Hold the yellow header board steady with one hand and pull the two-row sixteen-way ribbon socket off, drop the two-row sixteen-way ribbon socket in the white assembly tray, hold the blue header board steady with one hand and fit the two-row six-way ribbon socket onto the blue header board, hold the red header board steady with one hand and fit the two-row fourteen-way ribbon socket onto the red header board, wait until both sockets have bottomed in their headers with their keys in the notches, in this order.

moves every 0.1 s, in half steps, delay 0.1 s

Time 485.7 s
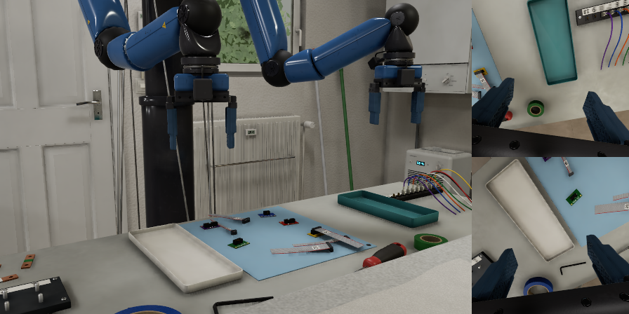C510 R487527447500600500599500515094e434479507 L596522506500600500599500515094e532489546

hold
B500501505
B499503518
B498507534
B497510548
B497512558
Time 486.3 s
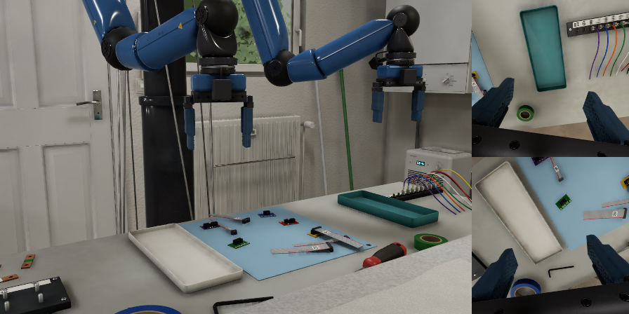C510 R501527452500600500597500525094e443479507 L604522521501600500597499525094e536489555

B496512563
L502500502 B496512563
B496511558
B497509548
B498506533
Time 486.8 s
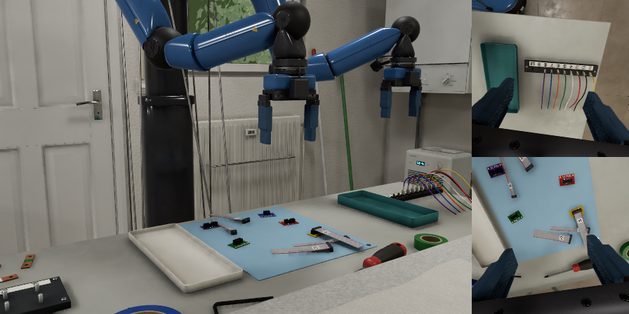C510 R531527469500600500590500544094e461478509 L618522558500600500590500544094e543489574

B499503516
hold
hold
hold
hold
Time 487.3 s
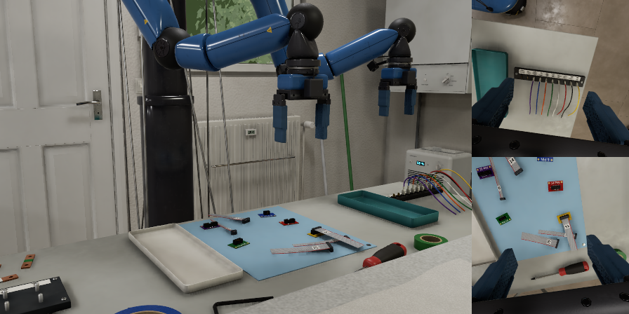C510 R536527473500600500588500548094e466478511 L619522565500600500588500548094e544489581

hold
hold
R500504500 L500504500
R498516500e500516500 L500516500e500516500
R498530500e500534500 L498530500e500534500
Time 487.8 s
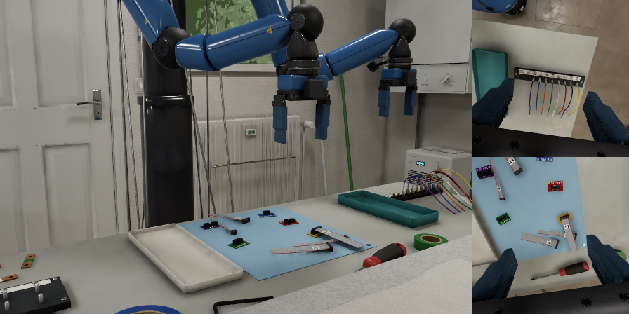C510 R536529473500600500588500548094e466480511 L619524565500600500588500548094e544490581

R500542500e500542500 L498542500e500542500
R502550500e500540500 L500550500e498542500
R502546500e500540500 L500546500e498540500
R500542500e500540500 L500542500e500540500
R498540500e500540500 L500538500e500540500
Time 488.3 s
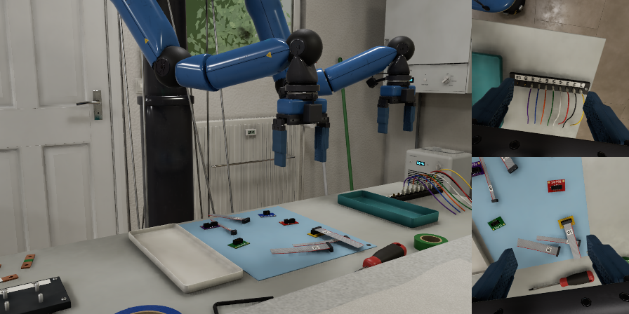C510 R536541473500600500588500548094e466489511 L619535565500600500588500548094e544500581

R498538500e500540500 L500536500e500540500
R500538500e500540500 L500538500e500540500
R500538500e500540500 L500540500e500540500
R500538500e500540500 L500538500e500540500
R500536500e500540500 L500536500e500540500
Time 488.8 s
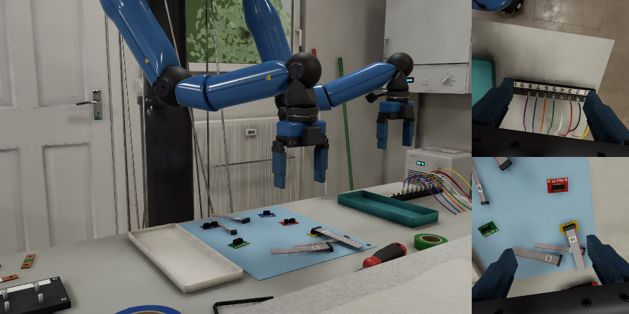C510 R536553473500600500588500548094e466503511 L619548565500600500588500548094e544513581

R500530500e500540500 L500530502e502540500
R500516500e500530500 L500518502e504528499
L500504500
hold
hold
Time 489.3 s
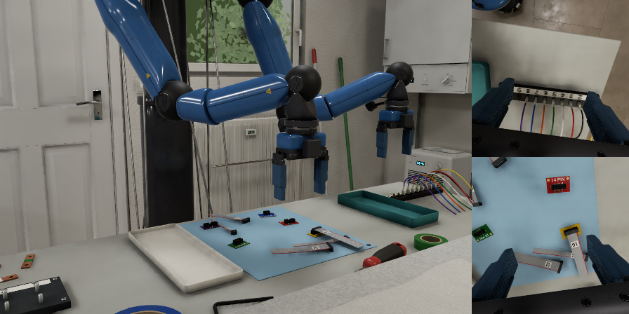C510 R536557473500600500588500548094e466508510 L619552565500600500588500548094e545519580

R498502502
hold
R502502500502502498468 L499502494500500500460
R503502503505506495500 L498502481500500500460
R505504507510514490500 L496504460500498502460
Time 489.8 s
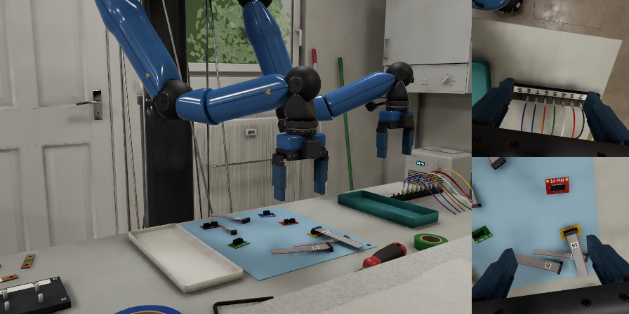C510 R536558473502600502589498546094e466509510 L619552563500600500588500548094e545519580

R505508513520524484500 L492508431499498504500
R508512518529534480500 L487512409501498506460
R512512519534542477500 L480512393501496506461
R515512517538546475500 L471512387501496504500
R515512516540550476500 L463512388501496504500
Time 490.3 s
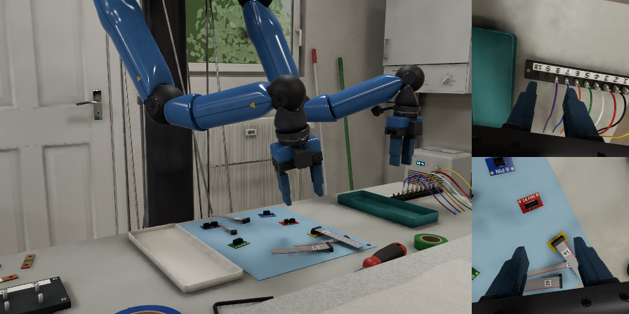C510 R539560477522595521595474515062e461511509 L615555541496600501586503551030e547517574

R514510511542552476500 L454512390501496506500
R513508505543554479500 L447514393503496507500
R511508498547554479500 L443512396503496505500
R510508492549556480500 L433512400503496505500
R507508485549558482500 L427512403503496505500
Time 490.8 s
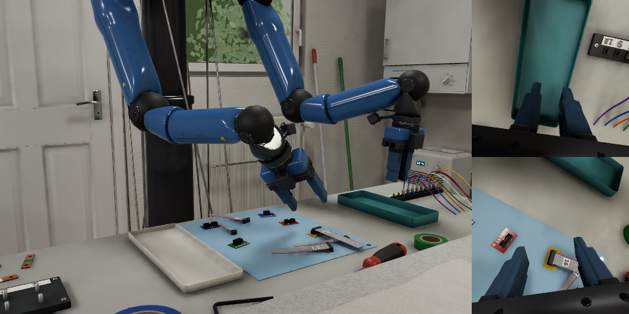C510 R543563478560571538576463447062e449516510 L598559508490599505584506554027e546514559

R503506476551556482500 L420514407505496503500
R498506469553556483500 L412512414505496503500
R493506464550552484500 L407512419505496503500
R491508465541544488500 L404512424506496501500
R491514474530530492500 L398512431508496502500
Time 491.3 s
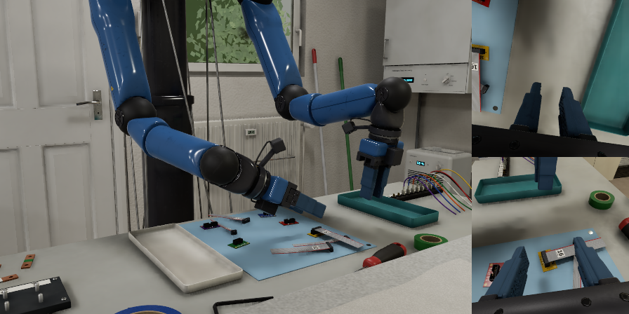C510 R543565471585545529538488408062e442518512 L576563486488599510582504558027e541512549

R495520485518518494500 L396512439508496502500
R497526493 L403512448506496501500
R498522500 L420510462504498501500
R500512500 L445504478502498500500
R500506500 L470502489
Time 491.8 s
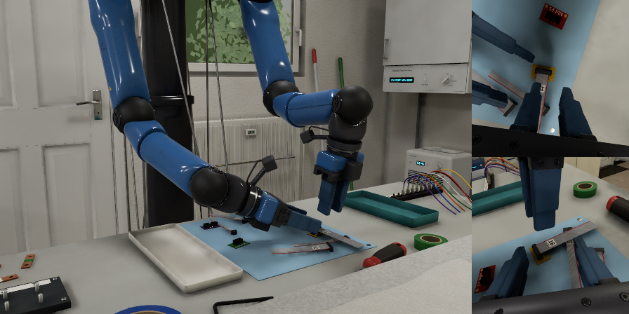C510 R542571468589539523526498404062e442518511 L550566472488598516580500560027e532509539

L488502497500500500500
L500500500
hold
hold
R509504504 L502502500
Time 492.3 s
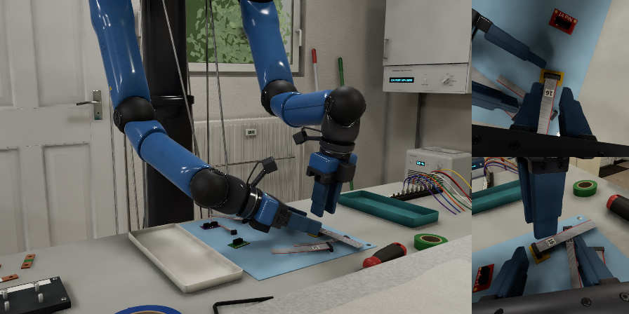C510 R542571468589539523526498404062e442518511 L548566472488598516580500560027e531509538

R521508507 L502508502
R525512507 L502514502
R523516507 L499520504
R516514503 L499522504
R508512500 L497522503
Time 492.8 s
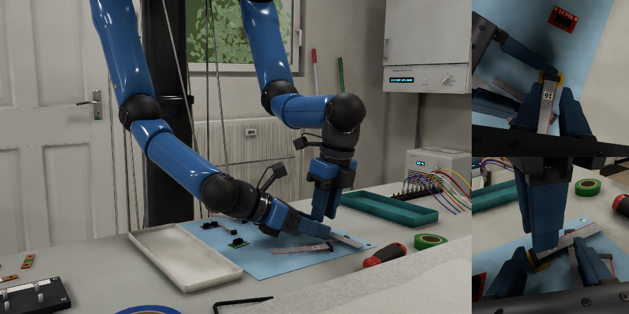C510 R547574469589539523526498404062e446516508 L548571472487598517580500560027e531509539

R502512498 L498518502
R500514500 L498516502
R500520500 L500512502
R500526500 L500510500
R498526500
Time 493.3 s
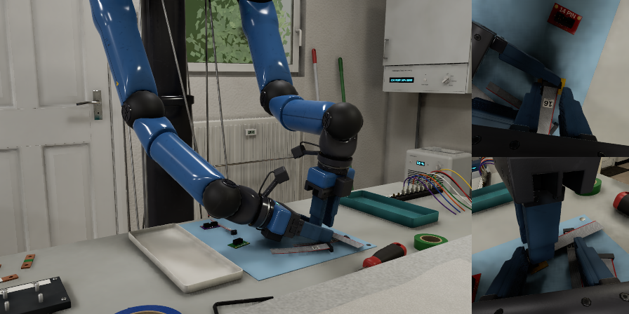C510 R548576469590537524527499404062e448515506 L548574473488598516580500560027e531509539

R498526500
hold
hold
hold
hold
L505502497
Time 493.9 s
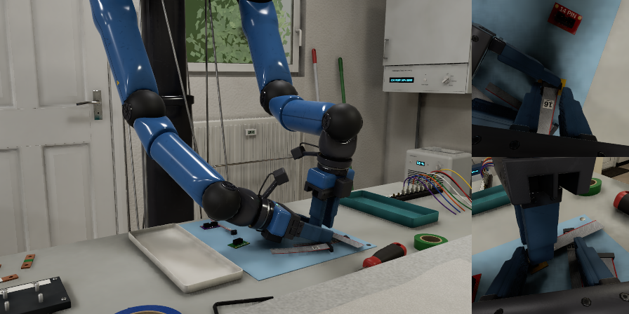C510 R548576469590536525527500404062e449514504 L548575473488598516580500560027e531509539

L505504495
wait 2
L503502497
hold
L503504497
L502512498
L500516498
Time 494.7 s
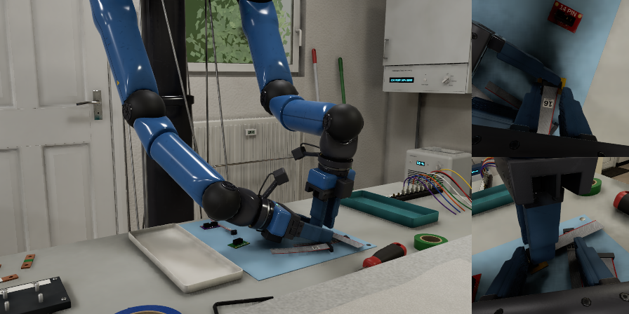C510 R548576469590536525527500404062e449514504 L548575473488598516580500560027e532509539

L500512498
L503506497
hold
hold
L503504497502500502473
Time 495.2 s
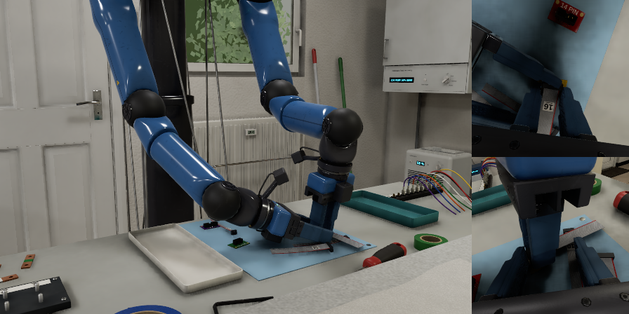C510 R548576469590536525527500404062e449514504 L548577473488598516580500560027e532509538

hold
L503504497500500500500
hold
hold
L501502496502500498500
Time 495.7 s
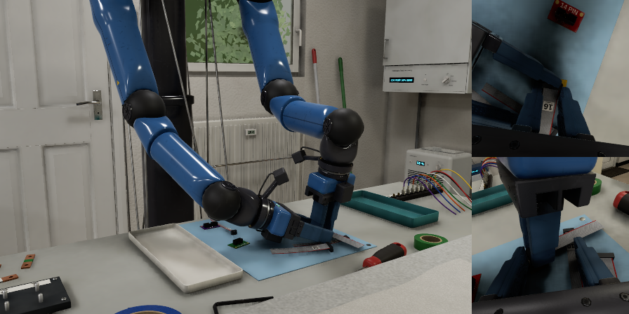C510 R548576469590536525527500404062e449514504 L548577473487598516580500560024e532508538

L499500496505500495500
L499500496506500493500
L497498493506500493500
L497498493506500493500
L497498493505500495500
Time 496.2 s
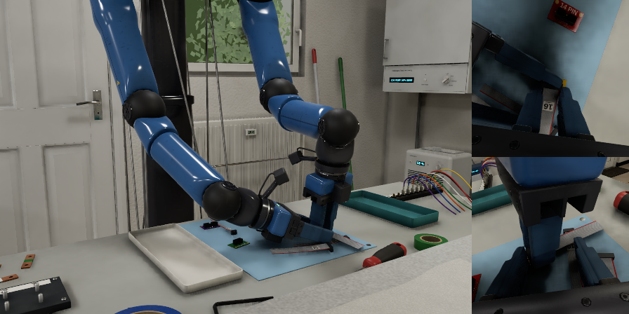C510 R548576469590536525527500404062e449514504 L548577473493598520580493560024e531508537

L499500496
L502500498500500502510
L502500498499500504503
hold
L502500498496500507500
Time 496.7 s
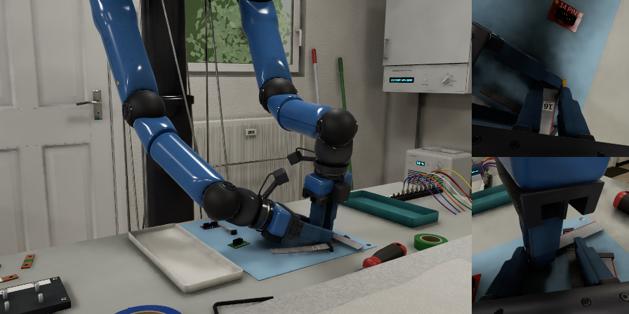C510 R548576468590536525527500404062e449514504 L548576473493598521580492560031e531507536

L503500497491500512500
L503504497494500509500
L503506497497500503500
L502506498
L502506498
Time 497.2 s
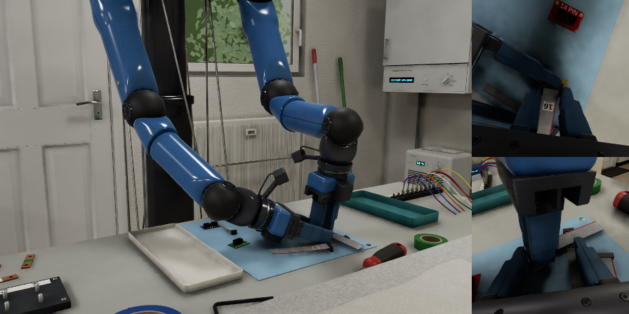C510 R548576468590536525527500404062e449514504 L548577473488598516580500560027e532509538

L503506497
hold
hold
L502504498500500500473
hold
hold
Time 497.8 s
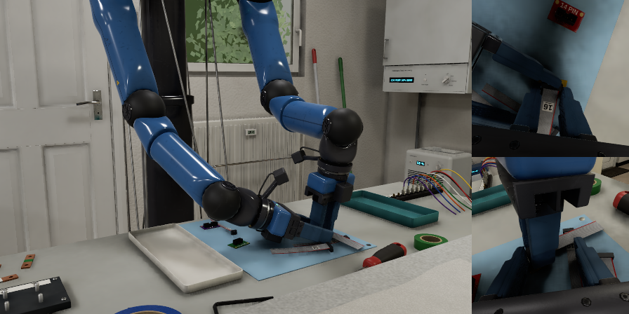C510 R548576468590536525527500404062e449514504 L548577473488598516580500560027e532509538

hold
hold
L504502499499500504500
L506502499496500507500
L506500501496500507500
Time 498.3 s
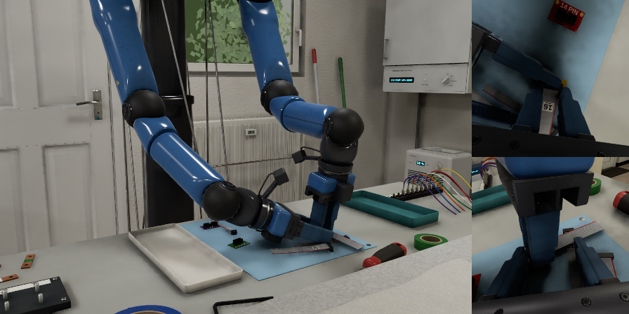C510 R548576468590536525527500404063e449514504 L548577473486598515580502560024e532509539

L506498501494500507500
L506498501494500507500
L506500501496500507500
L504500499
L503502497502502498510
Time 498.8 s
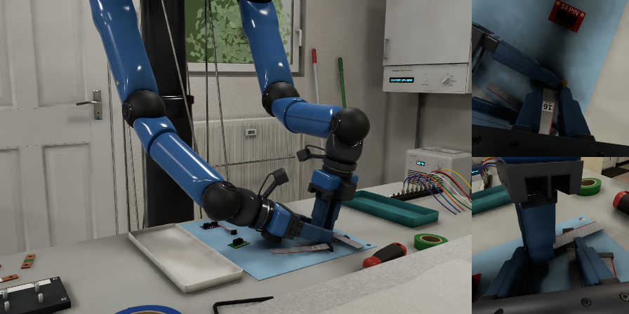C510 R548576468590536525527500404062e449514504 L548576473480597510579510560024e533510541

L503502497505502497503
L503502497502500498500
L503502497505500495500
L502500498511500488500
L501502496508500490500
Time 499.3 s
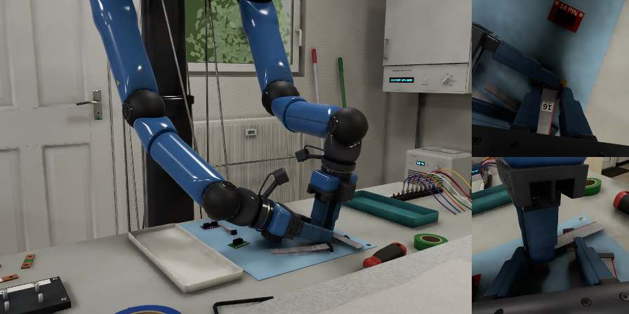C510 R548576469590536525527500404062e449514504 L548576473486598515580502560027e532509539

L501508496
L503508497
hold
hold
L502504498500500500473
hold
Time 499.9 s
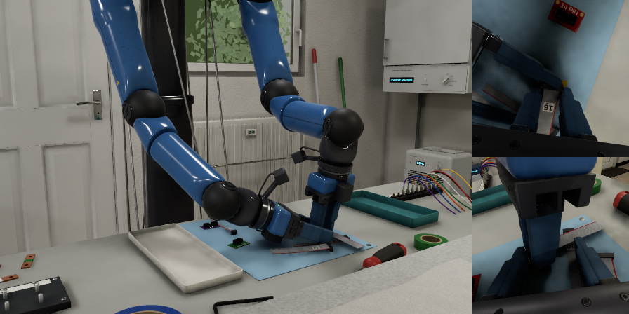C510 R548576469590536525527500404062e449514504 L548577473487598516580500560027e532508538

hold
hold
L500504498502500500500
L501502496502500498500
L501500496505500497500
L501498496506500493500
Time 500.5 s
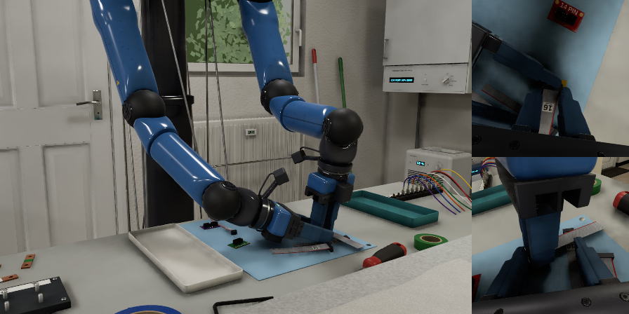C510 R548576469590536525527500404062e449514504 L548577473489598517580499560025e531508538

hold
R498526502 L503498497499500504500
L502498498494500511500
L502498498489500514500
L502498498494500511500
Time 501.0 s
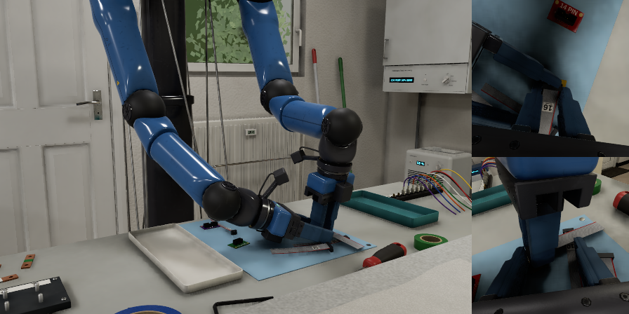C510 R548576468590536525527500404062e449514504 L548577473487598515580502560025e532509540

L502498498502500498500
L501498496511500488500
L501498496514500484500
L501498496510500492500
L501498496499500506500
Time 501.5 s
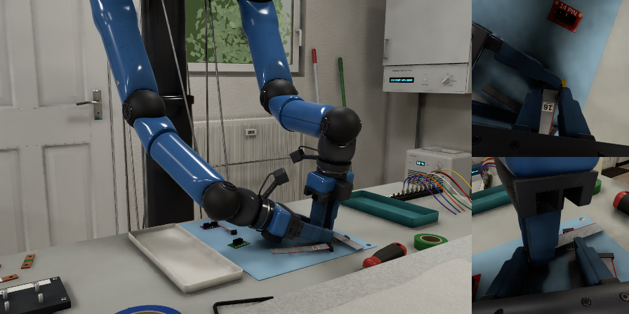C510 R548576468590536525527500404062e449514504 L548576473491598519580495560025e531508537

L502500498488500516500
L502502498486500519500
L502502498491500512500
L502500498503500497500
L500500498511500486500
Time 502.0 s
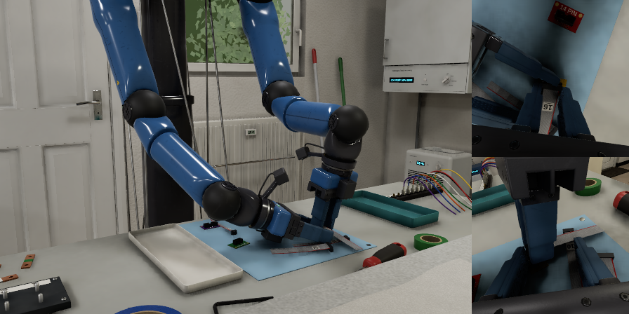C510 R548576469590536525527500404062e449514504 L548575473482598513580507560025e532509540

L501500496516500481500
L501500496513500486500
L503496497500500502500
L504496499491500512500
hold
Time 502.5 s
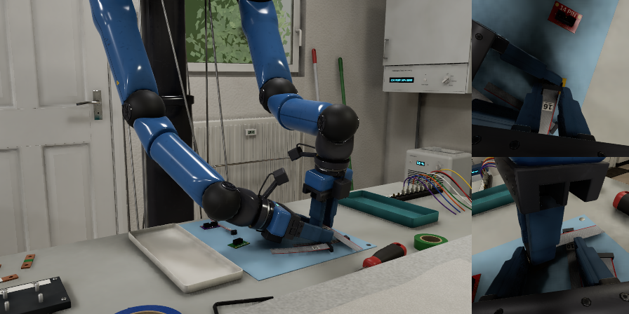C510 R548576468590536525527500404062e449514504 L548574473490598518580497560025e531508538

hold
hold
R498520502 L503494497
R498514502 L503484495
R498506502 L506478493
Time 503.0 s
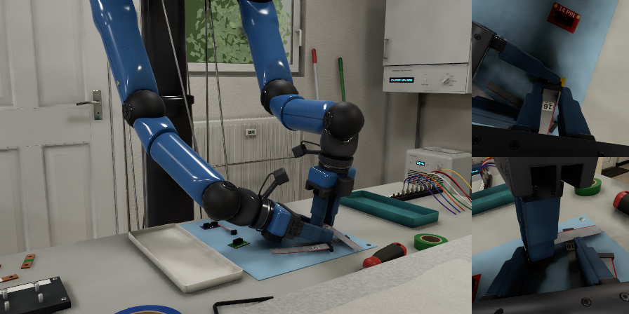C510 R548576469590536525527500404062e449514505 L548573473488598517580500560025e532509538

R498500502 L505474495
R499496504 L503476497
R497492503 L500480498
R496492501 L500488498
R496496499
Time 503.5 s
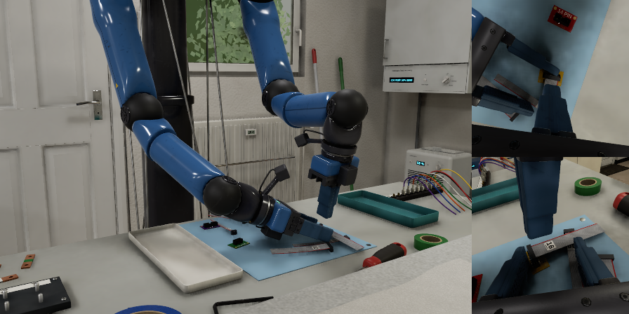C510 R548574469589539524526498404062e446516508 L549567471488598517580500560000e532508537

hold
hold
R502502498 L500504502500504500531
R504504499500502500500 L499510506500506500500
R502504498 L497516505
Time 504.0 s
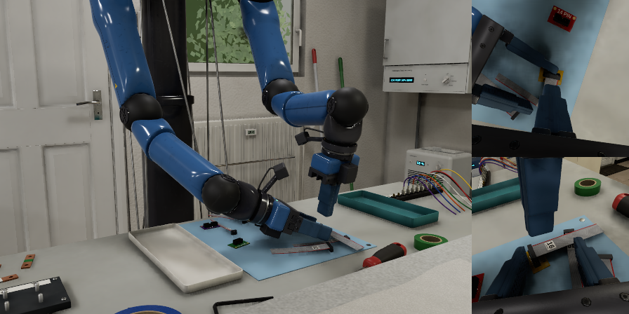C510 R548574468589539523526498403062e447516508 L549567472488598517581500559000e532508538

R500504500 L497518503
R500506500 L499520504
R500508502 L499520504
R500508500 L498520502
R500510500 L498518502
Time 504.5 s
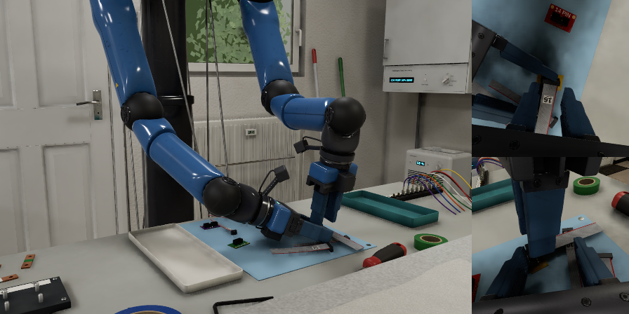C510 R548575468589539523526498403062e447515507 L548572473488598518581500558031e532508538

L500516502
L500516500
hold
L502504498
L502502498498500500469
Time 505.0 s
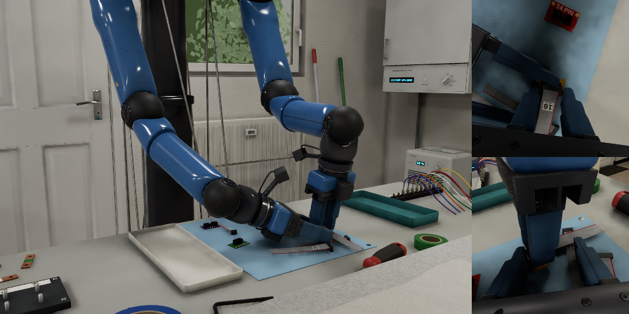C510 R548576468590538523526499403062e448515506 L548576473488598518581500558031e531509538

hold
L500500500
hold
hold
hold
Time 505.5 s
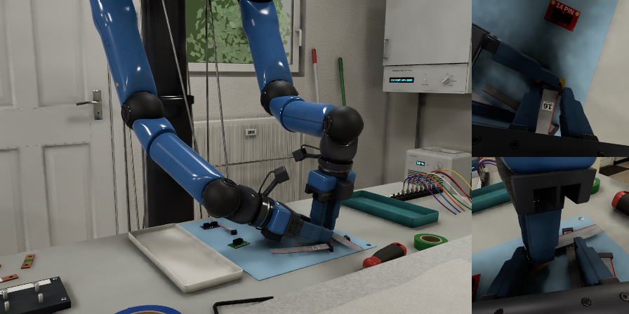C510 R548576468590538523526499403062e448515506 L548576473488598517581500558025e531509539

hold
L500496498
L500492498
L502490498
L502490498
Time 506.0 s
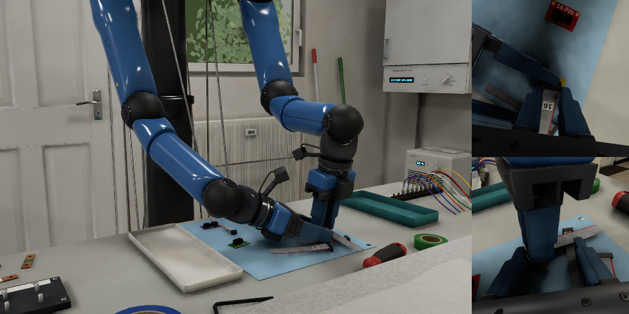C510 R548576468590538523526499403062e448515506 L548575473488598517581500558025e531509539

hold
L500498498
hold
hold
hold
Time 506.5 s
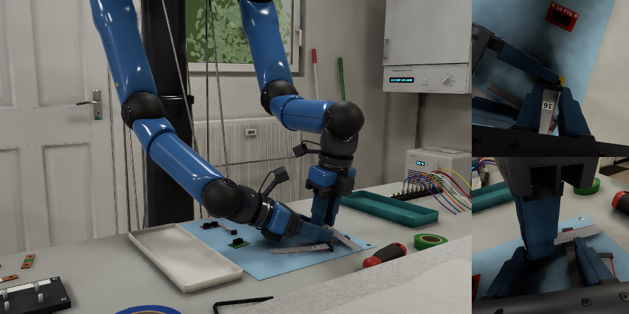C510 R548576468590538523526499403062e448515506 L548573473488598517581500558025e531509539

hold
L500500500
L500500502
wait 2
R500506500 L500494498502498500500
R500504500 L498486498502496500500
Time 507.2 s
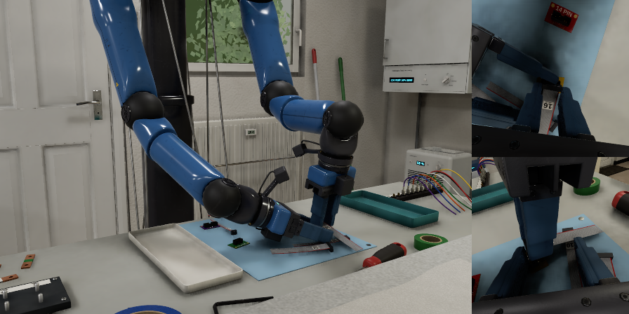C510 R548576468589538523526499403062e448515506 L548573473488598517581500558025e531509539

R500502500 L501478496500496500500
R500500502 L503474497
R500496502 L503474497
R498492502 L503480497
R490486500 L500488498
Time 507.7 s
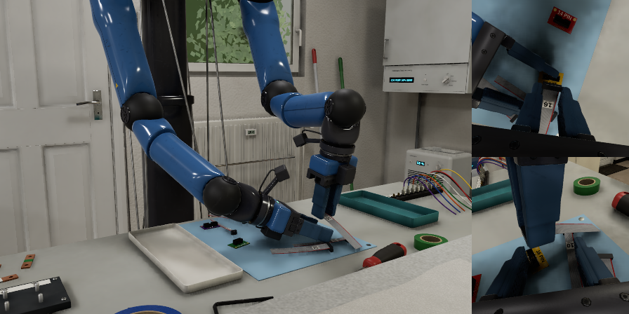C510 R548575469589539523526498403062e447516507 L549567472488598516580500560025e531509539

R478482495 L500494500
R461470490 L500490500
R446460484500500502460 L498484500
R435464480496500507460 L484480499500502500500
R424476473493498515460 L467480499500504500500
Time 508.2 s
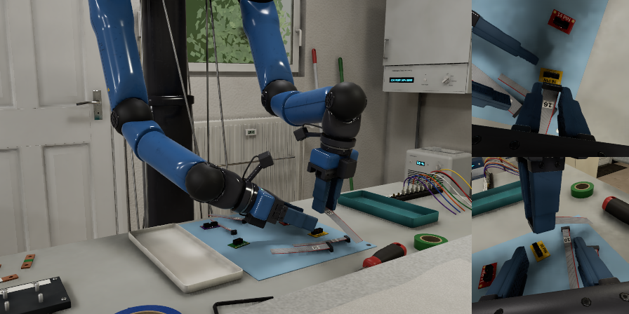C510 R536567465588542522525497403062e437520514 L547563472488598517580500559025e531509538

R408490464488496526500 L437488497500508500500
R395500457484496535460 L409498497502510500500
R383504453483494541473 L389500495500512500500
R378504449482494545500 L379498492500514502500
R374504448482494545500 L375500494500514502500
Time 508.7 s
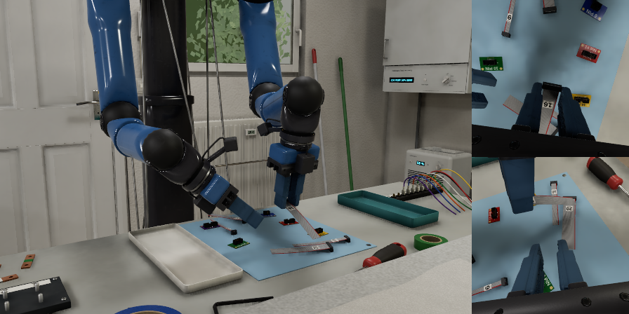C510 R509565455571568518530493405020e432521516 L525561471490598518585500552025e523510539

R374504448484492546500 L375500494500514500500
R374502447484492546500 L375500494500514500500
R374502447484492548500 L375500492500514502500
R372500446484490548500 L375500492500514502500
R372498446486490546500 L379502492500514502500
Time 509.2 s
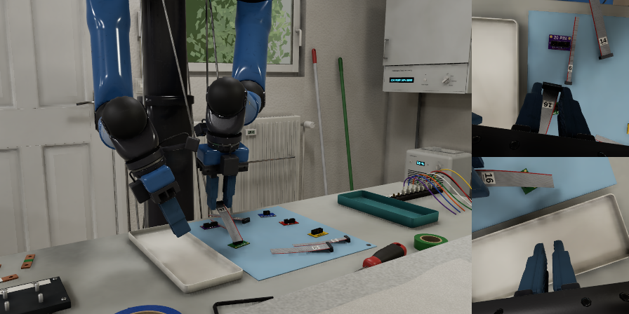C510 R470566439531595507541494409012e429520511 L486562469493598519592499538025e506508536

R382496450487492542500 L393508493500514502500
R399496458490492539500 L413518496500510502500
R429498470494494529500 L445534498500506502500
R459498483496496518500 L474546498
R481498492496498509500 L492550498
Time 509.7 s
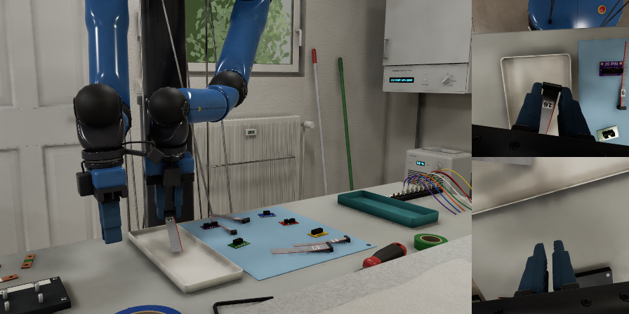C510 R447565430503600501546500411012e428519507 L466568468494598520595500530025e497503531

R495500497 L500548500500500500500
L500536500
L500520500498500500510
L500508500498500500509
hold
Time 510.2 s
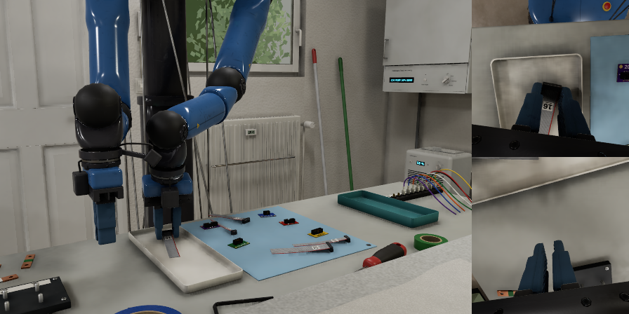C510 R446565430500600500547500412012e428519507 L466578468494598520595500530025e496501529

hold
hold
hold
hold
hold
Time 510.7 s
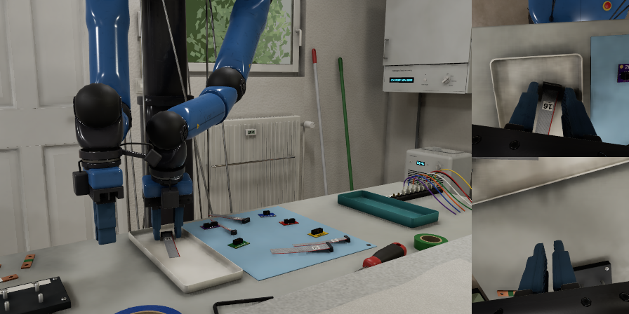C510 R446565430500600500547500412012e428519507 L466578468494598520595500530034e496501529

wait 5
L500498502
hold
hold
hold
L500488500500500500514
L500476500
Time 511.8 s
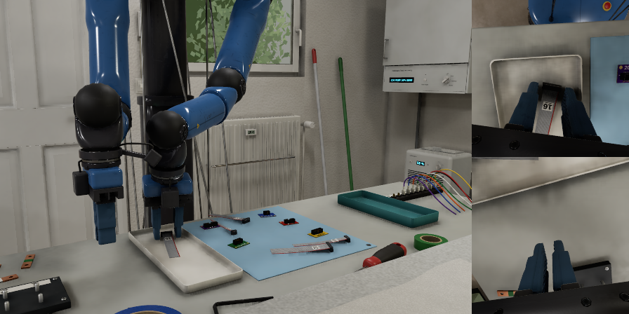C510 R446565430500600500547500412012e428519507 L466576468494598520595500530034e496501530

L503466503498504500500
L509462504496510499500
L523474509491522496500
L536488514484534490500
L546498522480546488500
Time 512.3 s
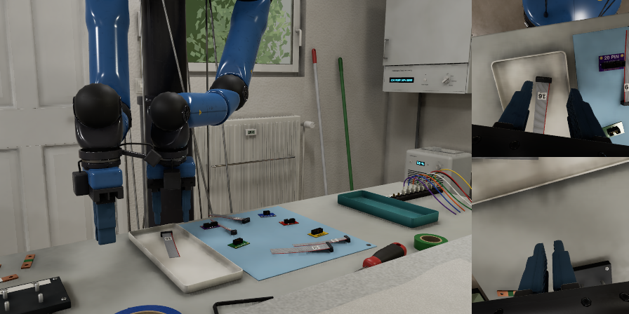C510 R446565429500600500547500412012e428519507 L469569469498599514598499518048e498505534

R502498502 L556500524479554485500
R509500508 L560502527479558481500
R519500516 L561500529480560477500
R540500533 L559500531483562476500
R563502550 L559498531485562472500
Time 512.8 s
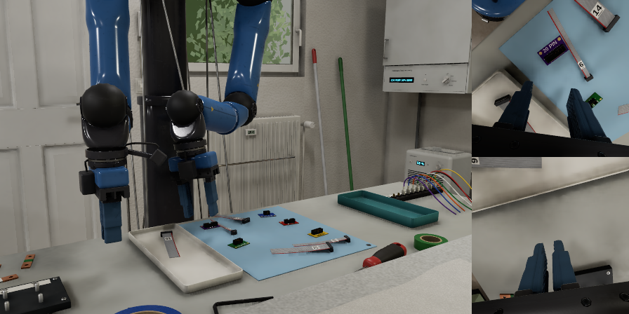C510 R451566433500600500547500412012e429520510 L487569477518598488590479461048e506519559

R580504566 L558498533486562468500
R590504575 L556498534489564467500
R595504580 L554498536491564465500
R597504580 L552496536491564463500
R596504578 L549496537494562460500
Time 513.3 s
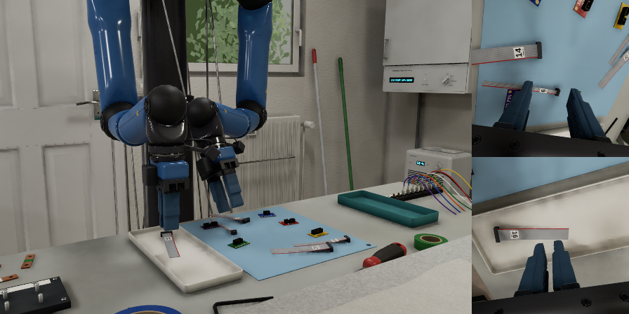C510 R476567454499600499547500412012e432522520 L502568487531587462541451423048e515524583

R594504577 L545496538497562458500
R590504575 L541496537497562454500
R582504567 L539496539498562453500
R563502550 L534496542498562451500
R540500531 L530496543499560449500
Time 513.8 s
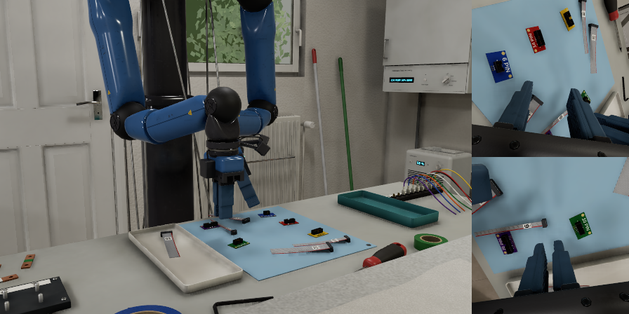C510 R497568471499600499547500412012e436522522 L513567496536572441475446419048e523522602

R519500514 L524494542499558447500
L517494543500558445500
L513496544502556443500
L512496541502554445500
L507500536500544453500
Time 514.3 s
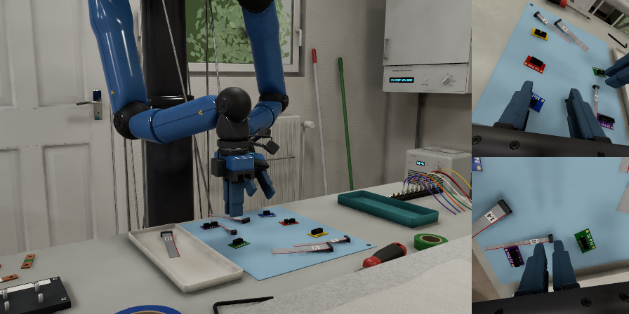C510 R501568474500600500547500412012e438521522 L519565509529553420412482457048e536512626

L502506527500532463500
L501516516499520477500
L501524506500508490500
L500522502
L500514500500500500500
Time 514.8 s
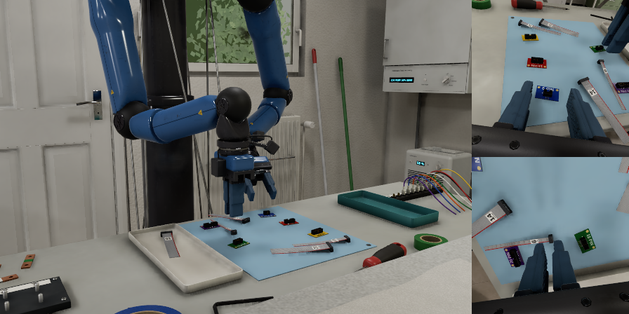C510 R501568474500600500547500412012e438521522 L519570514525547415404500472048e538510629

L502508500
hold
L500500500
hold
R500502500
R500512500
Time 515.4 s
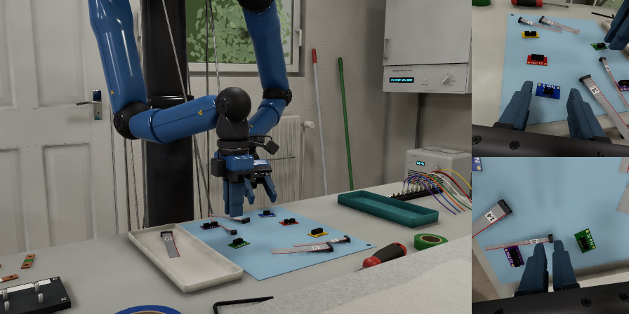C510 R501568474500600500547500412012e438521522 L519571514524547415404500472048e538510629

R500522500502498500500
R500528500
R500528500
R500524500
R500520500
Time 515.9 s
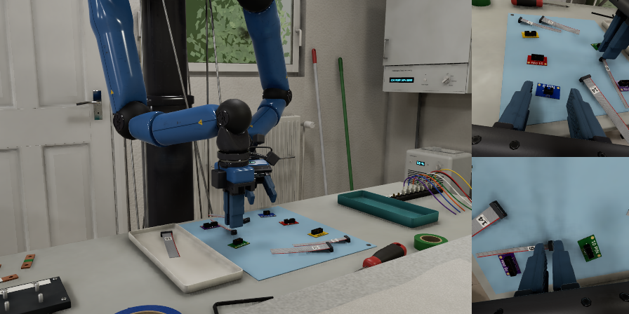C510 R501575474500600501548501412012e438521522 L519571514524547415404500472048e538510629

R500512500
R500506500500500500488
hold
hold
R500500500
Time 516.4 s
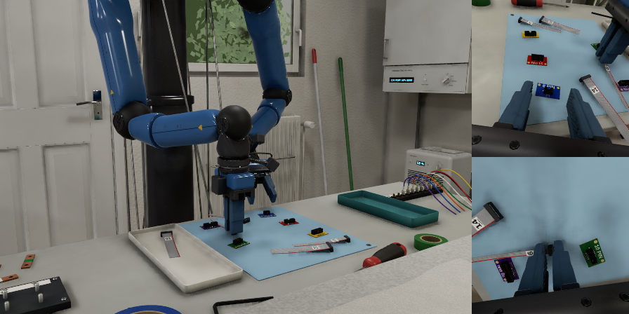C510 R501577474500600501548501412009e438521522 L519571514524547415404500472048e538510629

hold
hold
R500498500
R500488500
R500474500
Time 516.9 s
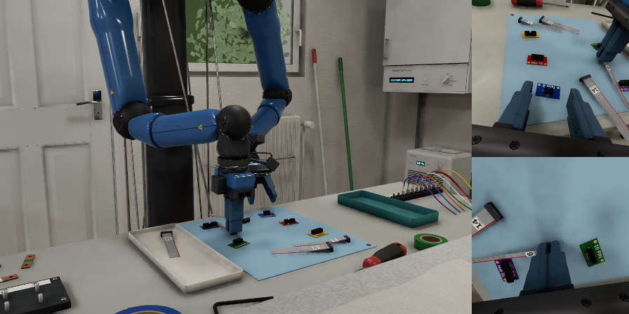C510 R501577474500600501548501412005e438521522 L519571514524547415404500472048e538510629

R500454500 L500500500
R502438502500498500500
R503442507500486500500
R506458511500472500500 L500500498
R510480519500456500500
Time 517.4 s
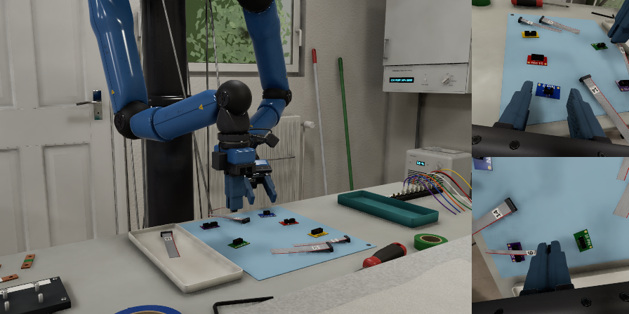C510 R502563476500600500557500418005e439521522 L520571513524547415404500472048e537510629

R515494524500440500500
R516500528500430500500
R518500530500426500500
R518500530502426500500
R516498530502428500500
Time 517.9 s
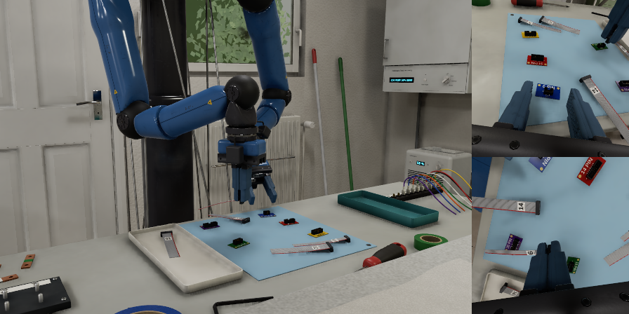C510 R506562482500600500593500464005e440521523 L520571513524547415404500472048e537510629

R516498530500426500500
R518500530500426500500
R518500530500426498500
R518500530500426498500
R516500530500426500500
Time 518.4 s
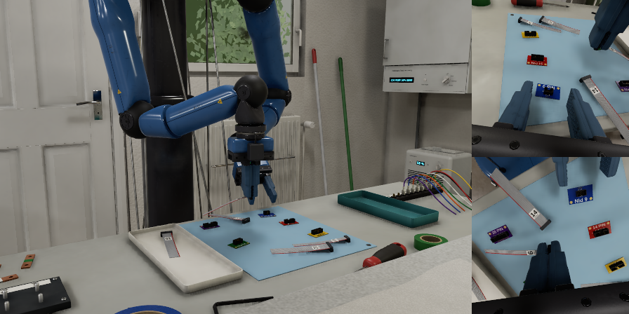C510 R512562492500600500591500541005e441521525 L520571513524547415404500472048e537510629

R516500530500426500500
R518500528500426500500
R518498530500426500500
R518498530500426500500
R518500530500426500500
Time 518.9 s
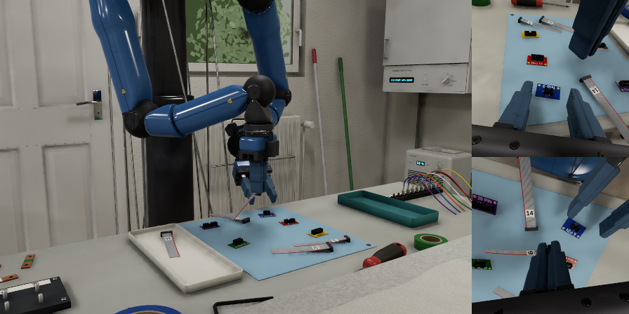C510 R516562499500600500548500588005e443521526 L520571513524547415404500472048e537510629

R516500530502426500500
R516500528502428500500
R515500526500438498500
R512502521500450498500
R507508514500468500500
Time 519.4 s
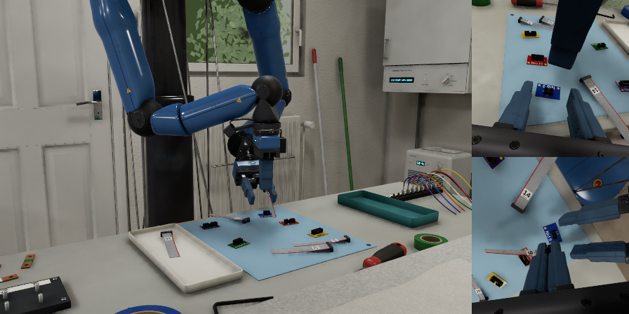C510 R521562508500600501480499598005e445520528 L520571513524547415404500472048e537510629

R503514507500484500500
R502514502
R500512500500498500500
hold
R500502500
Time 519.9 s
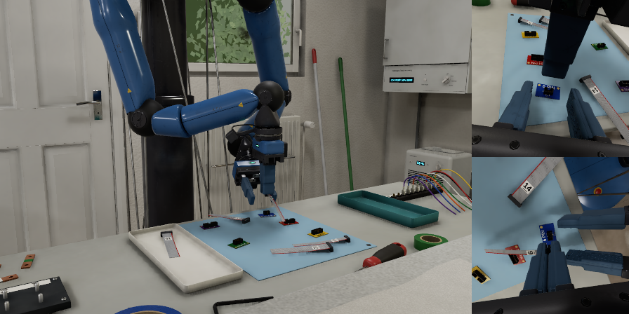C510 R521565508500600501472499596005e445520528 L520571513524547415404500472048e537510629

R500500500
hold
L500500498
R500496500 L502504490
R500492500 L507510479498502502500
R498490500 L507514475
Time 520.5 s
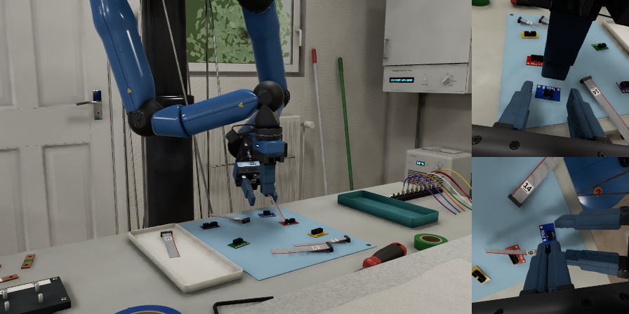C510 R521565508500600501473499596005e445520528 L520572512524547415404500473048e536511628

R498488500 L507514479500500500500
R498488500502500500500 L503514484
R500488500 L502514490
R500490500 L501510496
R500492500 L500504500
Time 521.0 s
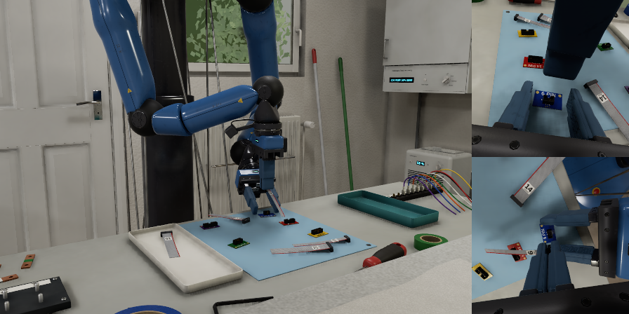C510 R521562508500600501472499596005e446520528 L521576507524547415404500473048e529513626

hold
hold
L500500500500500500483
hold
hold
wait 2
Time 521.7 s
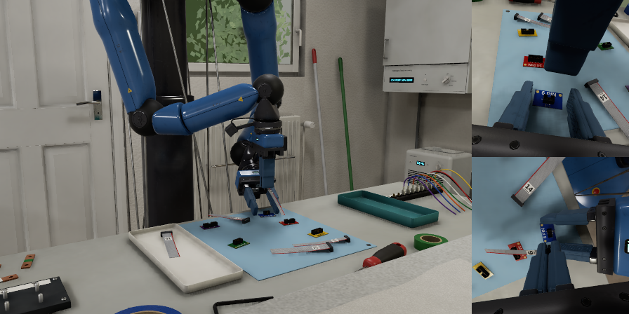C510 R521561508500600501473499596005e446520528 L521576507524547415404500473045e529514626

hold
hold
hold
R496500499502502500500 L494500499500502500500
R490500498502506500500 L490498498500506500500
R489498496500506500500 L488498497500508500500
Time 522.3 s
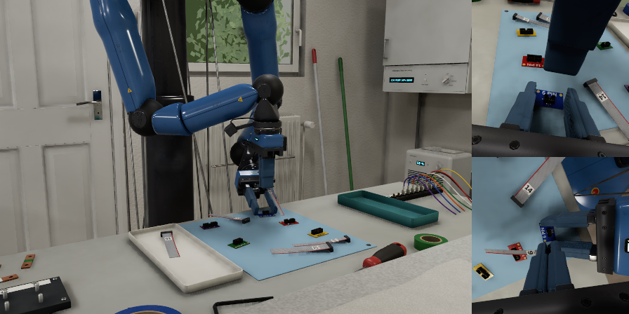C510 R520561508500600502474498596005e446520528 L520576507523546414403500474039e529514626

R491502496500506500500 L490498498500506500500
R494514499 L494502499
R498528500 L498506500
R500534500
R500532500
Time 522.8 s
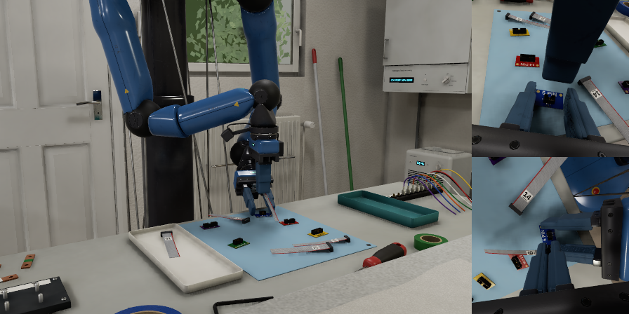C510 R519566508500600502477498597005e443521528 L519576507520546413403500478039e529514626

R500522500
R500510500
R500504500
hold
hold
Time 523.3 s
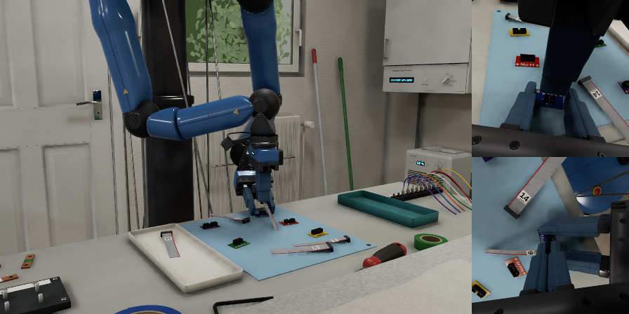C510 R519570508500600502477498597005e443521528 L519576507520546414403500478039e529514626

R500510500
R498520500
R498520500
R500514498498500500500
R500508500
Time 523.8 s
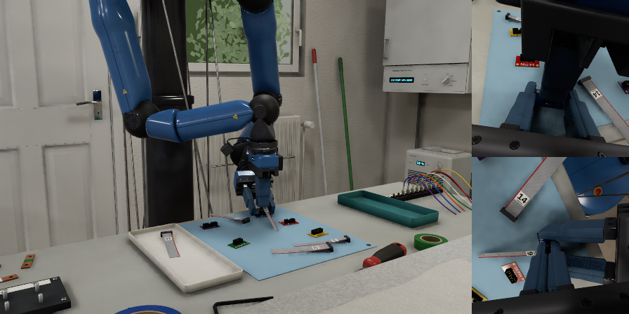C510 R519574508500600502477498597005e442521529 L519576507520546414403500478039e529514626

R500504500
hold
hold
R500502500
R500506500
R500510500
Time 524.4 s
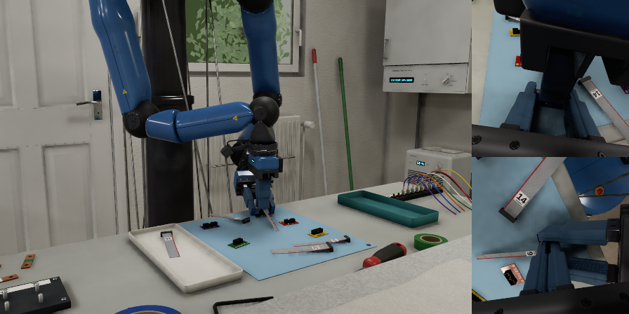C510 R519574508500600501477499597005e442521529 L519576507520546414403500478039e529514626

R500514500
R500518500
R500522500
hold
hold
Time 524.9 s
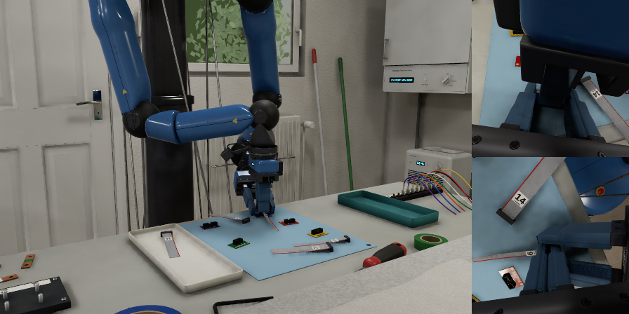C510 R519576508500600501477499597005e442521529 L519576507520546413403500477039e529514626

R500508500
R500504500
R500500500
R500498500
hold
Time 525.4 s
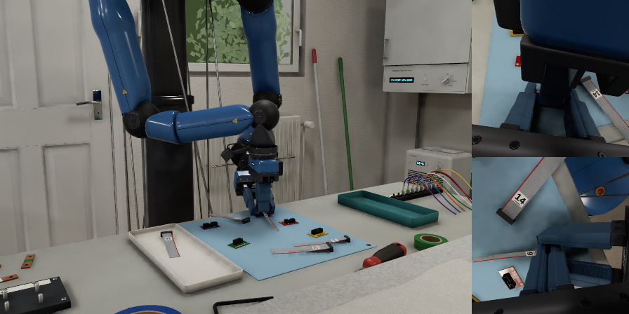C510 R519576508500600501477499597005e442521529 L519576507520546413403500477039e529514626

R500496500
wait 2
R500498500 L500500500
R500500500500500500510 L500498500502500500510
R500500500500500500507 L500498498500500500508
hold
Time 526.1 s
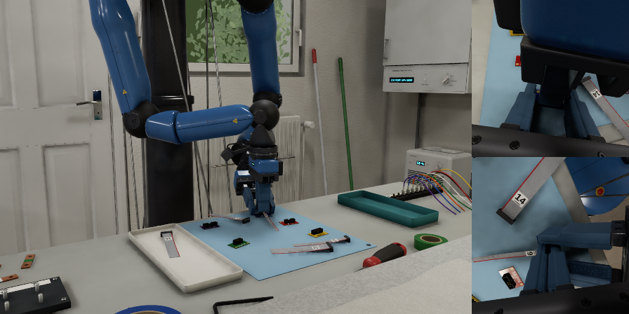C510 R519576508500600501477499597005e442521529 L519576507520547414403500478039e529514626

hold
L500498500
hold
R500498500
R500486500
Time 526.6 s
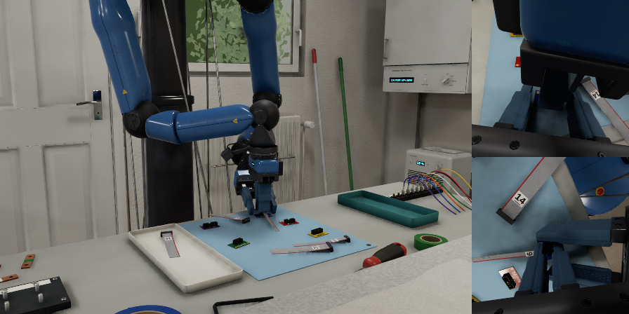C510 R519576508500600501477499597012e442521529 L519576506520546414403500478047e529514626

R498472498 L500500502
R495460495500494500500 L497494514
R490454488500484500500 L495484525
R481468473500464500500 L503474533502498500500
R470486461498446500500 L518466532504494501500
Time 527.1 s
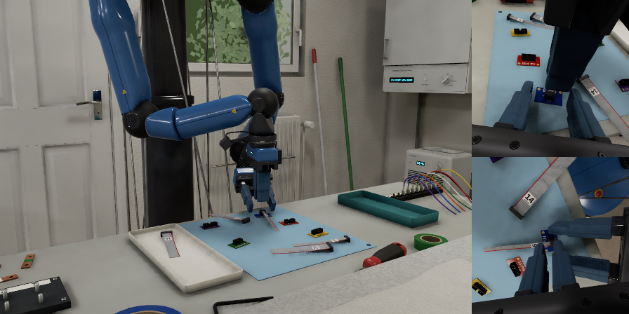C510 R517567505500600501468499595012e441521528 L518573510520547414403500477047e533511629

R463496453498438500500 L546458516505486503500
R463500453498438500500 L572454497507480504500
R473504466498454500500 L572460489506480501500
R484508478498472502500 L555468489504484501500
R494508491500486502500 L532482495504492501500
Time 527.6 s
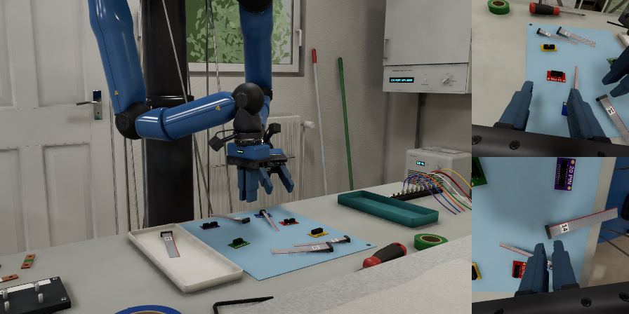C510 R508567495500600500426500567012e437522527 L533562512531552420407499464047e517509635

R500508498500496500500 L515494499
R502506500
hold
hold
hold
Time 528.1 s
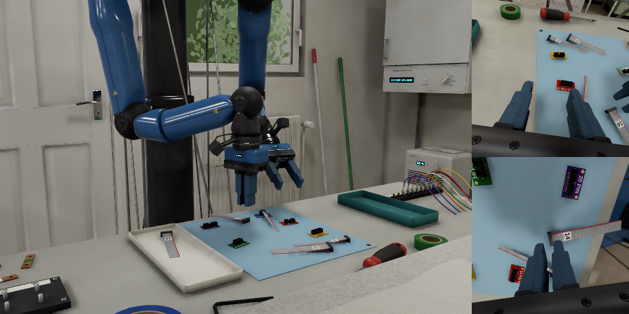C510 R508568494500600500424500564012e437522527 L536561512532553422408499462047e515509635

hold
R500512500
R500524500500502500500
R500528500 L500500500
R500528500
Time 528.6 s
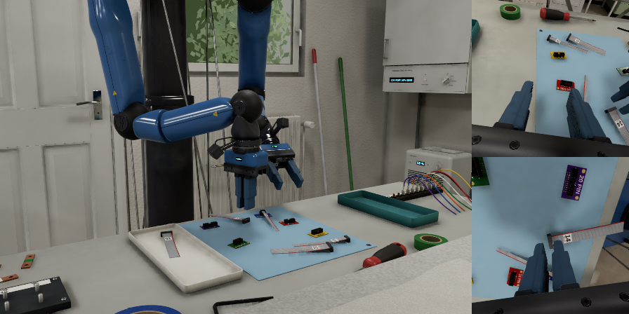C510 R508572494500600500424500565012e436522528 L536561512532553422408499462047e516509635

R500526500
R500520502
R500512500
R500506500500500500488 L500500500
R500502500
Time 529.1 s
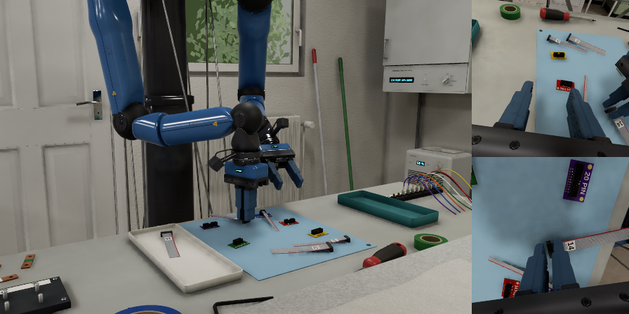C510 R508577494500600500424500565012e436522528 L536561512532553422408499462047e516509635

hold
hold
hold
hold
R500498500
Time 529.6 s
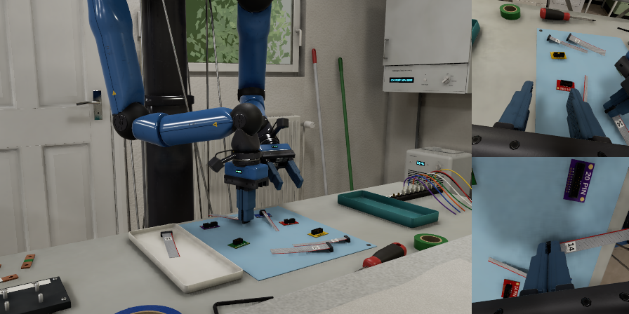C510 R508577494500600500424500565005e436522528 L536561512532553422408499462047e516509635

R500488500
R500474500
R500454500
R504438499500502500500 L498500502
R523442499500512500500 L489502504
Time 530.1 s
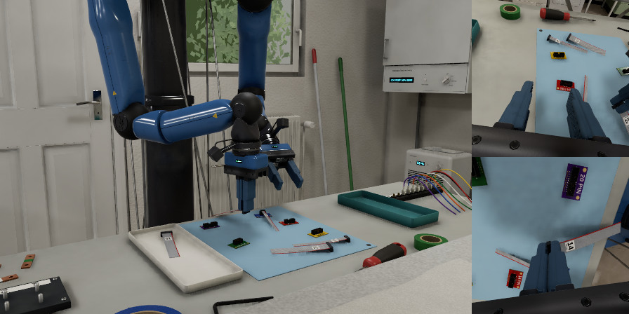C510 R508569494500600500424500565005e436522528 L536561512532553422408499462047e516509635

R545458499500522500500 L478504508
R572478497502538502500 L463508509
R593494495502548500500 L454512503
R589500495500544500500 L468516487
R570504497498536500500 L486522470
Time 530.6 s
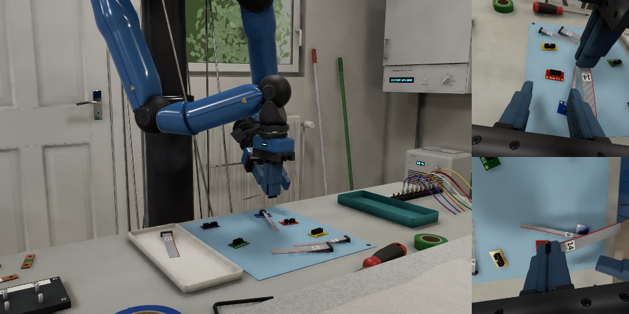C510 R528562493499600500452499588005e455516521 L527564512532553421408499462047e530510631

R539512498500522498500 L503524458500498498500
R513516499500508498500 L514522452
R500514500 L518520455
R500508500 L517516461
L512512472
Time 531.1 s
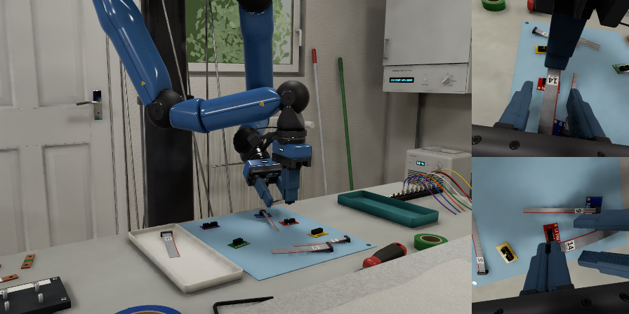C510 R533565492500600500461500592005e459514520 L530570501534553422408500461047e523515623

L508508483
L504504493
hold
hold
hold
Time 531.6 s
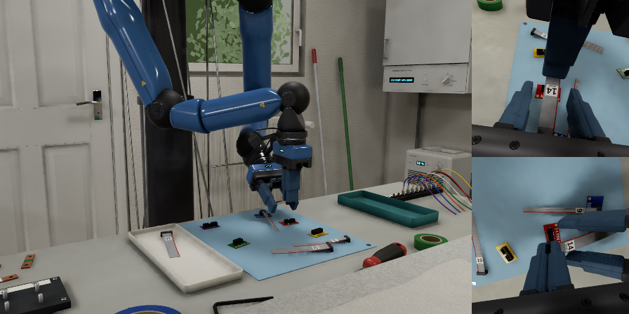C510 R534565492500600500461500592005e459514520 L531571497533553422408500461047e520517619

hold
R500504500 L504504491
R500508500502502500500 L508510481
R500510500 L511514478
R500510500502500500500 L509516479
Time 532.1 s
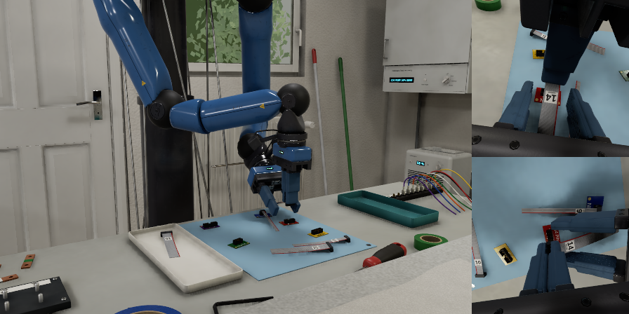C510 R534567492500600501461499592005e459514520 L533573494533553422408500461047e519519616

R498510500504500501500 L505514485
R498510500 L504512493
R500508500 L503508497
R500506500 L500506500
R500502500502500500500
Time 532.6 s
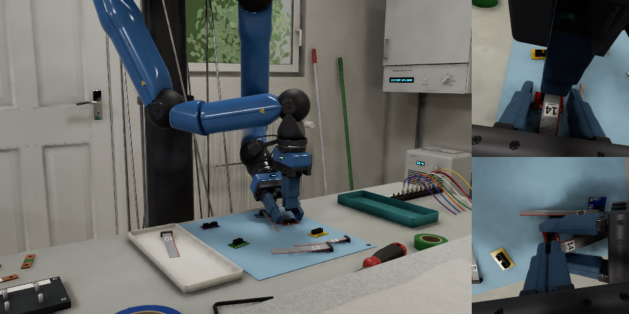C510 R533570492499600503461497592005e459514520 L534576492533553422408500461047e518519613

hold
hold
L500500500502502500483
hold
L500500502500500500500
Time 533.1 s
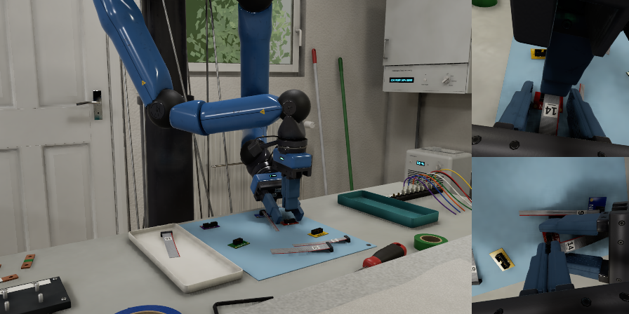C510 R533570492499600504462496592005e460514519 L534576492533553422408500461047e518519613

hold
hold
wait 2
L500502500
L500504500
hold
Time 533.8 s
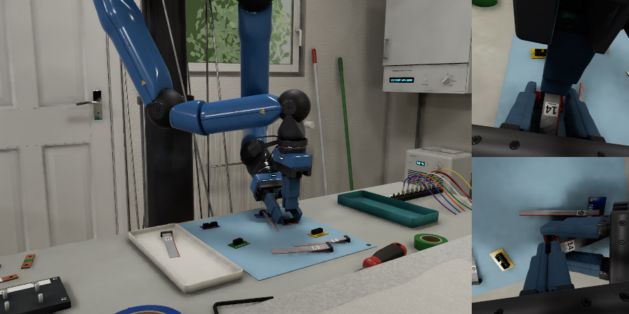C510 R533570492499600504461496592005e460514519 L534576492533553422408500461039e518519613

hold
R500512500
R500522500
R500520500
R500514500
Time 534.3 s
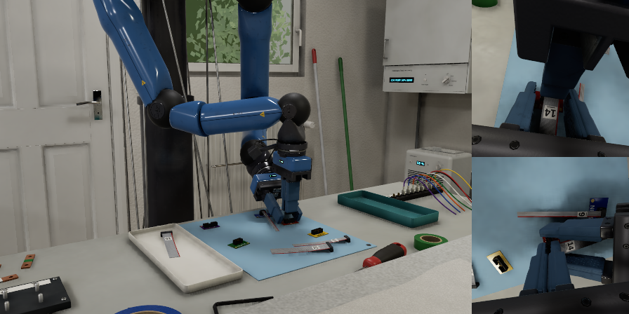C510 R533572492499600504462496592005e460514519 L534576492533553422408500461039e518519613

R500508500
R500504500
hold
hold
R498502500
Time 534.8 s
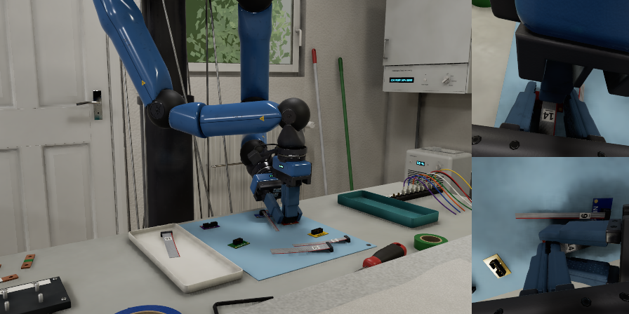C510 R533574492499600503461496592005e460514520 L534576492533552422408500461039e518519613

R498506500
R498510500
R498514500
R498524500
R498530500500500502500
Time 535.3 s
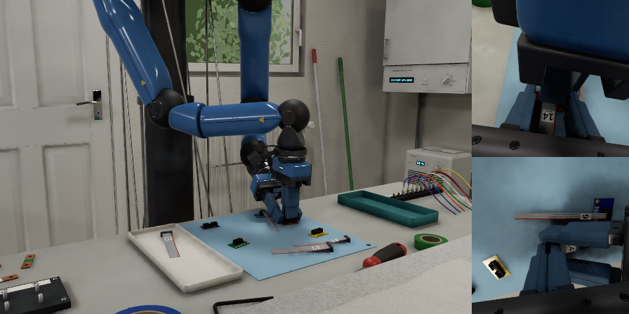C510 R533575492499600503461497592005e460514520 L534576492533552421408500461039e518519613

R498526500
hold
R498514500
R498504500
R498500500
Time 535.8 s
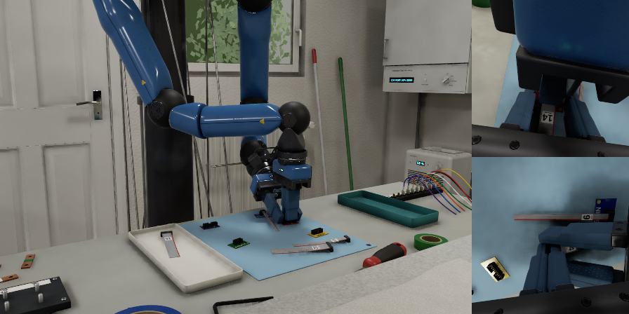C510 R533576492499600503461497592005e460514519 L534576492533552421408500461039e518519613

R498496500
R498494500
hold
hold
hold
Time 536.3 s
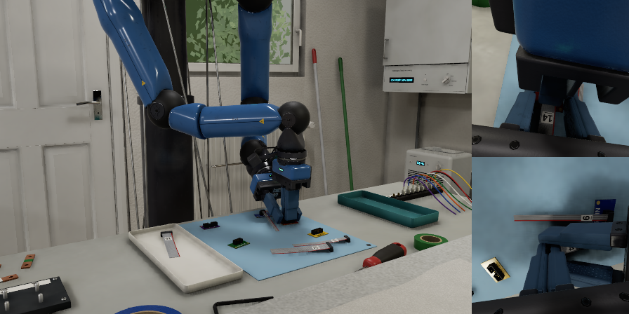C510 R533576492499600503462497592005e460514520 L533576492533553421408500462039e518519613

R500498500 L502502500
R500500500500500500510 L502498500500500500510
R500500500500500500507 L502498500500500500508
hold
hold
hold
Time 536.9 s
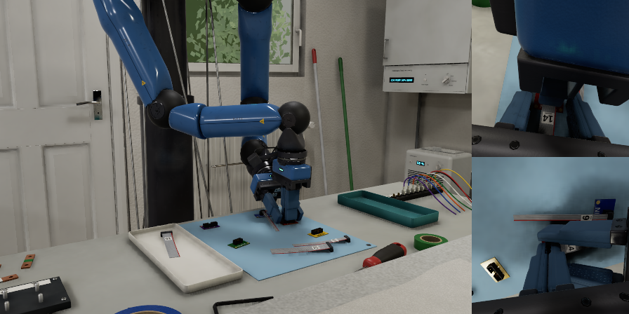C510 R533576492499600503462496592015e460514520 L534576492533553422408500462047e518519614

hold
R500498500
R500488500 L496496509
R498478500 L489494524
R493466496 L478490546
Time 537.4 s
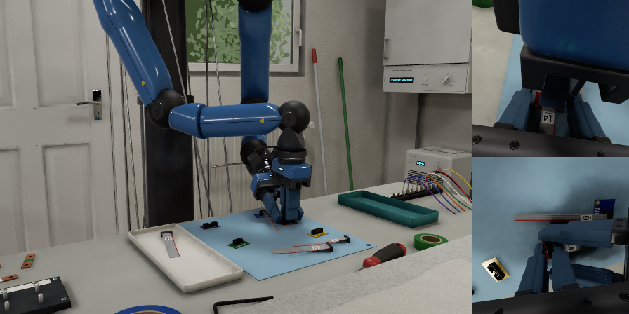C510 R533575492499600503462496592012e459514520 L533576493533553422408500461047e518519614

R484456490 L474484562
R467452483 L485478562
R454456476 L501474553
R458466477 L527472534
R469478483 L550468515
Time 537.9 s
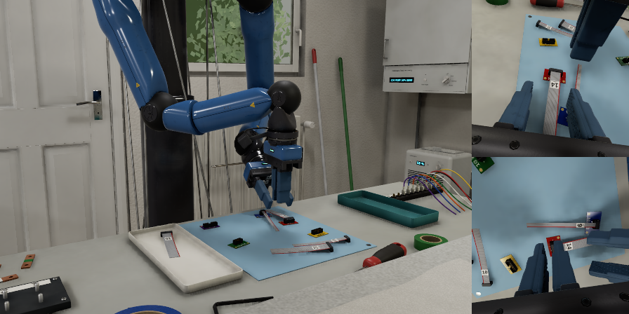C510 R525563488499600503462497592012e453517519 L531570509532553422408500462047e522512630

R486490491 L549472502
R497498497 L533482499
L518492500
hold
hold
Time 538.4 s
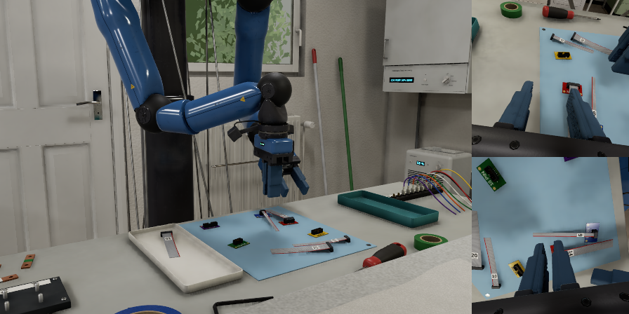C510 R522561486499600503462497592012e453517519 L540565509533553422408500462047e510511631

hold
hold
hold
hold
hold
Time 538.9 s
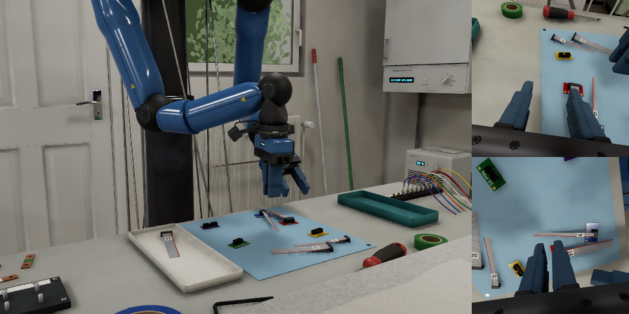C510 R522561486499600503462496592012e453517519 L540565509533553422408500462047e510511632

hold
hold
hold
hold
hold
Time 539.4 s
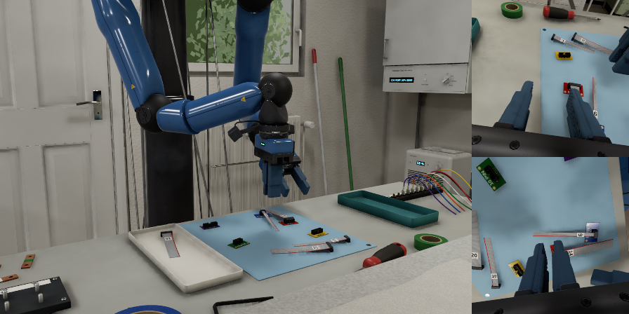C510 R522561486499600503462496592012e453517519 L540565509533553422408500462047e510511631

hold
hold
hold
hold
hold
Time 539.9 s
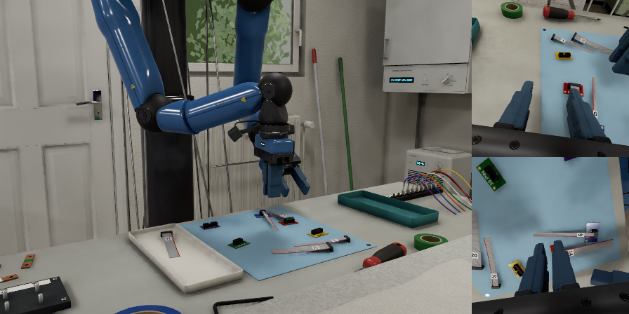C510 R522561486499600503462496592012e453517519 L540565509533553422408500462047e510511631

done
